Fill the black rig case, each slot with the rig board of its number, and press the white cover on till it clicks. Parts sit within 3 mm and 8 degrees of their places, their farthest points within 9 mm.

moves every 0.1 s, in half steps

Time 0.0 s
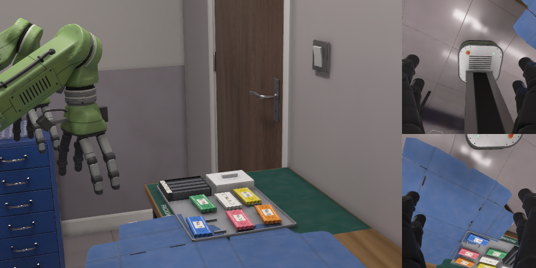C515 R440589505500600500435500576126t518426647i518574647m482574647r482426647e384554460 L395589574500600500565500424126t518574647i518426647m482426647r482574647e329552542

R498500499 L498500499
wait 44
B503502498
B509506493
B518512486
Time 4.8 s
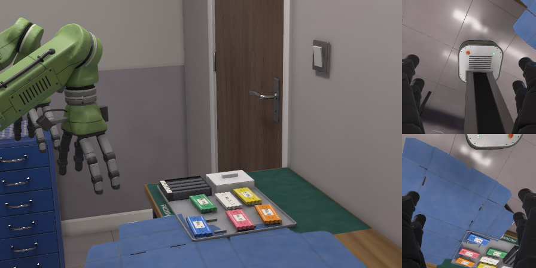C515 R441589505500600500436500577126t518426647i518574647m482574647r482426647e384554461 L396589574500600500564500423126t518574647i518426647m482426647r482574647e330552544

B526518480
B534524474
B542528469
B548531465
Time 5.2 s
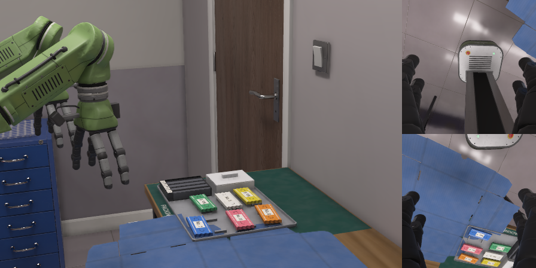C515 R446589514500600500442500581126t518426647i518574647m482574647r482426647e387554475 L406589586500600500558500419126t518574647i518426647m482426647r482574647e339552561

B552534461
R503500499 B555536458
B558537456
B558538457
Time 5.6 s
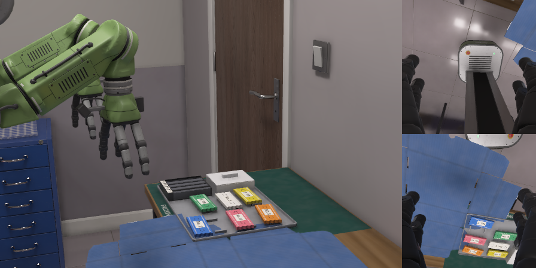C515 R457589528500600500452500588126t518426647i518574647m482574647r482426647e393554496 L426589605500600500548500412126t518574647i518426647m482426647r482574647e356552587

B558538457
B557537458
B553534460
B548531463
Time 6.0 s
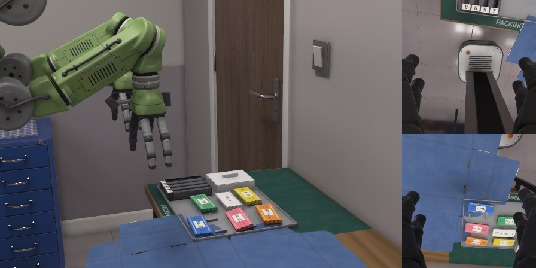C515 R470589542500600500463500593126t518426647i518574647m482574647r482426647e402554517 L449590622500600500537500407126t518574647i518426647m482426647r482574647e376552612

B542528468
B536524473
L495496494 B528519478
B520514484
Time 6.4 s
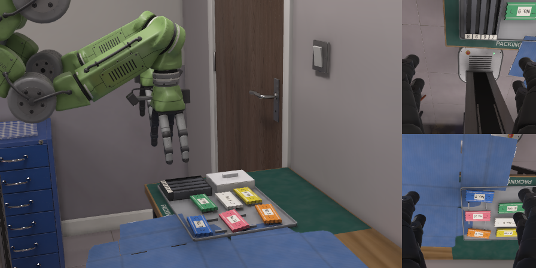C515 R480589549500600500471500596126t518426647i518574647m482574647r482426647e409553530 L465590630500600500529500404126t518574647i518426647m482426647r482574647e392552627

B512509491
hold
hold
hold
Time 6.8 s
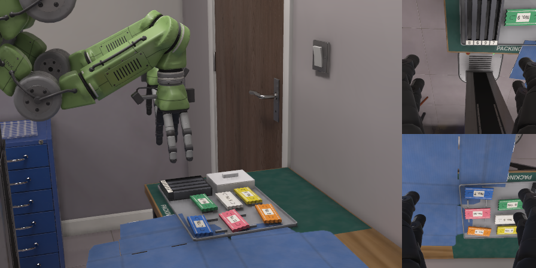C515 R481589551500600500473500596126t518426647i518574647m482574647r482426647e411553532 L468589632500600500527500404126t518574647i518426647m482426647r482574647e395552630

hold
hold
hold
hold
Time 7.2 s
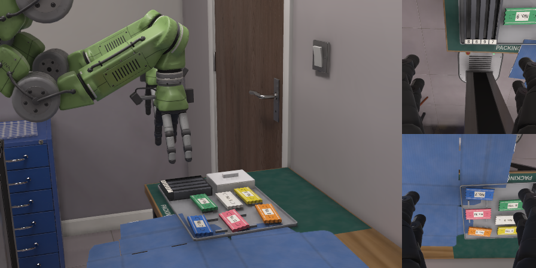C515 R481589550500600500473500596126t518426647i518574647m482574647r482426647e411553532 L468589631500600500527500404126t518574647i518426647m482426647r482574647e395552630

hold
hold
hold
hold
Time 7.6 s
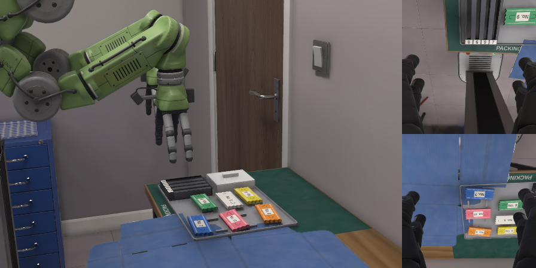C515 R481589550500600500473500596126t518426647i518574647m482574647r482426647e411553532 L468589632500600500527500404126t518574647i518426647m482426647r482574647e395552630

hold
hold
hold
hold
hold
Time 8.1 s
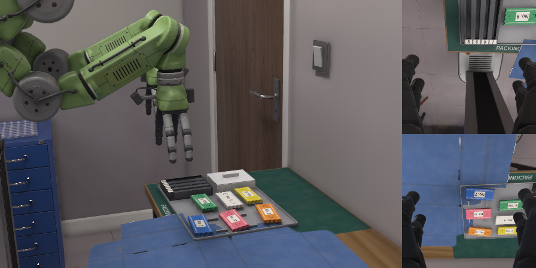C515 R481589550500600500473500596126t518426647i518574647m482574647r482426647e411554532 L468589632500600500527500404126t518574647i518426647m482426647r482574647e395552630

hold
hold
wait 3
R505502503500492500500t500503500i500497500m500497500r500503500 L501502502500492500500
R513506507500480500500t500509500i500491500m500491500r500509500 L505504505500480500500
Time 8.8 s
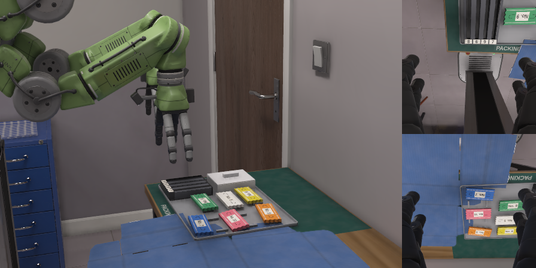C515 R481590551500600500471500596126t518427647i518573647m482573647r482427647e412554532 L468589632500600500529500404126t518574647i518426647m482426647r482574647e395552630

R527512515500462500500t500512500i500489500m500489500r500512500e529512507 L512510509500462500500e506504499
R538518520500446500500t500510500i500489500m500489500r500511500 L518514512500448500500
R550522524500438500500t500507500i500489500m500489500r500511500 L522516518500438500500
R556524530500436498500t500505500i500489500m500489500r500511500 L526518521500434500500
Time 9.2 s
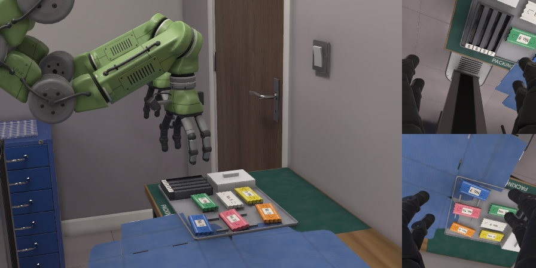C515 R489593554499600500439500580102t518441647i518558647m482558647r482442647e420555535 L471592634500600500561500420126t518574647i518426647m482426647r482574647e399554630

R560526533500436498500t500505500i500489500m500489500r500511500 L526520521500434500500
R558526531500434498500t500506500i500496500m500496500r500504500 L526520521500436498500e526516504
R558526531502434499500t500507500i500496500m500496500r500504500 L526520521502436499500e524506504
R558524531502434499500t500501500i500499500m500499500r500501500 L524520518502434500500e521500505
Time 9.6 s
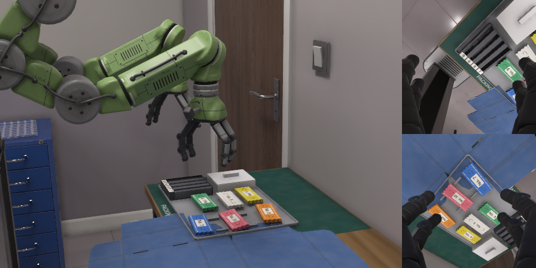C515 R502599561499600500410499543085t518448647i518550647m482550647r482451647e432557538 L477597639500600500590500457126t518574647i518426647m482426647r482574647e404557631

R558526531500434498500t500505500i500485499m500485499r500515499e530500511 L524520518500434500500e523506506
R556526530500434498500t500500499i500499500m500499500r500501500 L524520520500434498500
R553524527500436498500t500503500i500498500m500498500r500502500 L522518518500436498500
R546518523500440498500t500502500i500505500m500505500r500494500 L519514515500440498500
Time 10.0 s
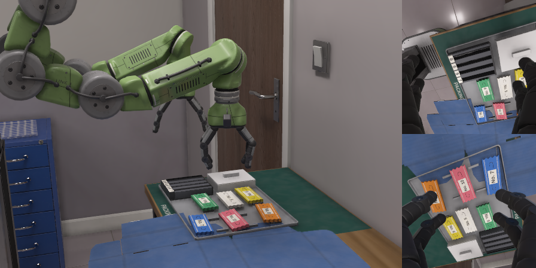C515 R514604567499600500400499496078t518450647i518544647m482544647r482456647e443555543 L483601643500600500600500504126t518574647i518426647m482426647r482574647e410560632

R531514518500454498500 L514510512500454500500
R518508511502472499500 L507504506500472500500
R507502504502486499500 L500500502500486498500
hold
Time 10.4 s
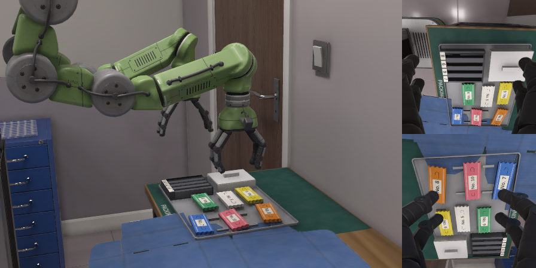C515 R520607570499600500404499472077t518453647i518546647m482546647r482453647e448555544 L485603645500600500596500528126t518574647i518426647m482426647r482574647e412562633

hold
hold
L500500500
hold
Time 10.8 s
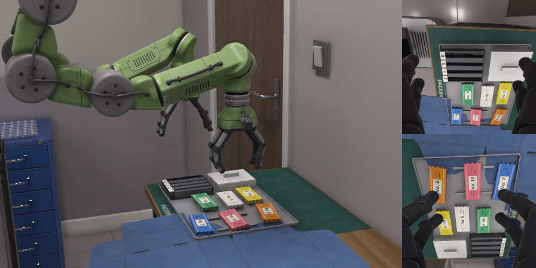C515 R519607570500600500404500472078t518453647i518546647m482546647r482453647e448555544 L485603645500600500596500528126t518574647i518426647m482426647r482574647e412562633

hold
hold
hold
hold
hold
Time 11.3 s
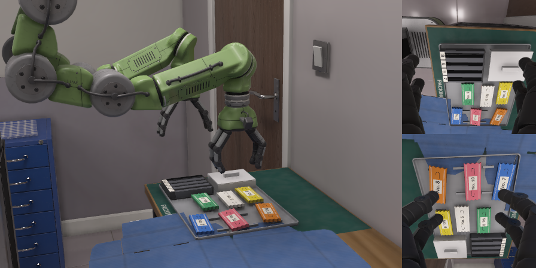C515 R519607570500600500404500472078t518453647i518546647m482546647r482453647e448555544 L485603645500600500596500528126t518574647i518426647m482426647r482574647e412562633

hold
hold
hold
hold
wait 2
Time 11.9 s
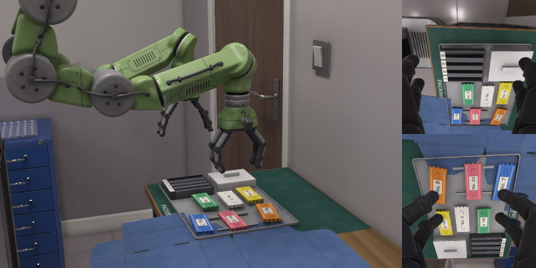C515 R520607570500600500404500472078t518453647i518546647m482546647r482453647e448555544 L485603645500600500596500528126t518574647i518426647m482426647r482574647e412562633

hold
hold
hold
hold
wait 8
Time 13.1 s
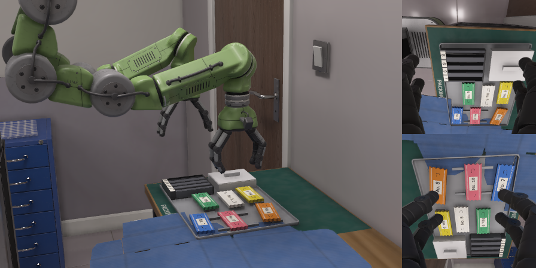C515 R520607570500600500404500472078t518453647i518546647m482546647r482453647e448555544 L485603645500600500596500528126t518574647i518426647m482426647r482574647e412562633

R488508497500502500500t500504500i500497499m500497499r500503500
R478522497t500509492i500491491m500491491r500509492
R460544494500504500500t500512488i500488486m500488486r500512488
R442562492500506502500t500511486i500490487m500490487r500511486
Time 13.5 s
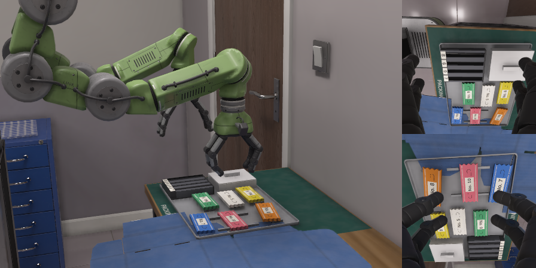C515 R516611569500600500403500474058t518462640i518536639m482536639r482463640e444558543 L485603645500600500596500528126t518574647i518426647m482426647r482574647e412562633

R428580491500508502500t500511496i500492500m500492500r500509499
R426586490500508502500t500496504i500500498m500500498r500500498
R434584490500506502500t500496501i500500496m500500496r500500496
R450574494500506502500t500498496
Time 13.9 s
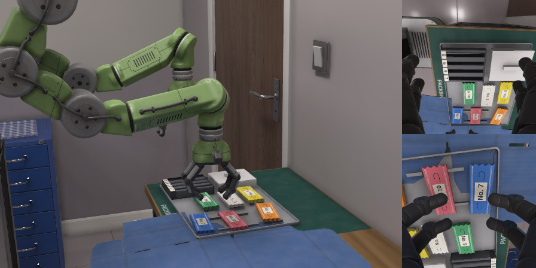C515 R501629568498600500402498479050t518465637i518531633m482531633r482468634e431566539 L485603645500600500596500528126t518574647i518426647m482426647r482574647e412562633

R472552497t500505494i500498499m500498499r500501499
R486532499t500512495i500486495m500486495r500514495
R496514499t500501498i500501500m500501500r500500499
Ri500504501m500504501
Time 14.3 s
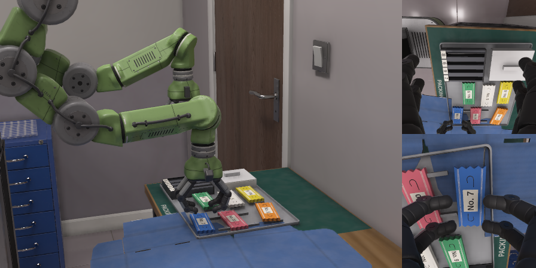C515 R497637567497600500402497481035t518473631i518524629m482524629r482476629e428568538 L485603645500600500596500528126t518574647i518426647m482426647r482574647e412562633

R498498500i500507502m500507502
Rr500497501
hold
hold
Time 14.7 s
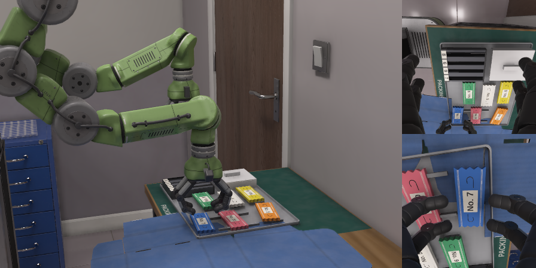C515 R497637567497600500402497481047t518468631i518531631m482531631r482469631e428568538 L485603645500600500596500528126t518574647i518426647m482426647r482574647e412562633

R498498500
hold
hold
hold
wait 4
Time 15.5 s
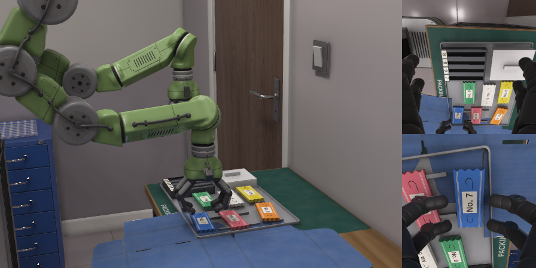C515 R497637567497600500402497481047t518468631i518531631m482531631r482469631e428568538 L485603645500600500596500528126t518574647i518426647m482426647r482574647e412562633

hold
hold
hold
hold
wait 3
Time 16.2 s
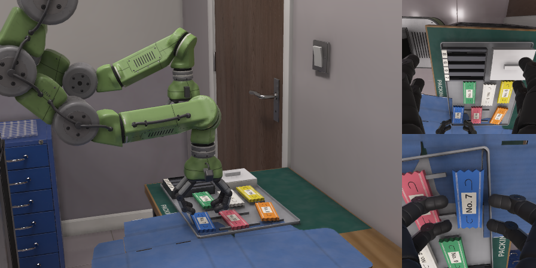C515 R497637567497600500402497481047t518468631i518531631m482531631r482469631e428568538 L485603645500600500596500528126t518574647i518426647m482426647r482574647e412562633

hold
hold
hold
hold
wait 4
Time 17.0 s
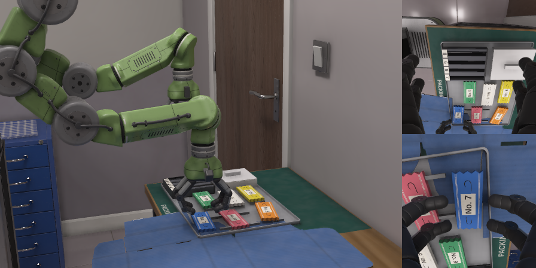C515 R497637567497600500402497481047t518468631i518531631m482531631r482469631e428568538 L485603645500600500596500528126t518574647i518426647m482426647r482574647e412562633

hold
hold
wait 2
R498498501
R499500504
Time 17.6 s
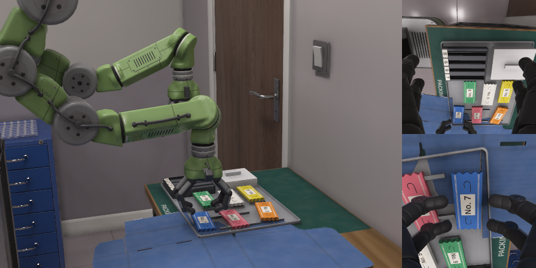C515 R497637567497600500402497481047t518468631i518531631m482531631r482469631e428568538 L485603645500600500596500528126t518574647i518426647m482426647r482574647e412562633

R501506506500502500500
R500514508
R499528506
R499536504
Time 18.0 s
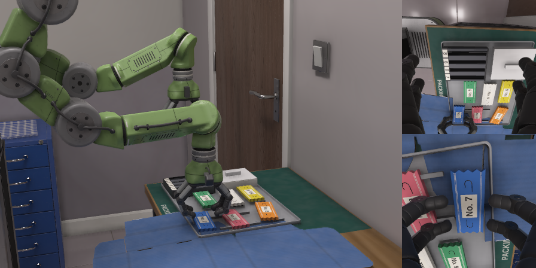C515 R497641569497600499402497481047t518468631i518531631m482531631r482469631e429569538 L485603645500600500596500528126t518574647i518426647m482426647r482574647e412562633

R498532500
R498522500500500500500
hold
R498502500
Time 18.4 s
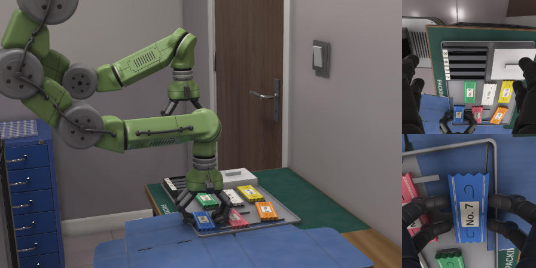C515 R498645569497600499402497481047t518468631i518531631m482531631r482469631e430571539 L485603645500600500596500528126t518574647i518426647m482426647r482574647e412562633

hold
hold
Rt500504500i500495500m500495500r500505500 Lt500497501i500504502m500504502r500496502
Lt500491503i500513504m500513504r500487504
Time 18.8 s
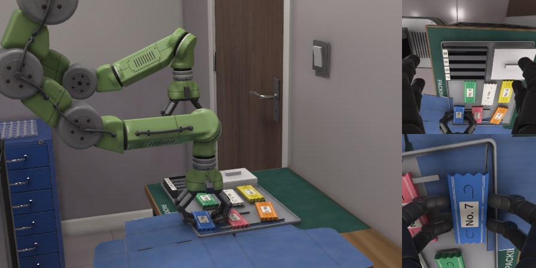C515 R497645569497600499402497481042t518470631i518529631m482529631r482471631e430571539 L485603645500600500596500528126t518572647i518428648m482428648r482572648e412562633

Rt500504500i500495500m500495500r500505500 Lt500497501i500505502m500505502r500495502
Rt500501500i500499500m500499500r500501500 Lt500492502i500513503m500513503r500487503
Rt500503498i500496498m500496498r500504498 Lt500504498i500494497m500494497r500506497
Rt500504499i500494498m500494498r500506498 Lt500498500i500502500m500502500r500498500
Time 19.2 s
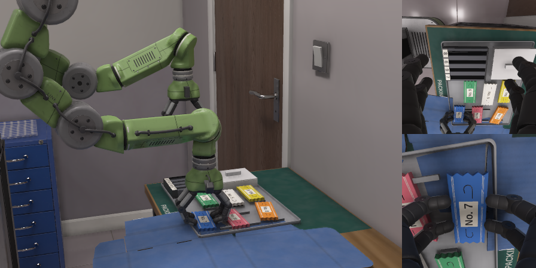C515 R498645569497600499402497481039t518472630i518527630m482527630r482472630e429571539 L485603645500600500596500528117t518568648i518435649m482435649r482565649e412562633

R498496500t500503499r500506498 Lt500506498i500491497m500491497r500509497
R496494499t500503499i500495499 Li500494498m500494498r500506498
R498480500502496492500 L503500495500502502500
R498460501507490479500 L509500488498504501500
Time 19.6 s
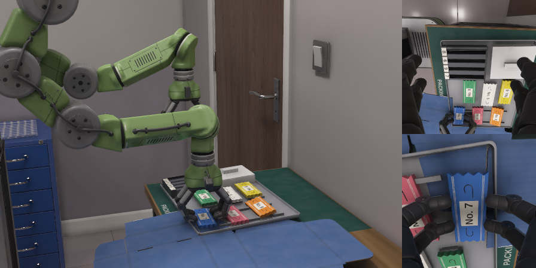C515 R498642569501600501402501479038t518472630i518527630m482527631r482473630e428571538 L486603644499600499596501527126t518572647i518429647m482429647r482571647e413562633

R495444513510484465500 L525502471494518501500
R497432530516478452500 L546504447484536500500
R500430551518474445500e423490454 L567506426473556502500
R505436571520474441500 L586508410467572502500
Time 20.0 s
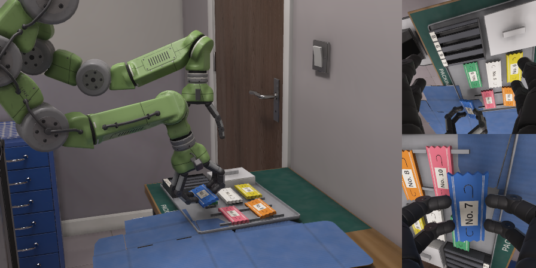C515 R498628577534593514413536466038t518472630i518527630m482527631r482473630e413569530 L497604632495599486600504496126t518572647i518428647m482428647r482572647e422560633

R507444588521472439500 L586510410460580503500
R507452596521472439500 L570512422458582502500
R504458596520472441500 L543512441458582502500
R502466587520474443500 L512516460461578501500
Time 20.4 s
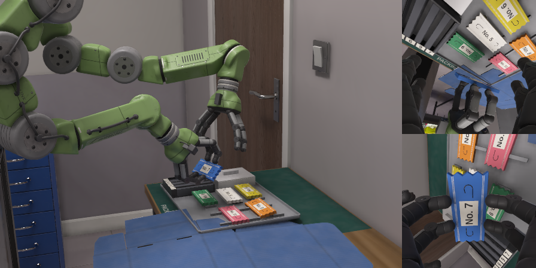C515 R501618597564569534444572460038t518472630i518527630m482527631r482473630e407571521 L509607616477591467580499440126t518572647i518428647m482428647r482572647e444552633

R496472569518476451500 L491518471467566500500
R494480550515482464500 L483520477476546498500
R495490530509490480500 L484516482486526499500
R496496516 L486512488
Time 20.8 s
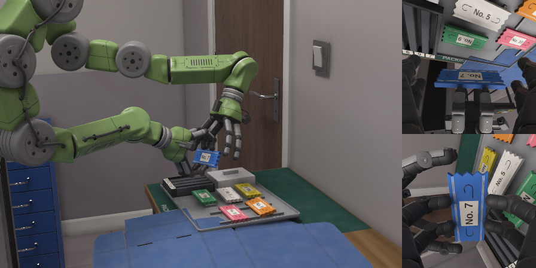C515 R501614606573550546465586461038t518472630i518527630m482527631r482473630e407574518 L506611612466586462559488420126t518572647i518428647m482428647r482572647e451548632

L493506494
hold
L498498500
hold
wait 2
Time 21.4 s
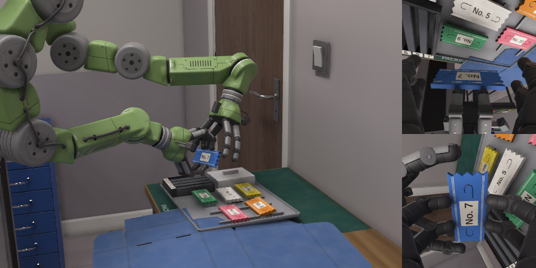C515 R501614606573550546465586462038t518472630i518527630m482527631r482473630e407574518 L506612611466586462559488420126t518572647i518428647m482428647r482572647e450549632

hold
L496498499
hold
hold
L498498501
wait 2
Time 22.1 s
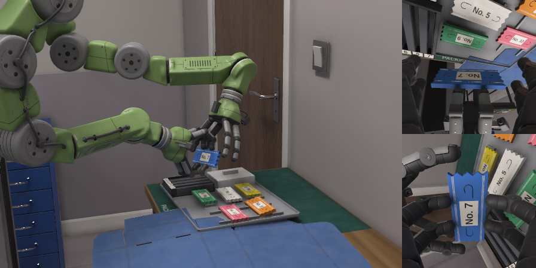C515 R501614606573550546465586462038t518472630i518527630m482527631r482473630e407574518 L505612611466586462559488420126t518572647i518428647m482428647r482572647e450549632

hold
hold
hold
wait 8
Ri500495497m500495498r500504499
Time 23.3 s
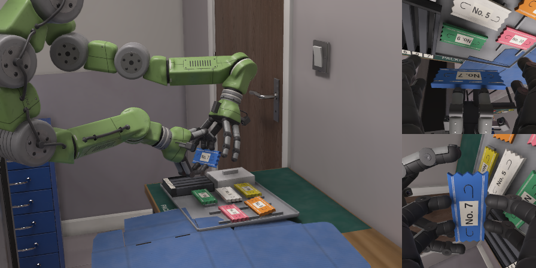C515 R501614606573550546465586462038t518472630i518527630m482527631r482473630e407574518 L505612611466586462559488421126t518572647i518428647m482428647r482572647e450549632

hold
hold
hold
hold
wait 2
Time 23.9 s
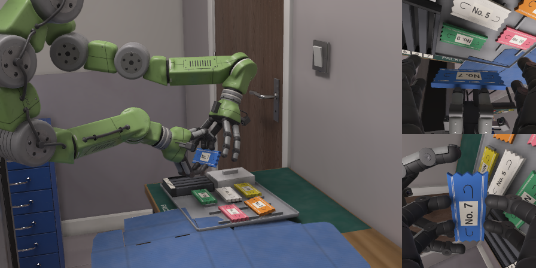C515 R501614606573550546465586462038t518472630i518527630m482527630r482473631e407574518 L505612611466586462559488421126t518572647i518428647m482428647r482572647e450549632

hold
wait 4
Lt500495500i500504500m500504500r500496500
Lt500489500i500510500m500510500r500490500
Lt500490500
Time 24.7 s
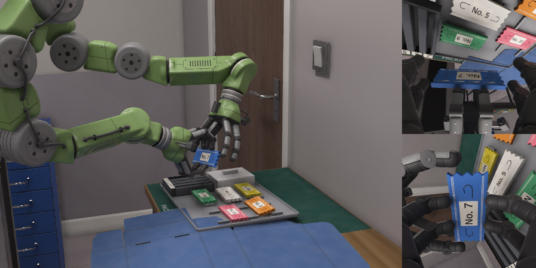C515 R501614606573550546465586462038t518472630i518527630m482527630r482473631e407574518 L505612611466586462559488421113t518564647i518436647m482436647r482564647e450549632

Lt500494502i500511503m500511503r500489503
Lt500504500i500500499m500500499r500500499
Lt500501499i500501499m500498499r500502499
Lt500499498m500496498r500504498
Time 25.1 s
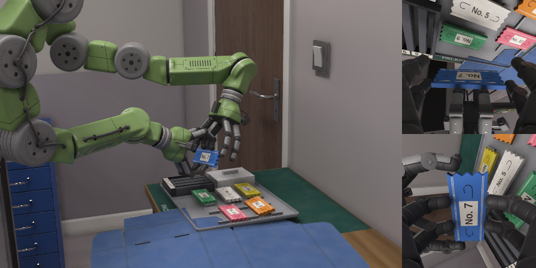C515 R501614606573550546465586462038t518472630i518527630m482527630r482473631e407574518 L505612611466586462559488421107t518563647i518440647m482438647r482562647e450549632

Lt500496500m500501500r500499500
Lt500485502i500521502m500524502r500476502
Lt500498500i500500499m500502500r500498500
Lt500497500i500506500m500508501r500492501
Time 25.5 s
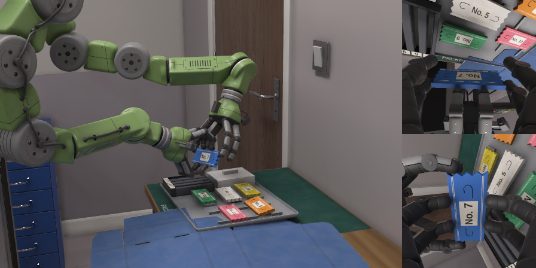C515 R501614606573550546465586462038t518472630i518527630m482527630r482473631e407574518 L505612611466586462559488420092t518555648i518448648m482440647r482560647e450549632

Lt500506498i500490498m500500499r500500499
Rt500502499i500497499m500498499r500502499 Lt500504499i500493499
Rt500501500i500499500m500499500r500501500
Rt500499500i500501500m500501500r500499500
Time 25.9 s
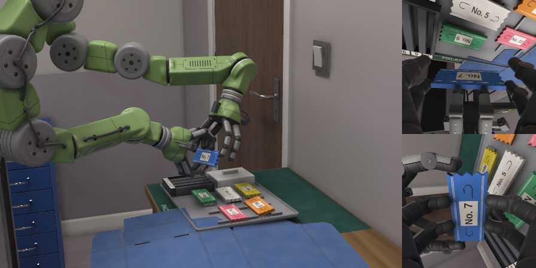C515 R501614606573550546466586462039t518472630i518527630m482527630r482473631e407574518 L505612611466586462559488420103t518560646i518441646m482439646r482561646e450549632

Rt500498500i500502500m500502500r500498500 Lm500502500r500498500
Rt500497500i500503500m500503500r500497500
Rt500497500i500503500m500503500r500497500
Rm500503500 Lm500502501r500498501
Lr500497501
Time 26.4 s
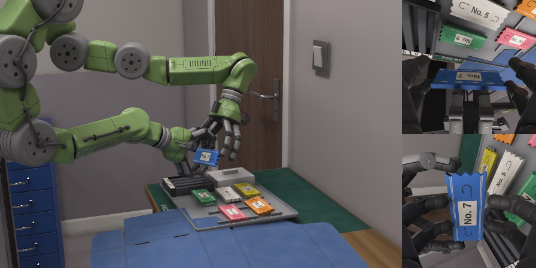C515 R501614606573550546465586462045t518469630i518530630m482530630r482470631e407574518 L505612611466586462559488421104t518560646i518440646m482439646r482561646e450549632

R494496499i500501501r500499500 L500500502
R487492493i500501501 L505504505m500503501
R480488489500500502500 L506508510502496500500
R475484484496502507500 L500510516506486499500
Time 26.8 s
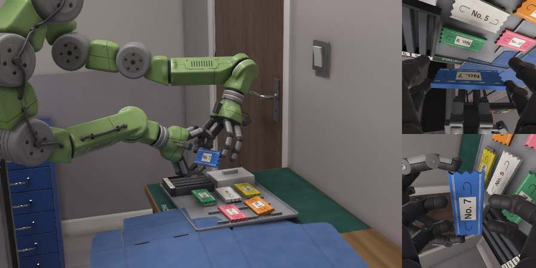C515 R499613605573551546465585461047t518468630i518531631m482531630r482469631e406573516 L507613612466586462560489421104t518560646i518440646m482439647r482560646e451549632

R479490483491508518500 L484512525513470497500m500504500r500497501
R491500487486514532500 L460512536520450495500
R499510494484518541500 L442512544527436492500
R507516496480520547500 L432512549531428493500
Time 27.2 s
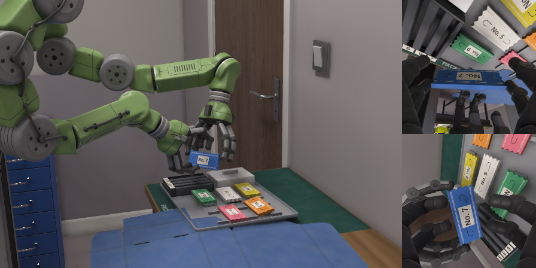C515 R497614602564568535445573459047t518468630i518531631m482531630r482469631e408571520 L501616619482592465583495444104t518560646i518440646m482440646r482561647e435559634

R510522494478520548500 L435516548530426495500m500503501r500496501
R514526493478520548500 L447518539530424495500
R514536493480520549500 L463520524530426495500r500495500
R512544493480522551500 L481524510530428495500
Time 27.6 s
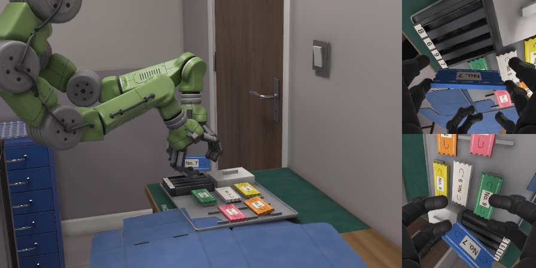C515 R499620600540590516419543460047t518468630i518531631m482531630r482469631e421570535 L490619628502598482600498495104t518560646i518440646m482439647r482560647e413569632

R510548494480520549500 L492526500526438496500m500504501
R509544498480520547500 L497526497519456496500
R504536499482518539500 L499522498511474498500m500505501r500496501
R500520500487512528500 L498514500
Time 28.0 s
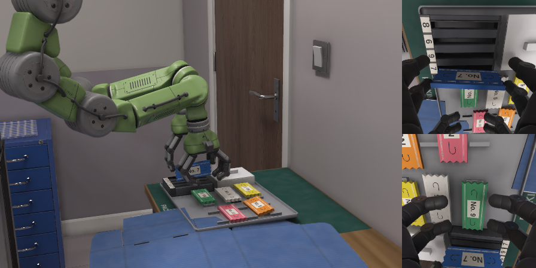C515 R500630599509600499405508469047t518468630i518531631m482531630r482469631e436567549 L489625628507600498596493528104t518560646i518440646m482439647r482560646e408572630

R496510499494506517500 L496508499
R496502499
R497500497500500502500 Lm500505500
hold
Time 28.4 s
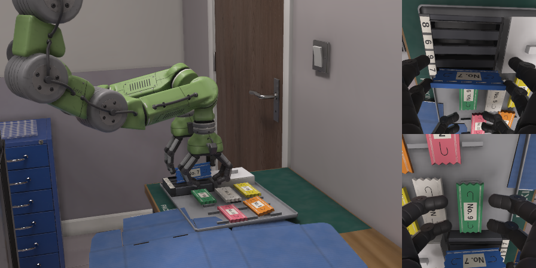C515 R500631599501600496404500472047t518468630i518531631m482531630r482469631e440566552 L489626628507600498596493529104t518560646i518440646m482440647r482560646e408573630

Lm500505500
L500500500m500505501
hold
L500500500r500495501
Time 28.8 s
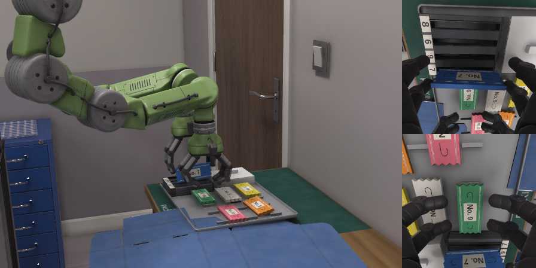C515 R500631599501600496404500471047t518468630i518531631m482531630r482469631e440566552 L489626628507600498596494529104t518560646i518440646m482440646r482560646e408573630

hold
Lm500506501
hold
hold
R497500503500502500500 L497500495500498498500
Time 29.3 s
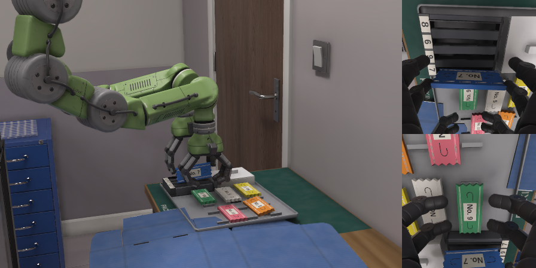C515 R500631599501600496404500472047t518468630i518531631m482531630r482469631e440566552 L489626628507600498596493529104t518560646i518440646m482440646r482560647e408573630

R496500509 L494502492r500494501
R492504517500502498500 L493508494
R489510518 L495514497500500498500
R491524512 L493514496
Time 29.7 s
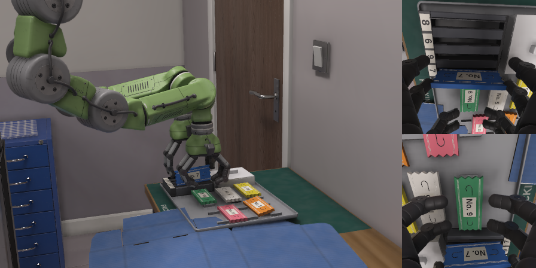C515 R499633602502600496404501473047t518468630i518531631m482531630r482469631e440566553 L488628627509600498595492530104t518560646i518440646m482440646r482560647e407574629

R495534505 L490512498500500500500
R498540501 L494514499499500504500
R498538500 L498516500499500506500
R499528498 L504516499498500508500r500493501
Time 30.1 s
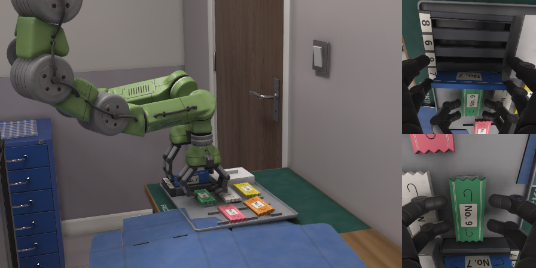C515 R498641603501600496404500473047t518468630i518531631m482531630r482469631e441568554 L488632627506600498595495530104t518560646i518440646m482440646r482560647e407574629

R498516500 L504516501498500508500
R498508500 L504512501
L500508500500500502500
L500504498
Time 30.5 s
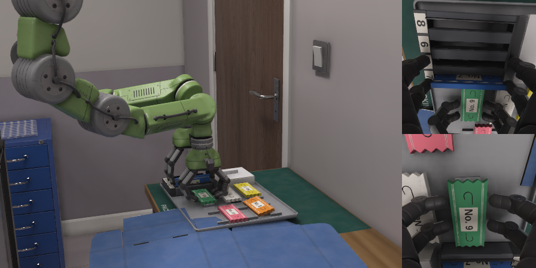C515 R498643603502600496404501473047t518468630i518531631m482531630r482469631e441569554 L489634627502600497596499530104t518560646i518440646m482440646r482560647e410574630

hold
hold
hold
Lr500493501
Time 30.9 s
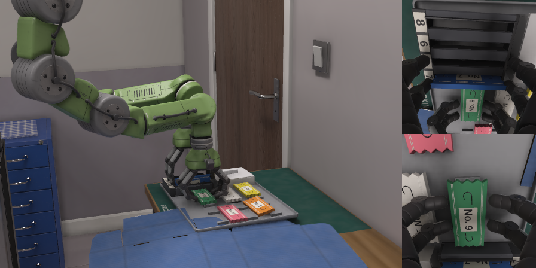C515 R498643603502600496404501473047t518468630i518531631m482531630r482469631e441569554 L489634627502600497595499530104t518560646i518440646m482440646r482560647e410574630

hold
L496498499
hold
hold
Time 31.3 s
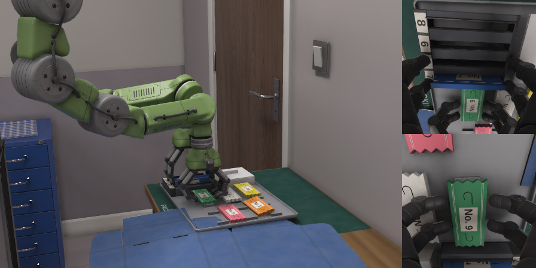C515 R498643603502600496404501473047t518468630i518531631m482531630r482469631e441569554 L489634627502600497595499530104t518560646i518440646m482440646r482560647e410574630

hold
hold
Rt500503500i500497500m500497500r500503500 Lt500503500i500497500m500503502r500496501
Rt500504500i500495500m500495500r500505500 Lt500509500i500491500m500496502r500503502
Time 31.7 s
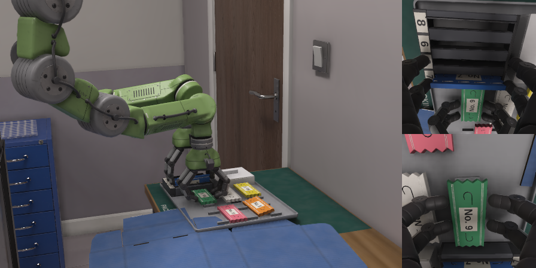C515 R498643603502600496404501473044t518470630i518530631m482530630r482470631e441569554 L489634627502600497595499530108t518562646i518438646m482439647r482560647e410574630

Rt500504500i500495500r500505500 Lt500511500i500488500m500491502r500509502
Rt500505500i500495500m500495500r500505500 Lt500508500m500490500r500510501
Rt500502499i500498499m500498499r500502499 Lr500507499
Rt500503499i500494498m500495498r500505498 Lm500497498
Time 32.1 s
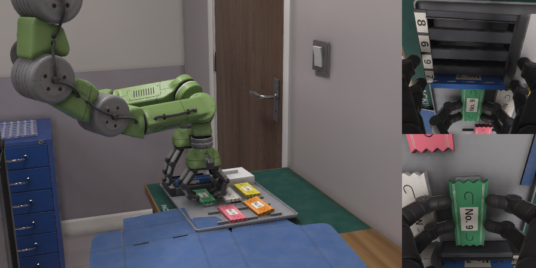C515 R498643603502600496404501473039t518472631i518527631m482527630r482473630e441569554 L489634627502600497595499530126t518572646i518427646m482429648r482571648e410574630

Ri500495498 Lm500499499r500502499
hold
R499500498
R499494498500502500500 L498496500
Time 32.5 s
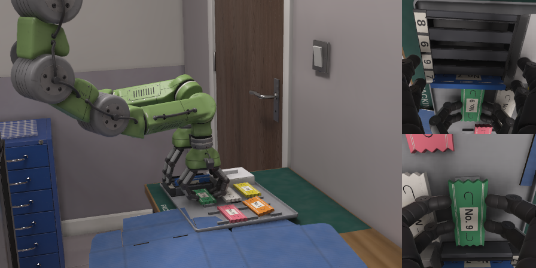C515 R498643603502600496404501473038t518472631i518527630m482527630r482473630e441569554 L489634627502600497595499530126t518572646i518427646m482428647r482572647e410574630

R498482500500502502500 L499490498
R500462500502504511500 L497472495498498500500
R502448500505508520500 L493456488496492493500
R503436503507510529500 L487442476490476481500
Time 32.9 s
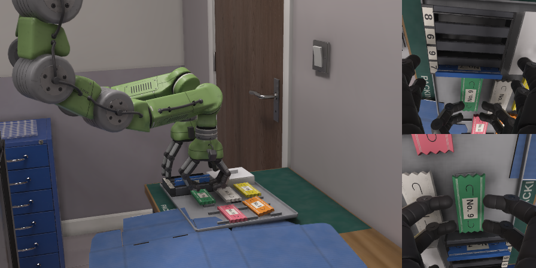C515 R498635603492600499403492477033t518474630i518523629m482524629r482476629e443566554 L488628625506600495594496534126t518572646i518427646m482428647r482572647e409573630

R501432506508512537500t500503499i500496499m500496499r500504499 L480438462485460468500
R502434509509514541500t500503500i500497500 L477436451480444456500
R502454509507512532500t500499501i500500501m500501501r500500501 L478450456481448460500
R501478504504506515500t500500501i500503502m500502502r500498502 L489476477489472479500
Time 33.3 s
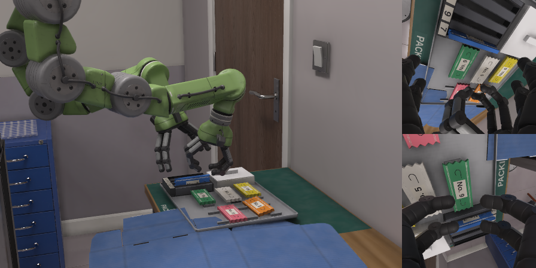C515 R498623605468595506406470484029t518476630i518521630m482522629r482478629e454559558 L485616617535593490573479565126t518572646i518427646m482428647r482572647e390576630

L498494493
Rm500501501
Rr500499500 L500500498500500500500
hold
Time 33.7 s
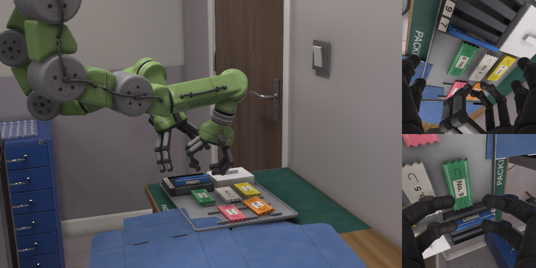C515 R499623605468594506406469484031t518476630i518524631m482523630r482476631e455558558 L485616617536593490572479566126t518572646i518427646m482428647r482572647e388576630

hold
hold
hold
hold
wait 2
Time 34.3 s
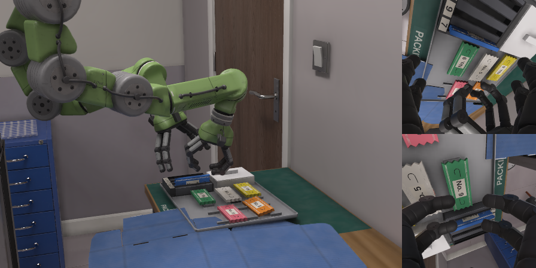C515 R499623605468595506406469484031t518476630i518524631m482524630r482476631e455558558 L485616617536593490573479566126t518572646i518427646m482428647r482572647e388576630

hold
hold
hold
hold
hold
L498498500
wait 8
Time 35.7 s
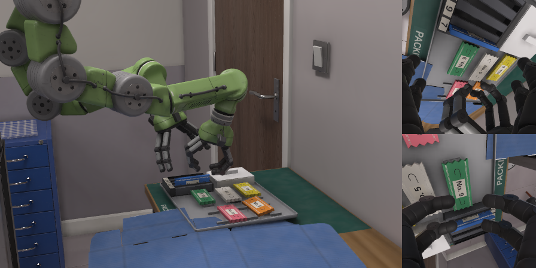C515 R498623605468595506406469484031t518476630i518524631m482524630r482476631e455558558 L485616617536593490573479566126t518572646i518427646m482428647r482572647e388576630

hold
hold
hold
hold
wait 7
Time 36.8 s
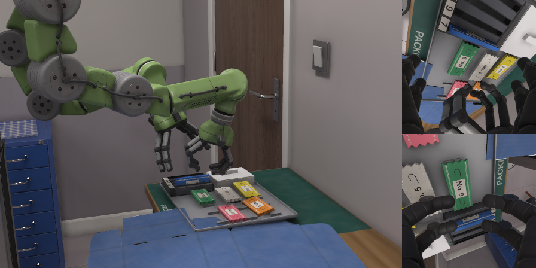C515 R498623605468595506406469484031t518476630i518524631m482524630r482476631e455558558 L485616617536593490573479566126t518572646i518427646m482428647r482572647e388576630

hold
hold
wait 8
R496502499499498496500t500497500i500503500m500503500r500497500 L494498501
R496508499497496489500t500492501i500508500m500508500r500492500 L489498503
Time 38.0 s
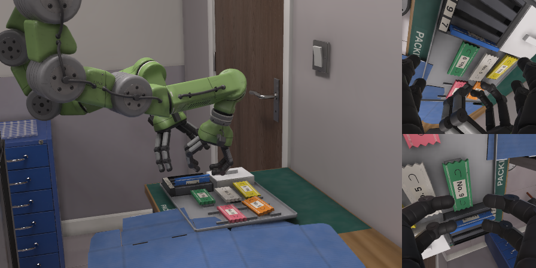C515 R498624605470595505406471483035t518475630i518525631m482525631r482475631e454559558 L485616617536593490573479566126t518572646i518427646m482428647r482572647e388576630

R492520500495494478500i500507500r500493500 L484496508
R489530502493490469500t500496500 L479494511
R487536503492488465500 L479494509
R489538502492488465500 L486496507
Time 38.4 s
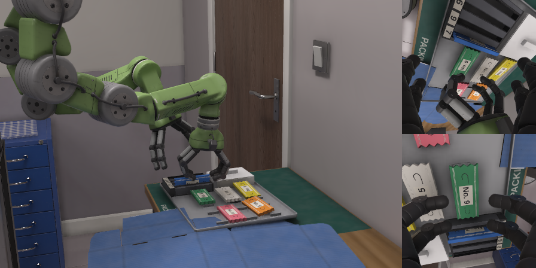C515 R497630605491600499403491478046t518469631i518531631m482531631r482469631e446563556 L481615619536593490572479566126t518572646i518427646m482428647r482572647e384576630

R494540501494492474500
R496540501498494483500
R498542500
R499542498
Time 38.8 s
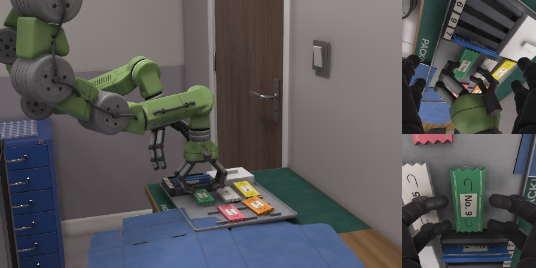C515 R497639605501600497403500474046t518469631i518531631m482531631r482469631e441568554 L481615620536593490573479566126t518572646i518427646m482428647r482572647e384576630

R498532500
R496520499
L496498499
hold
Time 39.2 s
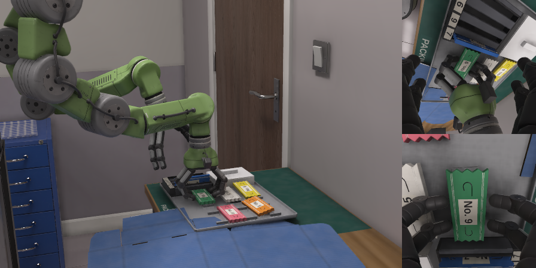C515 R497643605501600497403500474046t518469631i518531631m482531631r482469631e441569555 L481615620536593490573479566126t518572646i518427646m482428647r482572647e384576630

hold
hold
Rt500501500i500497500m500497500r500503500
Rt500504500i500495500m500495500r500505500
Rt500504500i500495500m500495500r500505500
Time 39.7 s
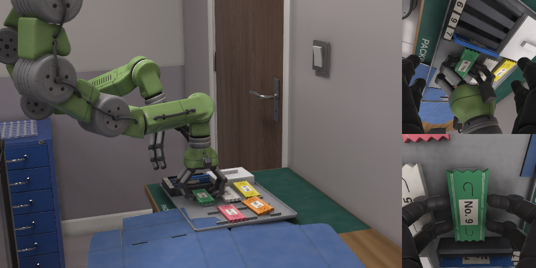C515 R497643605501600497403500474041t518471631i518528631m482528631r482472631e441569555 L481615620536593490573479566126t518572646i518427646m482428647r482572647e384576630

Rt500506500i500495500m500495500r500505500
Rt500501499i500497499m500498499r500502499
Rt500502498i500495497m500495498r500505498
Rr500504498
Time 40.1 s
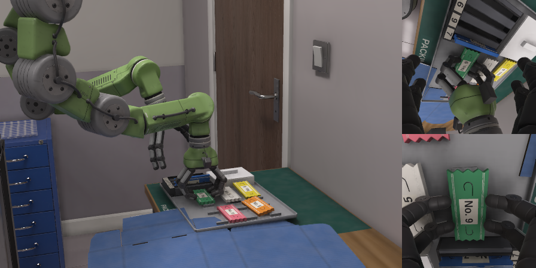C515 R497643605501600497403500474039t518472630i518527630m482527630r482473630e441569555 L481615620536593490573479566126t518572646i518427646m482428647r482572647e384576630

R500494500t500503499i500496498
R500484500500502502500m500496499
R500464500502504509500i500496499 L500498498500498498500
R502450500504506517500 L503496497499496496500
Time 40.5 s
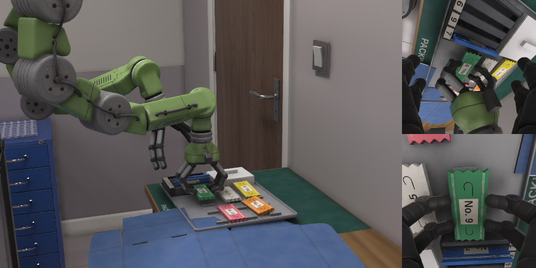C515 R497638606497600498403497476038t518472630i518527630m482527630r482473630e442568555 L481615619537593490572478566126t518572646i518427646m482428647r482572647e384576630

R505438505507510529500 L505494495495486488500
R509434513508514537500 L509492496490476481500
R516436520509514539500 L515492496486466474500
R517444525509514541500 L518492494483462467500
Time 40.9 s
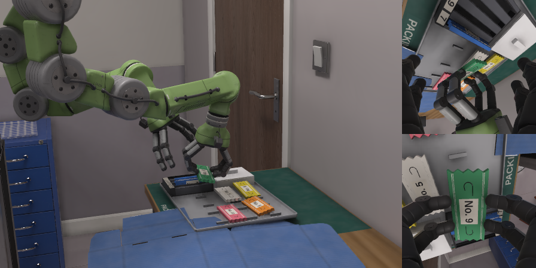C515 R499625609472596505405473484038t518472630i518527630m482527630r482473630e453561559 L484613619552585492554475580126t518572646i518427646m482428647r482572647e378577631

R518452529510514542500 L518494492482458465500
R518460529511516540500 L518496494484458465500
R517468525509516539500 L522502495484458465500
R513472522508514537500 L528506494483462467500
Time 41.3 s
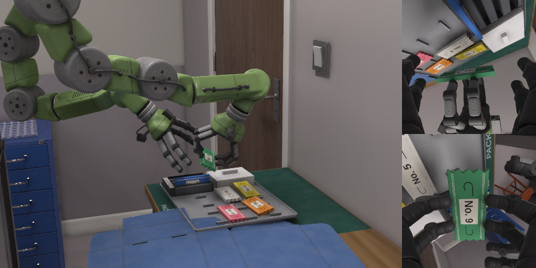C515 R502617615446583516416447491038t518472630i518527630m482527630r482473630e469551565 L490613618572569502521476595126t518572646i518427646m482428647r482572647e371578635

R511480515508510527500 L530510495487472476500
R506488508506506516500 L528508496492482484500
R501494502502504507500 L521506497496490491500
L511502498
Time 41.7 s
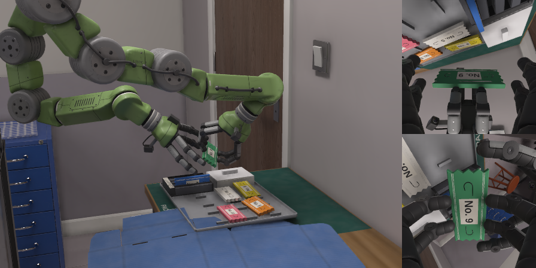C515 R503615617438576521422438493038t518472630i518527630m482527630r482473630e477546567 L496614618578562507507479598126t518572646i518427646m482428647r482572647e373580636

L502500499
hold
hold
hold
Lt500497500i500503500m500502499r500498499
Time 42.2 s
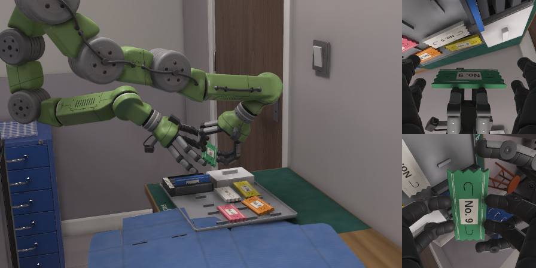C515 R503615617438576521422438493038t518472630i518527630m482527630r482473630e477547567 L496614618578562507507479598126t518572646i518427646m482428647r482572647e373580636

Lt500491500i500509500m500508499r500493499
Lt500489500i500512500m500511500r500489500
Lt500497501i500506502m500506502r500495502
Lt500486502i500522503m500522503r500478503
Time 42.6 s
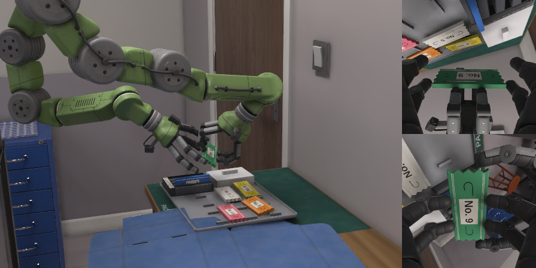C515 R503615617438576521422438493038t518472630i518527630m482527630r482473630e477547567 L496614618578562507507479598108t518563647i518438647m482438647r482563647e373580636

Lt500501500i500502500m500502500r500497500
Lt500501498i500498498m500495498r500505498
Lt500502499i500499499m500504500r500496500
Lt500484501i500524499m500527501r500474501
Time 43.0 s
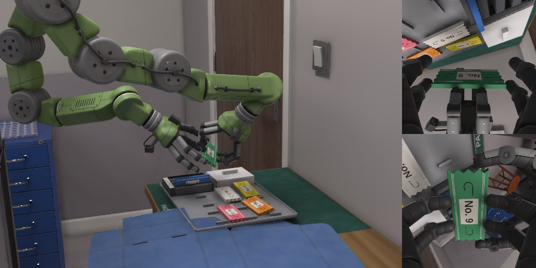C515 R503615617438576521422438493038t518472630i518527630m482527630r482473630e477547567 L496614618578562507507479598101t518560647i518443647m482439647r482562647e373580636

Lt500469500i500544495m500547496r500453497
Rt500502499i500497499m500497498r500503498 Lt500504499i500490499m500499499r500500499
Rt500501500i500499500m500499500r500501500
Rt500499500i500501500m500501500r500499500 Lm500498499
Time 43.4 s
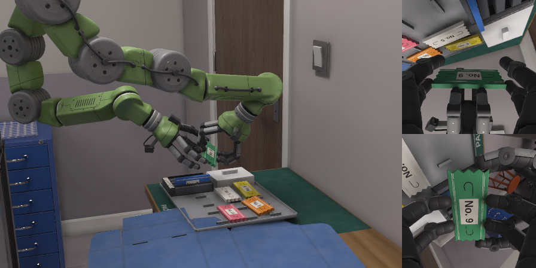C515 R503615617438576521422438493038t518473630i518527630m482527630r482473630e477547567 L496614618578562507507479598086t518554648i518452649m482440647r482561647e373580636

Rt500498500m500501500r500498500
Rt500497500i500503500m500502500r500497500 Li500496499r500498500
Rt500497500i500503500m500503500r500497500 Lt500501500m500501500
Ri500503500m500503500r500497500 Lr500498500
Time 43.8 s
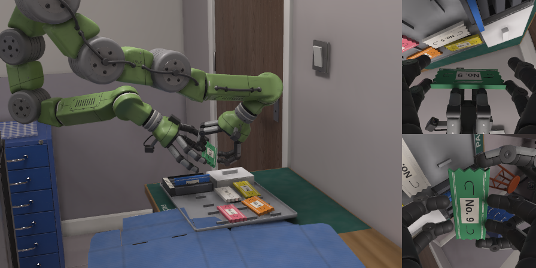C515 R503615617438576521422438493044t518470630i518529630m482529630r482471630e477547567 L496614618578562507507479598103t518559647i518441647m482438646r482561646e373580636

Lm500502501
hold
Lm500503501
R499496498 L498500500
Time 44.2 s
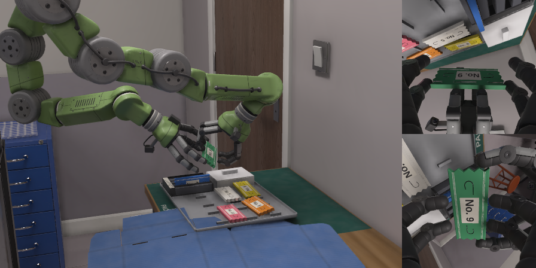C515 R503615617438576521422438493046t518469630i518531630m482531630r482469630e477547567 L496614618578562507507479598104t518560647i518440647m482439647r482560646e373580636

R503490497 L494504501m500503500
R510484494 L489510502500502500500m500503500r500498501
R522476493501498496500e514486501 L486512505503508505500m500503500
R531474493500494490500e516486504 L487508511507514512500r500497501
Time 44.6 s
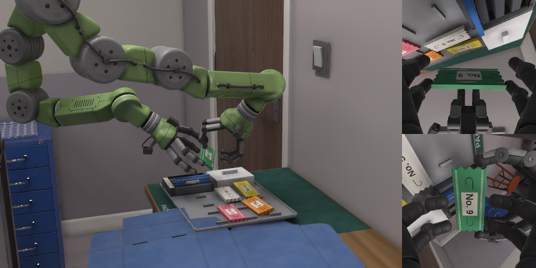C515 R505612617439576520421439493046t518469630i518531630m482531630r482469630e478545567 L494616618577563506510479597104t518560647i518440647m482440646r482561646e372579636

R535486498498492481500 L488502518513528522500m500503501
R536500503498488475500 L490496524517540531500r500496501
R538510505496486472500 L491492527520548536500
R542514506497486470500 L491490529524550539500
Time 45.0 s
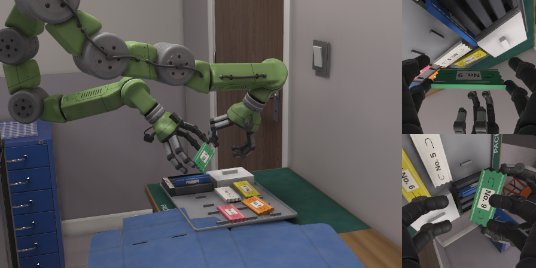C515 R514612617450586515413452487046t518469630i518531630m482531630r482469630e480543569 L492617623564577495539473588104t518560647i518440647m482439647r482560647e376578631

R544520506495486468500 L489488528524552539500
R544522506496486466500 L489488530524552539500m500504500
R539524507498486467500 L491490531524552539500r500496500
R532528504497486468500 L489492528524552539500
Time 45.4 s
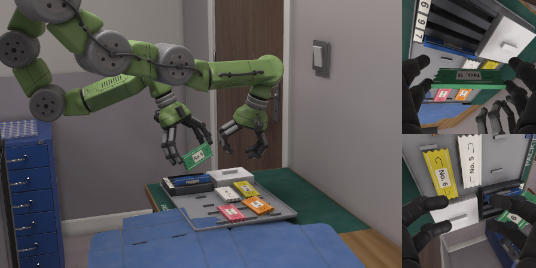C515 R524617618470595508406472478046t518469630i518531630m482531630r482469630e478544572 L489615629538592490575476562104t518560647i518440647m482440646r482560647e391577629

R522526501497486468500 L490490526524550539500m500504501
R510522500497486470500 L492492523522546536500
R500514500499490477500 L494494515518536529500m500505501
R498506500499494485500 L496496507512522517500r500496501
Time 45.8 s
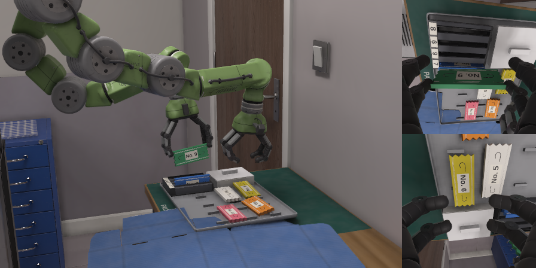C515 R528622619489599504405490470046t518469630i518531630m482531630r482469630e472551571 L487614634511599496594491532104t518560647i518440647m482439646r482560646e405571631

L497496503506510508500
L498498501503504503500
L498500500
Lm500505501
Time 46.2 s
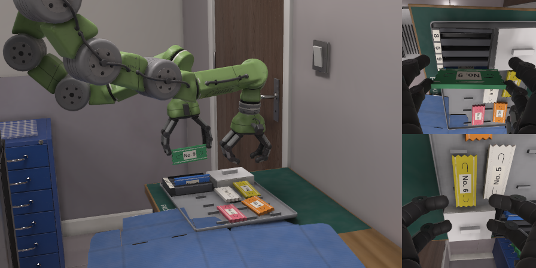C515 R528622619491600504405493469046t518469630i518531630m482531630r482469630e471552571 L487614635507600498596493527104t518560647i518440647m482440646r482560646e407570631

Lr500495501
hold
Lm500505501
R497500495
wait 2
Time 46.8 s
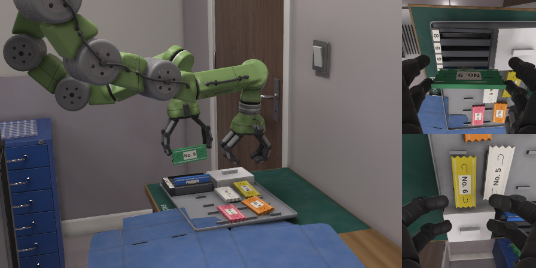C515 R528622618491600504405493469046t518469630i518531630m482531630r482469630e471552571 L487614635507600498596493527104t518560647i518440647m482440647r482560646e407570631

hold
R498502500e502504500 L499504498e502502500
R498516500e502516500 L499516498r500494501e502514500
R498532500e502528500 L498532500m500506501e502530500
R499544498e502536500 L498544500e502540500
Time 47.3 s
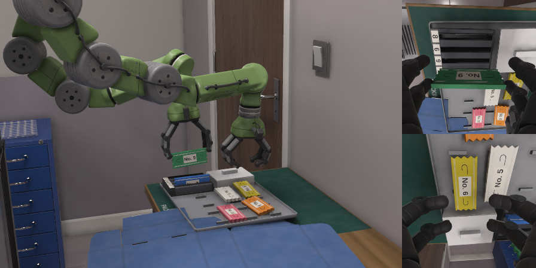C515 R528626619491600504405493469046t518469630i518531630m482531630r482469630e471556571 L487618635507600498596493527104t518560647i518440647m482440647r482560647e407573631

R499546498e502540500 L498546500e502542500
R499540498e500540500 L499540498e502542500
R498524500e500536500 L499526498e506536501
R498508500
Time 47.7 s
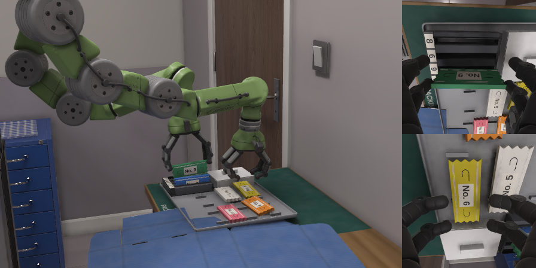C515 R528635619491600504405493469046t518469630i518531630m482531630r482469630e471564571 L487626635507600498596493527104t518560647i518440647m482440647r482560647e407582631

hold
hold
hold
hold
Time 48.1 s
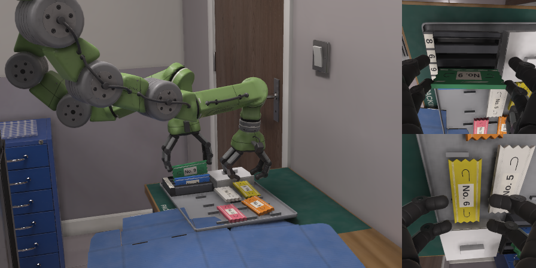C515 R528635619491600504405493469046t518469630i518531630m482531630r482469630e471565571 L487626635508600498596493527104t518560647i518440647m482440647r482560647e407582631

R498500501500500498500 L498506500497500497500
R497500505501500496500 L499514498495500497500r500493501
R496502509499502494500 L493516496497500497500
R495506511 L491512496
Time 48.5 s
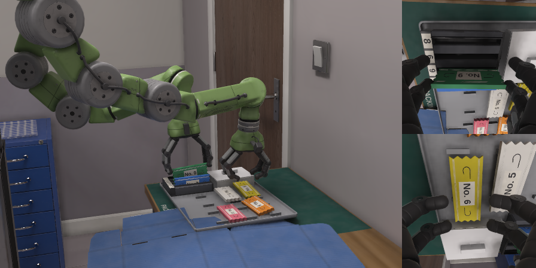C515 R528635620494600504405495469046t518469630i518531630m482531630r482469630e470565572 L487629634509599496596492527104t518560647i518440647m482440647r482560647e406583631

R496518507501500496500 L492514498500500502500
R497526503500500498500 L499516498499500506500
R498530500 L504516499496500507500
R500526500 L506516499496502507500
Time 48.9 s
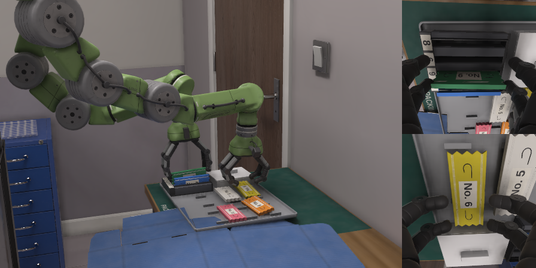C515 R527640621495600504405496470046t518469630i518531630m482531630r482469630e470566572 L486632634506600494596496527104t518560647i518440647m482440647r482560647e407584631

R499520498 L504514501499502506500
R499512498 L500510500m500507501
hold
L499500498500500500500
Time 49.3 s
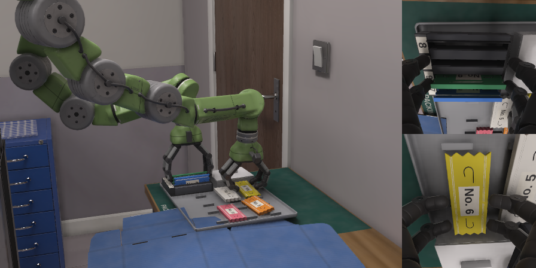C515 R528643621495600504405496470046t518469630i518531630m482531630r482469630e470566573 L487635634503600494597499526104t518560647i518440647m482440647r482560647e409584631

hold
hold
hold
Ri500499500m500499500r500501500 Lt500501500i500499500m500506501r500495501
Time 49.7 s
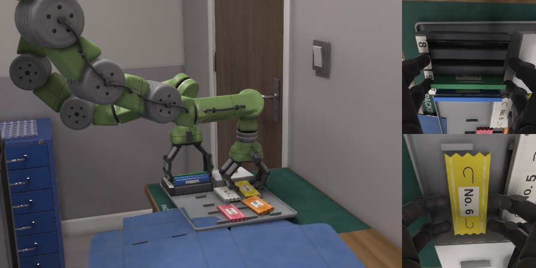C515 R528643621495600504405496470046t518469630i518531630m482531630r482469630e470567573 L487635634503600493597499526104t518560647i518440647m482440647r482560647e409584631

Rt500504500i500495500m500495500r500505500 Lt500507500i500493500m500499502r500501502
Lt500510500i500488500m500492502r500509502
Rt500506500i500495500m500495500r500505500 Lt500510500m500490501r500510501
Rt500501500i500499500m500499500r500501500 Lt500505500m500492499r500508499
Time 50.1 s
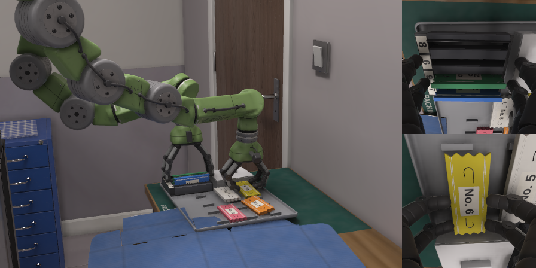C515 R528643621495600504405497470039t518472630i518528631m482528631r482472630e470567573 L487635634503600493597499526125t518570647i518429647m482432648r482568648e409584631

Rt500502499i500495498m500496498r500504498
Rt500502499m500495498r500505498 Lm500498499r500502499
hold
Rr500504499
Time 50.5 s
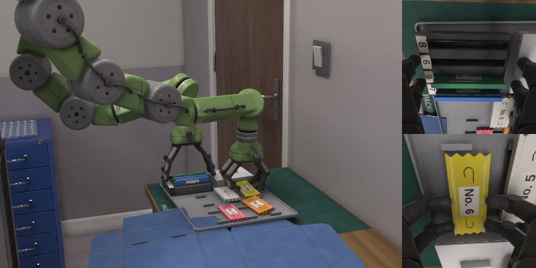C515 R528643621495600504405496470039t518473630i518527630m482527630r482473630e470566573 L487635634503600494597499526126t518572647i518428647m482428647r482572647e409584631

R496494499 L499496498
R496486499 L499494498
R498470500501504506500 L499480496500498500500
R498454500503506515500 L498462491499494498500
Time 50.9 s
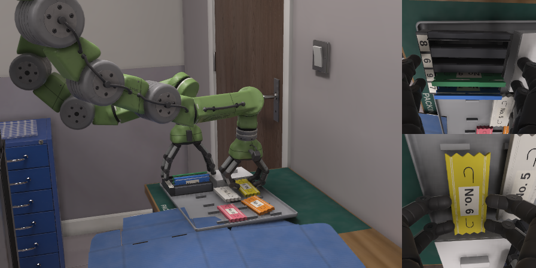C515 R527641621493600504405495471039t518473630i518527630m482527630r482473630e470566573 L487633634503600494596499527126t518572647i518428647m482428647r482572647e409583631

R490438498505510524500 L496448481493482486500
R476432496505514532500 L495440468488464474500
R462432497504516536500 L492440455480448462500
R447438497503516538500 L493442445476436453500
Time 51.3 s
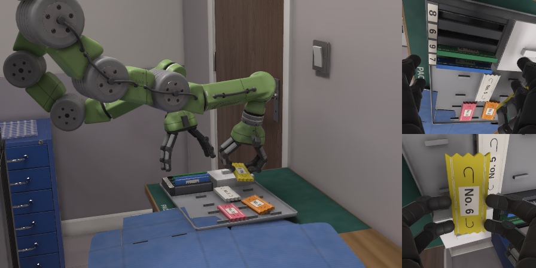C515 R523628621474596508405476479039t518473630i518527630m482527630r482473630e475559573 L487621628522597489586486549126t518572647i518428647m482428647r482572647e400585630

R439446496503516540500 L494452447474430446500
R435456497505516540500 L500464457472426446500
R439464498505516538500 L509482469472428446500
R447470497503516538500 L521498480473432448500
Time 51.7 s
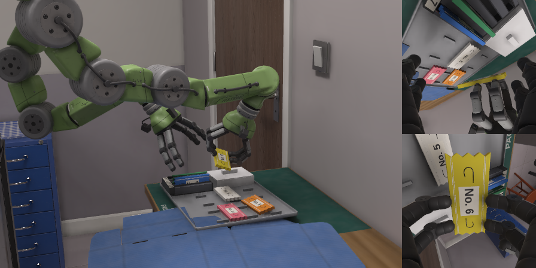C515 R509618621451585516413452488039t518473630i518527630m482527630r482473630e476557570 L488613619561579495541474587126t518572647i518428647m482428647r482572647e378590632

R462478497503512532500 L530506489477446457500
R473486500503508521500 L531510493485464470500
R484492500501504513500 L526508496492482482500
L515506496
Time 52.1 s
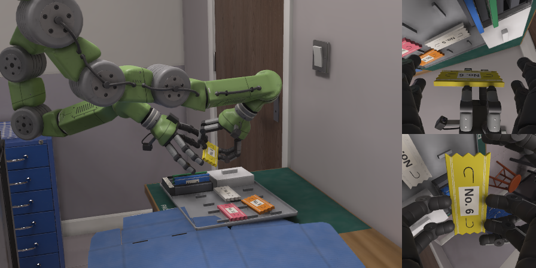C515 R503614622438576521422438493039t518473630i518527630m482527630r482473630e476556569 L495614618578563506509479597126t518572647i518428647m482428647r482572647e374592635

L507502498500498498500
hold
L498498500500500500500
hold
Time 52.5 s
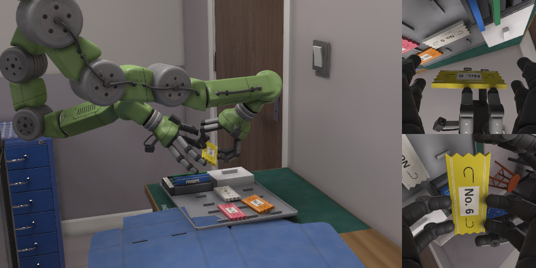C515 R503614622438576521422438493039t518473630i518527630m482527630r482473630e477556569 L496614618578562507508479598126t518572647i518428647m482428647r482572647e375592635

hold
hold
hold
hold
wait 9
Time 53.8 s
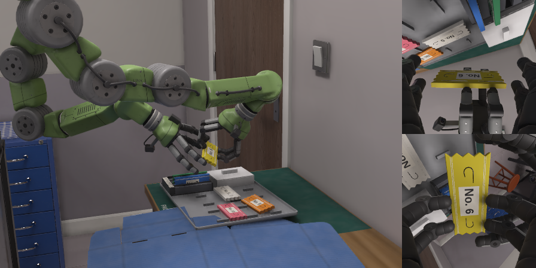C515 R503614622438576521422438493039t518473630i518527630m482527630r482473630e477556569 L496614618578562507508479598126t518572647i518428647m482428647r482572647e375592635

hold
hold
hold
hold
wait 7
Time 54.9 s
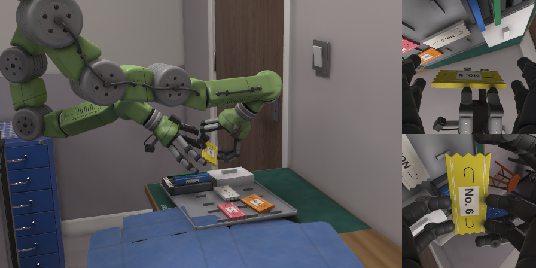C515 R503614622438576521422438493039t518473630i518527630m482527630r482473630e477556569 L496614618578562507508479598126t518572647i518428647m482428647r482572647e375592635

L498502500498502491500t500497500i500503500m500503500r500497500
L496504499498502483500t500495501i500507502m500507502r500494502
L496504501497502485500t500483504i500524505m500524505r500476505
Lt500497499i500502499m500502499r500498499
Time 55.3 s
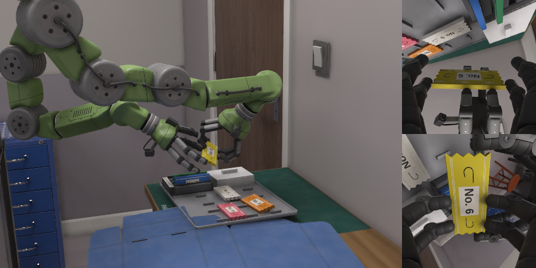C515 R503614622438576521422438493039t518473630i518527630m482527630r482473630e477556569 L496615618583555505507480598103t518561649i518442650m482440650r482560650e371592636

Lt500496498i500502497m500502497r500498497
Lt500504498i500494497m500491497r500510497
Lt500499500i500501499
L499498498t500496501i500507501m500508501r500492501
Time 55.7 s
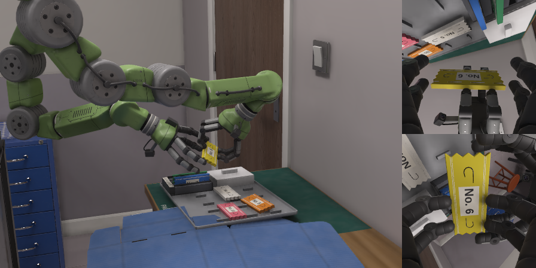C515 R503614622438576521422438493039t518473630i518527630m482527630r482473630e477556569 L496615618583555505508480598107t518562647i518439647m482432647r482569647e370592636

Lt500481502i500529501m500534502r500466502
Lt500499499i500499499m500502499r500498499
Lt500500499i500502500m500506501r500495501
Ri500496499m500496499r500503500 Lt500508498i500486498m500500499r500500499
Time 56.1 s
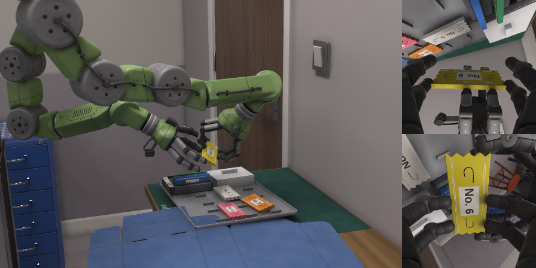C515 R503614622438576521422438493039t518473630i518527630m482527630r482473630e477556569 L496615618583555505508480598092t518556647i518449648m482440647r482561648e371592636

Rt500501500i500499500m500499500r500501500 Lr500499499
Rt500499500i500501500m500501500r500499500
Rt500498500i500501500m500501500 Lm500501499r500498499
Rt500497500i500502500m500502500r500498500
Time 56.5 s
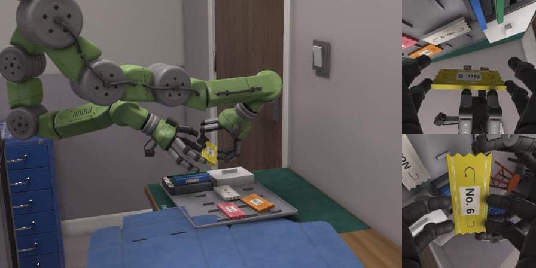C515 R503614622438576521422438493041t518471630i518529631m482529631r482472630e477556569 L496615618583555505508481598102t518559646i518441646m482439646r482561646e371592636

Rt500497500i500503500m500503500r500497500 Li500499500m500502500
Lr500498500
hold
L498500500r500497501
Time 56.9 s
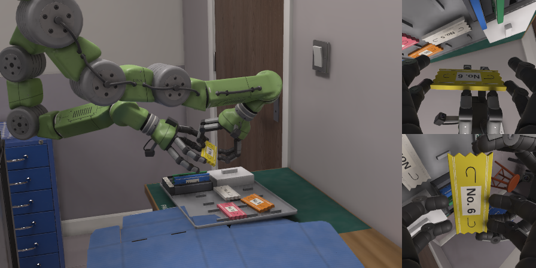C515 R503614622438576521422438493046t518469630i518531631m482531631r482469630e477556569 L496615618583555505508480598103t518559646i518440647m482439646r482561646e371592636

R503492497 L494504501m500503501
R512484493500500498500 L489510503501500502500
R525476483499498494500 L483512510508506508500
R534478471499494487500 L480510522517514516500
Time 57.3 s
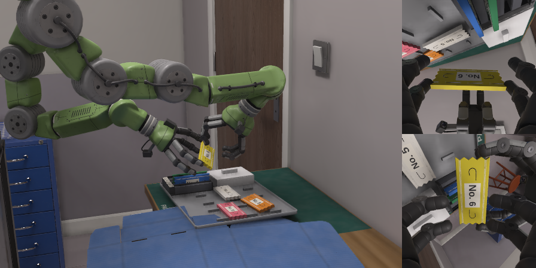C515 R507611619440578520420440493046t518469630i518531631m482531631r482469630e478553569 L494617620581559504511477597103t518560646i518440647m482439646r482560646e369591636

R540492454497490477500 L480502538527526531500m500504501r500497501
R543508441495486468500 L479496553536538546500
R551520426495482462500 L474494564538546556500
R555528417495480460500 L472496572535552560500
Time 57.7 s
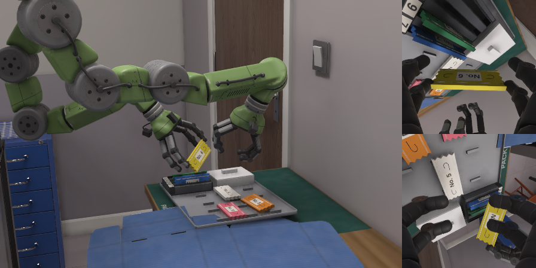C515 R518613606458590512410460485046t518469630i518531631m482531631r482469630e476553564 L488618632558581502547465581103t518560646i518440647m482440646r482561646e376591630

R559536411493480459500 L476500564529556558500r500496501
R559544411493480459500 L484504550523560557500m500504501
R553550418494482457500 L493516529516562553500
R544556430494482457500 L499524514511562546500
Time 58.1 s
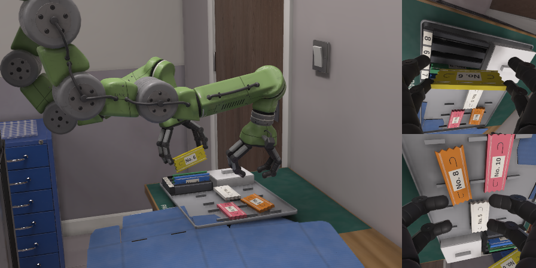C515 R531623588486599505405487473046t518469630i518531631m482531631r482469630e470562556 L485621641522597497587481545103t518560646i518440647m482440647r482561647e396586630

R531554450493482459500e449548473 L499528504508550535500e548484507
R516548469493482461500 L500526502507534522500r500496501
R506532485495486468500 L500520500503518511500
R497518495497490479500 L498512500r500495500
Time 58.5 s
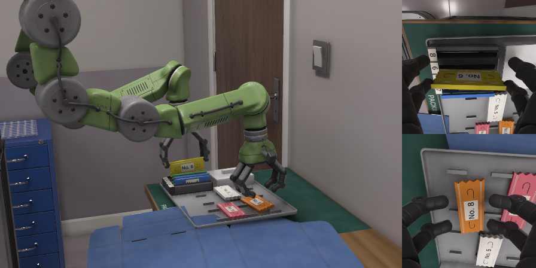C515 R535632582510600500408509462046t518469630i518531631m482531631r482469630e459571551 L484626641508600497597493525103t518560646i518440647m482440647r482561647e406583632

R498506501498496489500
R498504501
R498502500500500498500 Lm500505500
hold
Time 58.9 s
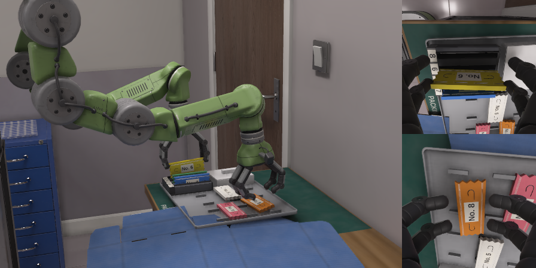C515 R535633582513599500409512461046t518469630i518531631m482531631r482469630e456573551 L484627641508600497597493525103t518560646i518440647m482440646r482560646e406584632

R498498500 Lr500495501
Lm500505501
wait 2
R498498501
hold
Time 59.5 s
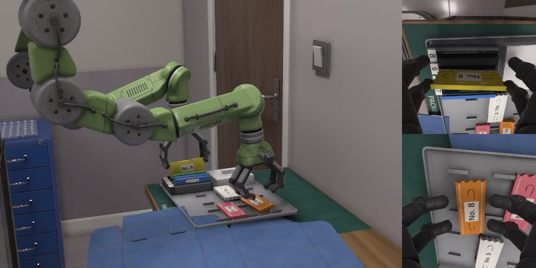C515 R535633582513599500409512461046t518469630i518531631m482531631r482469630e456573551 L484627641508600497597493525103t518560646i518440647m482440646r482560646e406584632

hold
Lm500506501
Lr500495502
R500500500 L498504500500498500500
R502504500498498500500 L500512502498496500500
R502510500 L499516504497496497500r500494501
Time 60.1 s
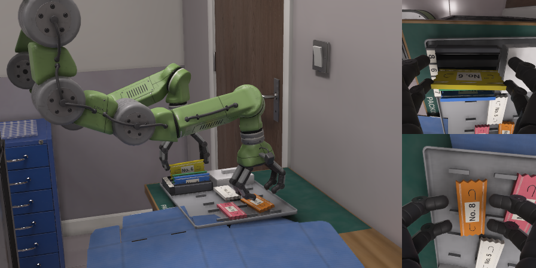C515 R536634582513599499409512460046t518469630i518531631m482531631r482469630e457573551 L484628642508600496596493527103t518560646i518440647m482440646r482560647e406584632

R500518502 L494514501
R498526501 L490514498498498500500
R498528500 L495514497499500504500
R499522498 L502516500498500508500r500494500
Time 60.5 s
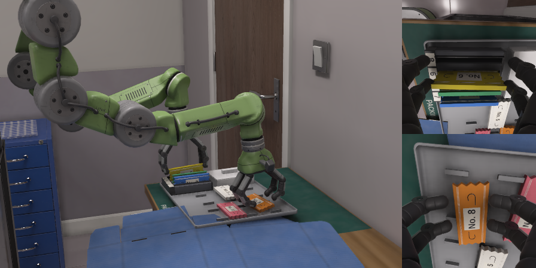C515 R536639583513599499409511460046t518469630i518531631m482531631r482469630e457574551 L484632641507600495596495527103t518560646i518440647m482440647r482561647e404585632

R499516498 L506516501498500510500
R500508500500500500500 L506514501498500508500
L502510499
R498498500 L500508498
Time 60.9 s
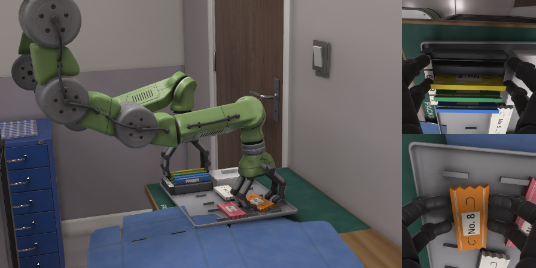C515 R536641583513599499409511460046t518469630i518531631m482531631r482469630e457575551 L485635641502600494596499528103t518560646i518440647m482440646r482560646e408585632

L498502500500500500500r500494501
hold
L498500500m500506502
hold
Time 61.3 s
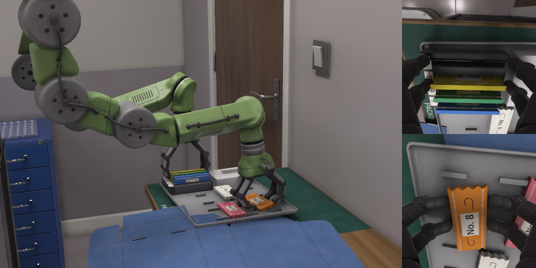C515 R536641583513599499409511460046t518469630i518531631m482531631r482469630e457575551 L485635642502600493596500528103t518560646i518440647m482439647r482560646e408585632

Rt500504500i500495500m500495500r500505500 Lt500505500i500495500m500501502r500499501
Lt500511500i500489500m500495502r500507502
Rt500505500i500495500m500495500r500505500 Li500489500m500491501r500510501
Rt500501500i500499500m500498500r500501500 Lt500507500m500491499r500510500
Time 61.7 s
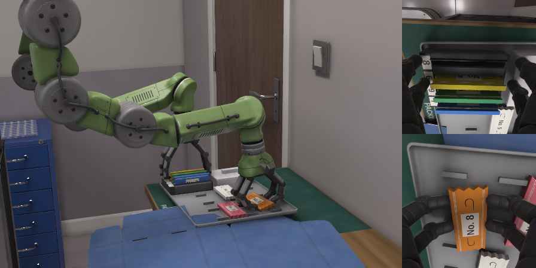C515 R536641583513599499409511460040t518472631i518528631m482529631r482472631e457575551 L485635642502600493596500527125t518570646i518429646m482432648r482568648e408585632

Rt500503499i500496498m500495498r500504498 Lr500505499
Ri500495497m500494497r500505498 Lr500502499
Ri500495498 Lm500498499
Rt500503499
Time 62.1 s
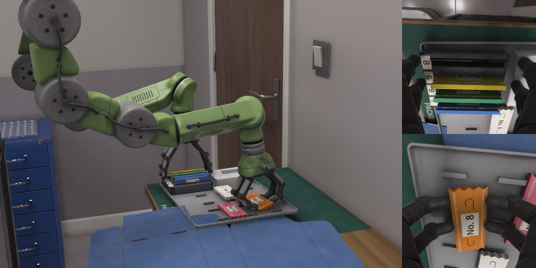C515 R536641583513599499409511460039t518472630i518527630m482527630r482473630e457575551 L485635642502600494596500527126t518572646i518428646m482428647r482572647e408585632

R498496500 L498498500
R498490500 L498494500
R496478499502498492500m500495499 L501482496500502500500
R494460501509494482500 L508460492498504500500
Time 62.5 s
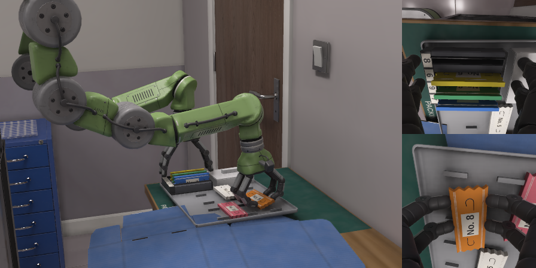C515 R536638583516599500410515459039t518473630i518527630m482528630r482473630e456575551 L485633641502600493596500527126t518572646i518428646m482428647r482572647e409585632

R480446507514490468500 L521434480494516499500
R463436518519486455500 L540416464490536498500
R441434531523482446500 L560408449484556496500
R421440545524482442500 L575408438478572497500
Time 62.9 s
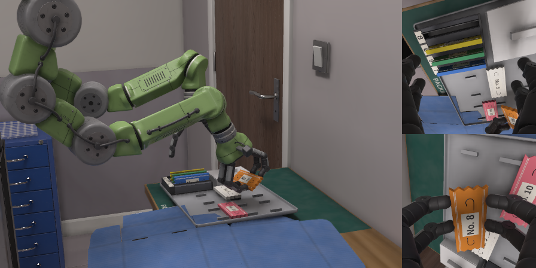C515 R527624588547587517426549455039t518473630i518528630m482528631r482473630e435582542 L495615633501599484600499497126t518572646i518428647m482427647r482572647e419577633

R408448556526482443500 L575420438476580496500
R401456562526482445500e423516453 L563436445475584494500e583418504
R402462563526482445500e407508409 L539462458475584494500e541454502
R410470558526480443500 L514490468475582494500
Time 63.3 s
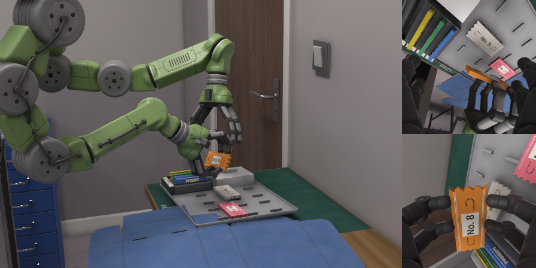C515 R509615601573558537457580459039t518473630i518528630m482528631r482473630e411586526 L506604622489595470580490441126t518572646i518428647m482427647r482572647e437561634

R424478550524482450500e466504444 L494512476478570497500e527466500
R449484539519486465500e489510454 L483518477484550496500
R473494526511490480500 L482520481490528498500
R488500516 L485516486496512499500
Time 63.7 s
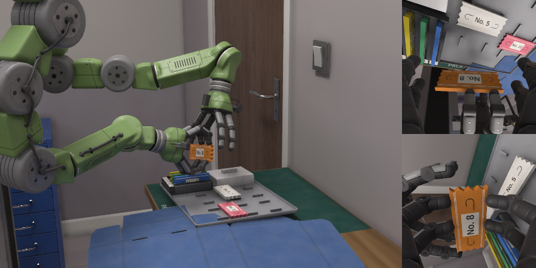C515 R500611608580537548479591465039t518473630i518528630m482528631r482473630e407587515 L503608617480592466557483420126t518572646i518428647m482427647r482572647e440558633

R498502510503498497500 L490506491
R499502504
hold
hold
L498500500
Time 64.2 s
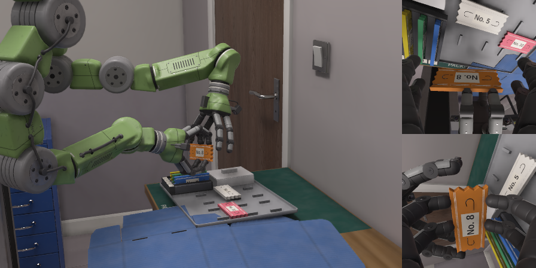C515 R500611609580535549480592466039t518473630i518528630m482528631r482473630e407587515 L503609616480592466557482420126t518572646i518428647m482427647r482572647e438559633

L496498499501500496500
L488496497507500489500
L484496496510500486500t500494500i500505500m500505500r500495500
Lt500489500i500511500m500511500r500490500
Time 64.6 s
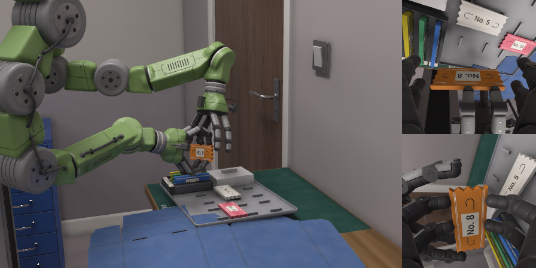C515 R501612609580536549480592466039t518473630i518528630m482528631r482473630e407587515 L501609616486594469556482419125t518571647i518429647m482429647r482570647e434561632

Lt500490500i500508500m500509500r500492500
Lt500494502i500511503m500511503r500489503
Lt500504500i500501500m500501500r500499500
Lt500501499i500501499m500498499r500499499
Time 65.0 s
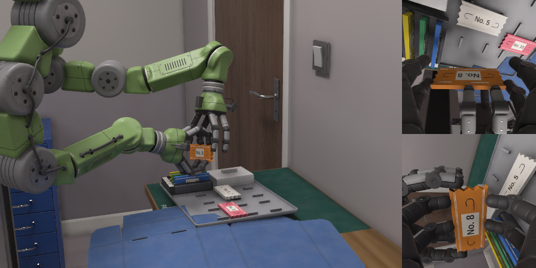C515 R501612609580536549480592466039t518473630i518528630m482528631r482473630e407587515 L501609616486594470556482419105t518562648i518441648m482439648r482560648e433561631

Lt500499499m500496499r500504499
Lt500496500i500503500m500504500r500496500
Lt500482501i500526501m500528501r500474501
Lt500470500i500543497m500546497r500455497
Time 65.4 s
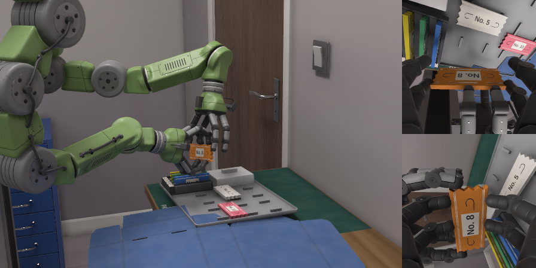C515 R500611609580535549480592466039t518473630i518528630m482528631r482473630e407587515 L501608616486594470556482419093t518556647i518447648m482440647r482559647e433561631

Rt500501499i500497499m500497499r500502499 Lt500504499i500493499m500500499r500501499
Rt500501500i500499500m500499500r500501500
Rt500499500i500501500m500501500r500499500
Rt500498500i500502500m500502500r500498500 Lm500501500
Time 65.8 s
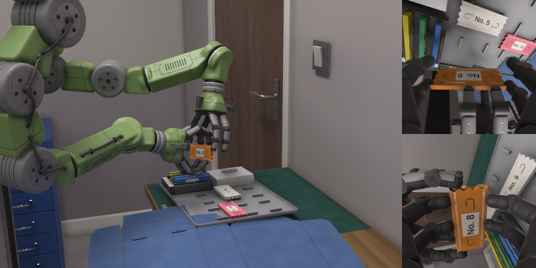C515 R501611609580535549480592466040t518472630i518528631m482528631r482472630e407587515 L501609616486594470556482419099t518559647i518444647m482439646r482561646e433561631

Rt500497500i500503500m500503500r500498500
Rm500503500r500498500 Lm500502501
hold
Rr500499500 Lm500503501
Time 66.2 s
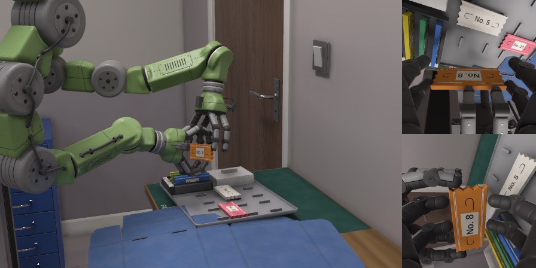C515 R500611609580536549480592466045t518469630i518531631m482531631r482470630e407587515 L501608616486594470556482419103t518560646i518441647m482439646r482561646e433561631

Rt500499500r500499500 L498498501
Lr500498501
R495498497i500501500 L500500502
R487494493 L505502503m500503500r500497501
R482488489496498501500 L506506516500494500500
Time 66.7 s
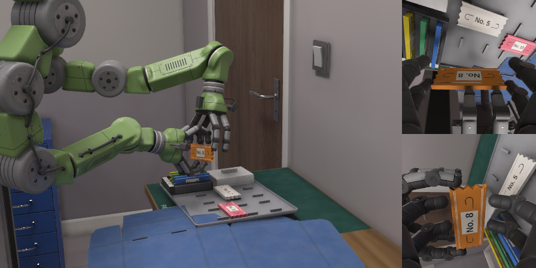C515 R500611608580536549480592466046t518469630i518531631m482531631r482469630e406587514 L502609616486594470556482419103t518560646i518441647m482440647r482561647e434561632

R481480485488492505500 L502510535502486500500
R489480493477482511500 L486516558504472501500r500497501
R509486513465474516500 L467520576506456501500r500496501
R526494535456466520500 L450524589508444502500
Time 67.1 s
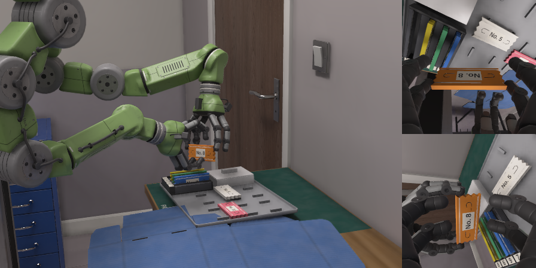C515 R498608607571549551478584450047t518469630i518531631m482531631r482469630e405583516 L499612627492595470571484431103t518560646i518441647m482440646r482561647e429565635

R539500561447456524500 L438528602507434504500r500496500
R549508580442452525500t500504501i500497500m500497500r500502501 L433534605509428504500m500503501
R553516585444454526500t500510501i500492500m500491500r500508501 L442532585509430504500r500496500
R550526582446456526500t500506500i500489500m500489500r500511500 L455528557509434506500
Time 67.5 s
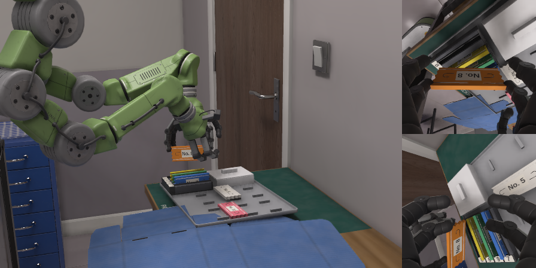C515 R507611623544578544488554417039t518473631i518529631m482528631r482472631e427580541 L487618648504596474596489473103t518560646i518441647m482439646r482560646e414573637

R544534572451460525500t500503500i500495500m500495500r500505500 L470522530509442506500m500504501
R536538564456464522500t500501500i500495500m500496500r500505500 L482520508507448504500
R529544558458466519500 L491518496507452504500
R521542548461468517500t500502500r500502500 L494518490505462503500m500505501
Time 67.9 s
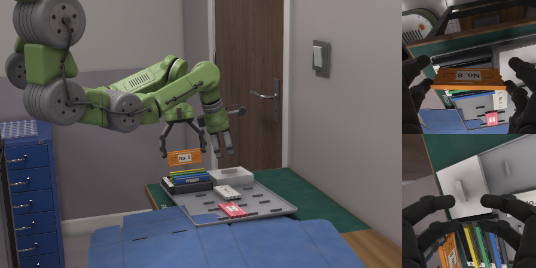C515 R515620637520595524506523403028t518477631i518521631m482521631r482479631e450568566 L483623652510598482599492512103t518560646i518441647m482439647r482560646e407579635

R516538537463470516500t500499499m500499499r500501499 L497516489504474501500r500496501
R510536527466472514500t500502498i500496498m500495498r500505498 L497516489502482500500
R507530522470476513500t500500499i500499500m500499500r500501500e557440580 L497514487502488500500e497504497
R504522515477480511500t500503500i500497499m500497499r500503499 L497510485
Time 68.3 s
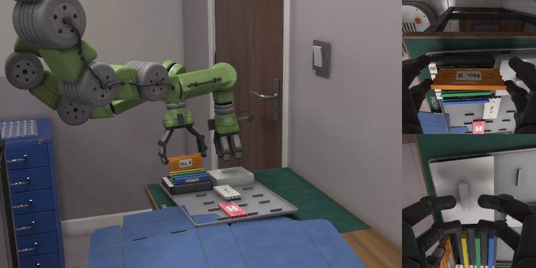C515 R518629643506600501525499403024t518478629i518518630m482518630r482482630e464554585 L483627650512598485596493527103t518560646i518441647m482440647r482560646e405581634

R502512509484486506500t500502501i500502501m500502501r500498501 L497506489500498500500
Re513486522 Lm500505500e500500500
hold
R497498497 L499498496r500495501
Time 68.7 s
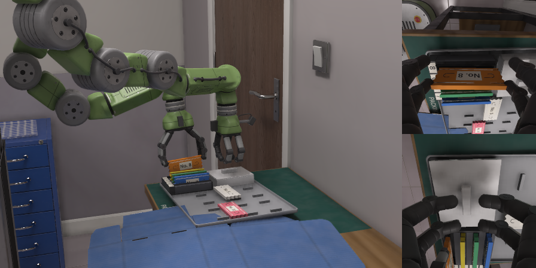C515 R518631644503600493531493405023t518480630i518520630m482519631r482481631e468550591 L483628649512598485596493528103t518560646i518441647m482440646r482561646e404582633

Rr500499500
Lm500505501
hold
R499500498 L498504500500502500500
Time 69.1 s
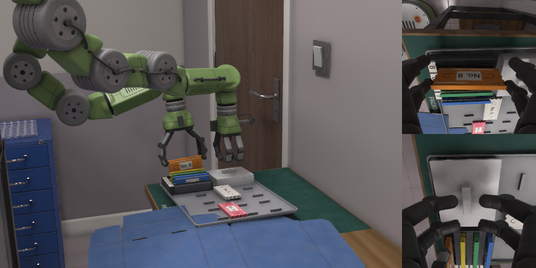C515 R518631644503600494531493405024t518480630i518520630m482520631r482480631e467550591 L483628649512598485596493528103t518560646i518441647m482440646r482560646e404582633

R499504498 L497510497r500494501
R499512498 L493514494500502498500
R499522498 L491512494
R500526498502500500500 L493512496500500502500
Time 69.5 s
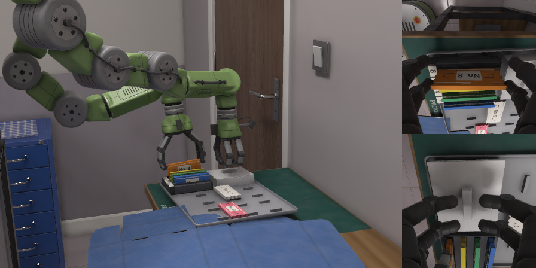C515 R518634644503600494531493405024t518480630i518520630m482520631r482480631e468550591 L482631648512598485596492526103t518560646i518441647m482440646r482560647e402583633

R499528498 L499514498499500506500
R499524498 L502518499498500508500
R499516498500500500500 L505518497498502508500
R499506498 L505512497499502506500r500494501
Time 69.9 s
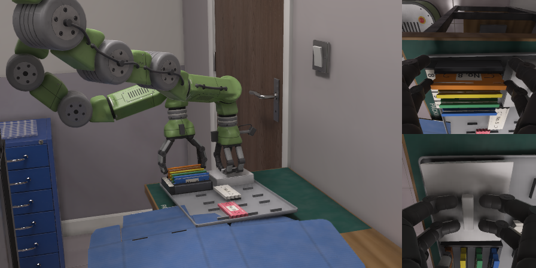C515 R518639645502600494531494405024t518480630i518520630m482520631r482480631e469551592 L482635648506598484597498526103t518560646i518441647m482440646r482560647e405583634

L502508499
L500506498500500502500
Lm500506502r500494501
hold
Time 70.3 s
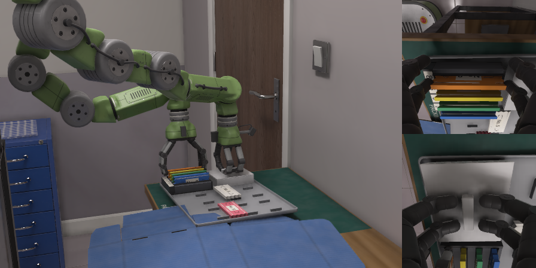C515 R518639645502600494531494405024t518480630i518520630m482520631r482480631e469550593 L483636648505598483597499526103t518560646i518441647m482440647r482560647e407583634

hold
Lm500506501
hold
R497498495
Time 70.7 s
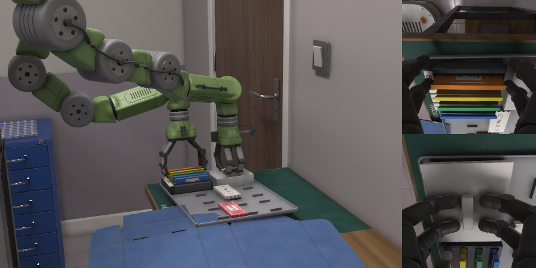C515 R518639645502600494531494405024t518480630i518520630m482520631r482480631e469550593 L483636648505598483597499526103t518560646i518441647m482440647r482560647e407583634

R498498493
Lm500506500
Lr500493501
hold
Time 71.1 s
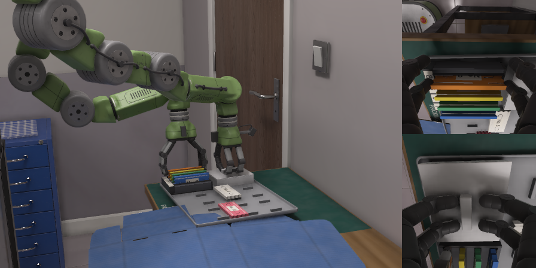C515 R518639644502600494531494405024t518480630i518520630m482520631r482480631e469551592 L483636648505598483597499526103t518560646i518441647m482440646r482560647e407583634

hold
hold
Rt500505500i500496500m500496500r500505500 Lt500504500i500495500m500502501r500498501
Ri500495500m500495500 Lt500510500i500489500m500495502r500505502
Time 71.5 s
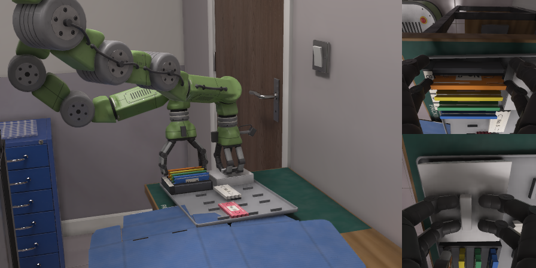C515 R518639644502600494531494405019t518483631i518518631m482518631r482482631e469551592 L483636648505598483597499526109t518563646i518438647m482439647r482561647e407583634

Rt500504500i500495500m500495500r500505500 Lt500511500i500488499m500490501r500510501
Rt500503500i500495500m500495500r500505500 Li500493500m500490500r500510500
Rt500503500i500495500m500495500r500505500 Lm500494499r500506499
Rt500503500i500495500m500495500r500501500
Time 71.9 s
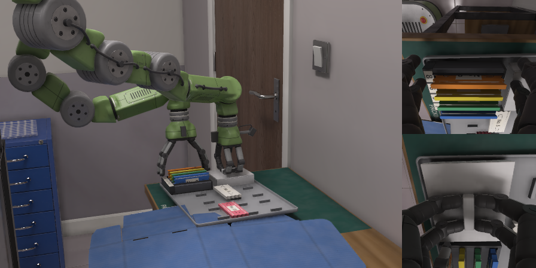C515 R518639644502600494531494405011t518486631i518513631m482513631r482486631e469551592 L483636648505598483597499526126t518572646i518428647m482429647r482571647e407583634

Rt500500499i500497498m500496498r500504498 Lr500501499
Rt500508494i500486491m500486490r500515490
Rt500515489i500478483m500477483r500525482
Rt500517488i500475481m500475480r500527479
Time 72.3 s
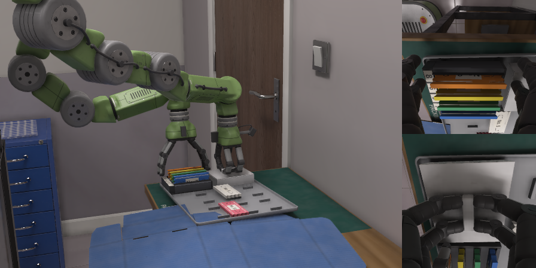C515 R518639644502600494531494405008t518487629i518512630m482512630r482487630e469551592 L483636648505598483597499526126t518572646i518428647m482428647r482572647e407583634

R499494498t500516489m500475481r500527480
R499486498 L499494498
R499474498e494504492 L496486499
R497458495e494510490 L496472501
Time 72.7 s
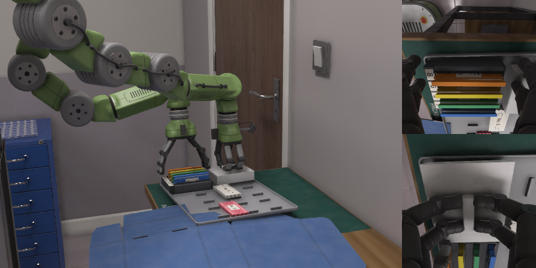C515 R518636644502600494531494405008t518487629i518512630m482512630r482487630e469551592 L483634648505598483597499526126t518572646i518428647m482428647r482572646e407582634

R497444495e492502490 L490462506e504490501
R497438497 L477464519501498504500
R493440496 L459470533502496509500
R485454494 L443478550503494515500r500496502
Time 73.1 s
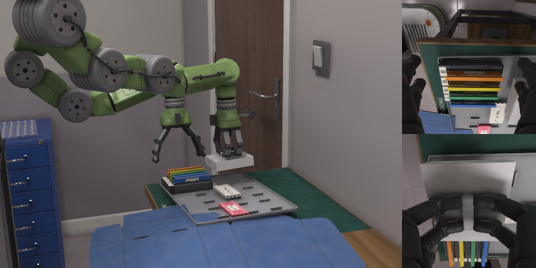C515 R518624644503600494531494405008t518487630i518512630m482512630r482487631e466552589 L477626654503599484596501527126t518572646i518428647m482428647r482575645e405579634

R470470489 L432484562502492519500r500494503
R445490481500502502500 L428480567503492521500r500498501
R426496476 L431478566503492521500
R411500470500504502500 L436480559503494521500
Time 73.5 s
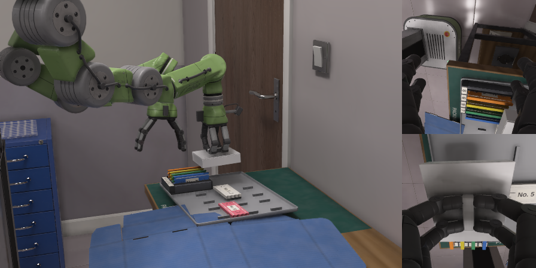C515 R506622641503600495530494405008t518487630i518512630m482512630r482487631e458558583 L463622668491598485594514533126t518572646i518428647m482428647r482571647e404573636

R405504469 L447484549504494519500
R412508473498504501500 L463488532504494519500r500501500
R427510478 L479492518504494517500
R450510484 L492496508503496513500
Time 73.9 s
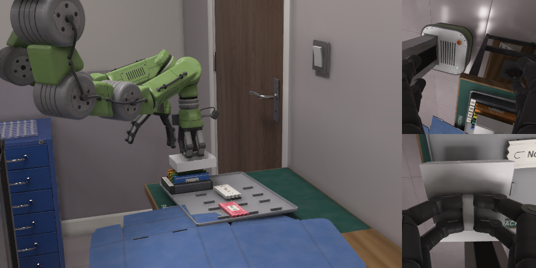C515 R489623636503600494528494404008t518487630i518512630m482512630r482487631e446566575 L456620674479597486590525537126t518572646i518428647m482428647r482573647e406567638

R472508489 L498500501502498509500
R487502495500502500500
hold
hold
hold
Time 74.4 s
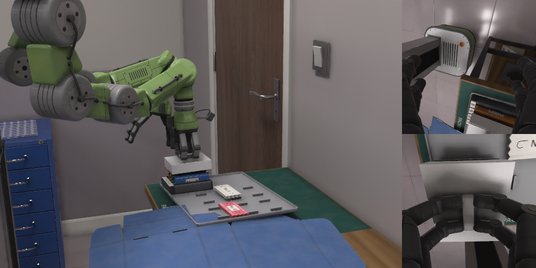C515 R486624635502600494527494404008t518487630i518512630m482512630r482487631e444567573 L456620675477596487589527537126t518572646i518428647m482428647r482573647e407565639

hold
L499498496
hold
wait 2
R498502500500498502500
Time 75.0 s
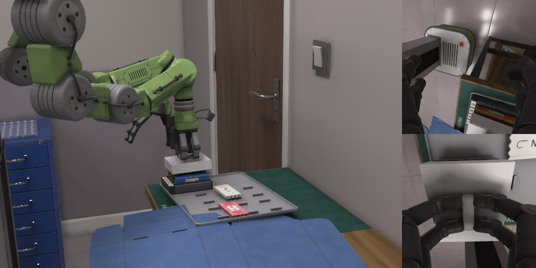C515 R486624635502600494527494404008t518487630i518512630m482512630r482487631e444567573 L456620674477596487589527537126t518572646i518428647m482428647r482573647e407565639

R500504502499498504500
R500510500499500504500
R500518498
R499526496
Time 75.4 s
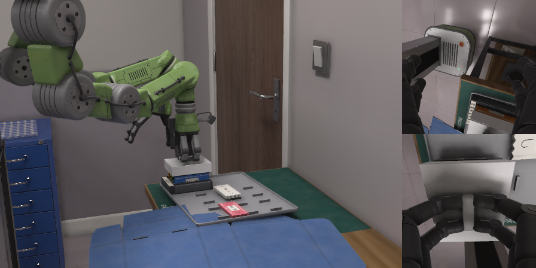C515 R486627635500600493528493404008t518487630i518512630m482512630r482487631e445567574 L456620674477596487589527537126t518572646i518428647m482428647r482573647e407565639

R499530496
R499524496
R499516496
Rt500515490i500475482m500474480r500527478
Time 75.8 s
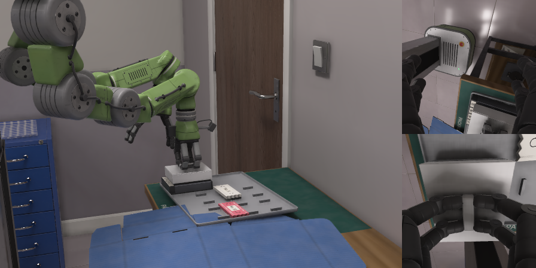C515 R486632635500600493528493404008t518487630i518512630m482512630r482487631e445570574 L456620674477596487589527537126t518572646i518428647m482428647r482573647e407565639

R499502498
hold
R499498498
hold
R499500498
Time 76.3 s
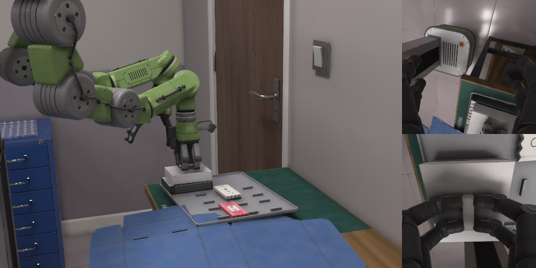C515 R487632635500600493528494404008t518487630i518512630m482512630r482487630e445570574 L456620674477596487589527537126t518572646i518428647m482428647r482573647e407565639

R499506498
R499510498
R499514496
R499518496
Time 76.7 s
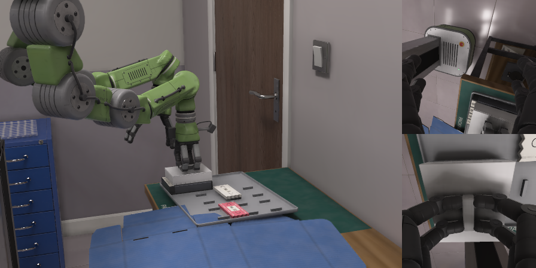C515 R487633635501600494527494404008t518487629i518512630m482512630r482487630e445570574 L455620674477596487589527537126t518572646i518428647m482428647r482573647e407565639

R499522496
R499526496t500515489i500475481r500527480
R499530494
R499534494
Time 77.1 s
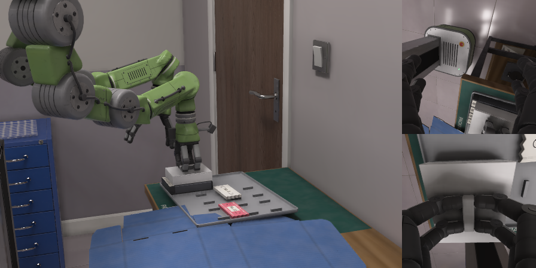C515 R487633635501600494527494404009t518488629i518512629m482512629r482487629e445570574 L455620674477596487589526537126t518572646i518428647m482428647r482573647e407565639

R502496500500500500500
hold
hold
R499500498 L499498498
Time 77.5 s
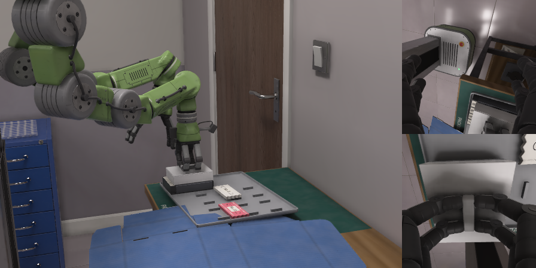C515 R487633636501600494527494404008t518488629i518512629m482512630r482487630e445570574 L456621675476596487589527537126t518572646i518428647m482428647r482573647e407565639

hold
hold
hold
R499502498
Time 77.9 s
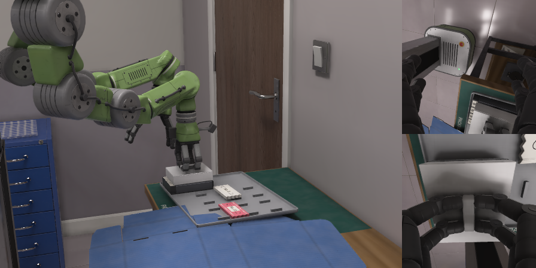C515 R487633636501600494527494404008t518488629i518512629m482512630r482487630e445570574 L456620674477596487589527537126t518572646i518428647m482428647r482573647e407565639

R499506498
R499510498
R499516496
R499520496
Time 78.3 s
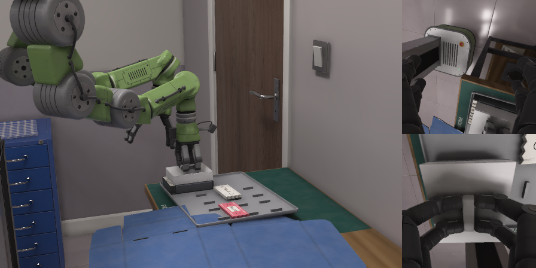C515 R487633636501600495527495404009t518488629i518512629m482512629r482487629e445570574 L455620674477596487589527537126t518572646i518428647m482428647r482573647e407565639

R499524494
R499530494
R498534491
R498538491
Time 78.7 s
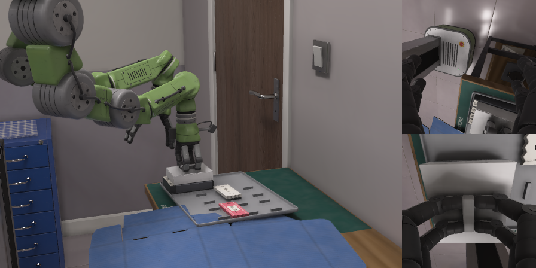C515 R487634636502600495527495404009t518488628i518512629m482513629r482487629e446570574 L455620674477596487589526537126t518572646i518428647m482428647r482573647e407566639

R498542491i500474483m500474482r500526482
R498546491
R504498501500500500500
hold
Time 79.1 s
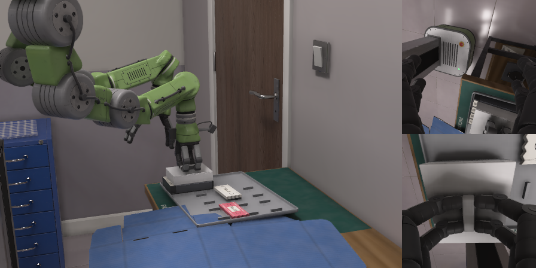C515 R487633636502600495527495404008t518487629i518512629m482512629r482487629e446570574 L455620674477596487589527537126t518572646i518428647m482428647r482573647e407566639

R503500503
hold
hold
hold
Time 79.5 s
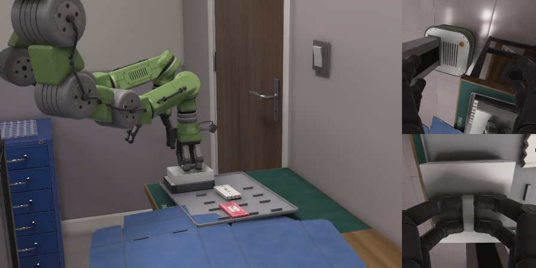C515 R488633637502600495527495404008t518487629i518512629m482512629r482487629e445570574 L456620674477596487589527537126t518572646i518428647m482428647r482573647e407565639

hold
R499492498
R499486498
R499486498
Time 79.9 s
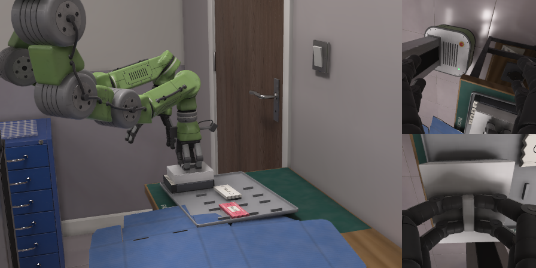C515 R488632637502600495527495404008t518487629i518512630m482512630r482487630e445570574 L456621675477596487589527537126t518572646i518428647m482428647r482573647e407565639

hold
hold
hold
R498502493
R497506489
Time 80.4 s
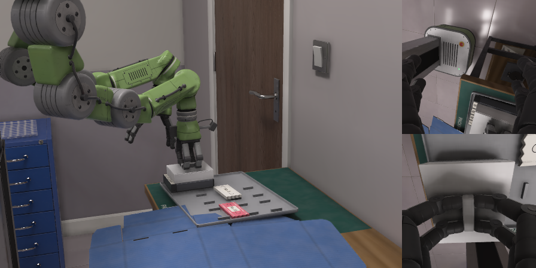C515 R488632636502600496527495404008t518487629i518512630m482512630r482487630e445570574 L456620674477596487589527537126t518572646i518428647m482428647r482573647e407565639

R497506489
R498504493t500512492i500480486m500479486r500521486
R497504495t500504497i500492496m500492496r500508496
Rt500499500i500500501m500500501r500501500
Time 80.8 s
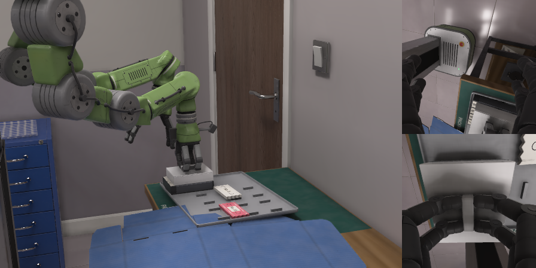C515 R487633635502600496527495404008t518487629i518512630m482512630r482487630e445571573 L456620674477596487589527537126t518572646i518428647m482428647r482573647e407565639

R497502495t500499500i500501500m500501500r500499500
Rt500498500i500502500m500502500r500498500
Rt500498500i500503500m500503500r500498500
Rm500503500
Ri500503500
Rt500498500i500504501m500504501r500497500
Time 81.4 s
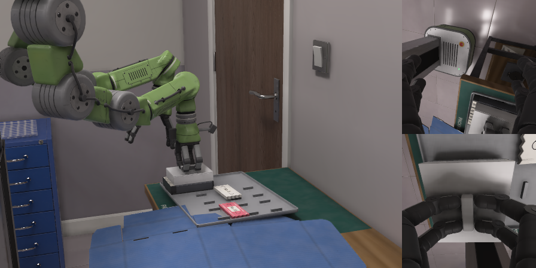C515 R487633635502600496527495404015t518483630i518515629m482515629r482484630e445571573 L456620674477596487589527537126t518572646i518428647m482428647r482573647e407565639

R499494496t500495500i500510501m500510501r500492500
R499484496t500495501i500510501m500511501r500491500
R501466496i500507501m500507501r500496501
R500450492i500501500m500501500
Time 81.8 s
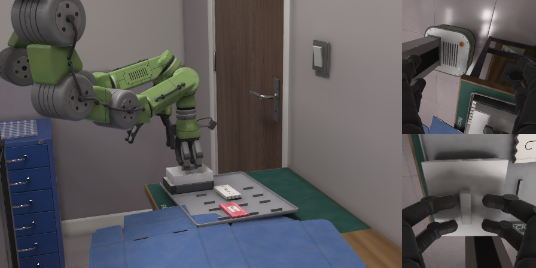C515 R488629635502600496527495404030t518478630i518524631m482524631r482477631e445570572 L456621674477596487589527537126t518572646i518428647m482428647r482573647e407565639

R506438477i500498500m500498500r500501500
R509432461r500501500
R513436446
R515444440
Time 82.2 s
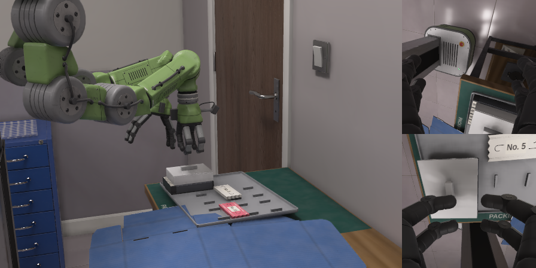C515 R490616626502600496527496404028t518478630i518522631m482522631r482478631e444566568 L456621674477596487589527537126t518572646i518428647m482428647r482573647e407565639

R512460451
R510474467
R504490484
R501496494
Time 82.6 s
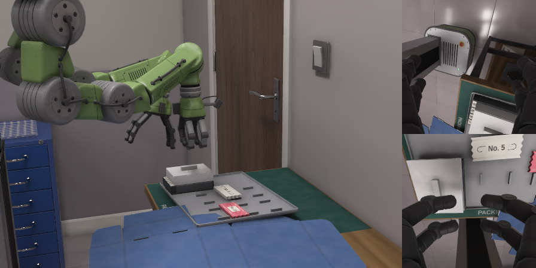C515 R491611621502600496527496404028t518478630i518522631m482522630r482478631e443564564 L456620674477596487589527537126t518572646i518428647m482428647r482573647e407565639

hold
hold
hold
hold
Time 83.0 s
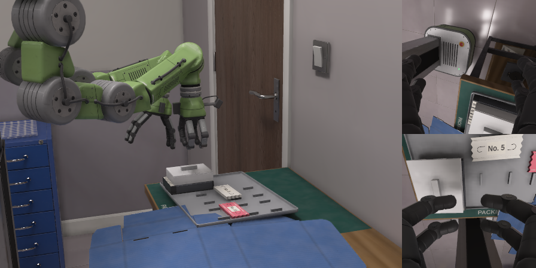C515 R492611621502600496527495404028t518478630i518522631m482522630r482478631e443564564 L456620674477596487589527537126t518572646i518428647m482428647r482573647e407565639

hold
hold
hold
hold
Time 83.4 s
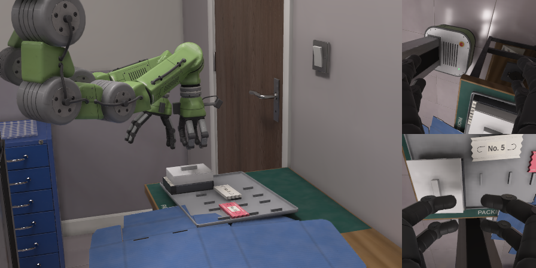C515 R492611621502600496527495404028t518478630i518522631m482522630r482478631e444564564 L456621674477596487589527537126t518572646i518428647m482428647r482573647e407565639

done
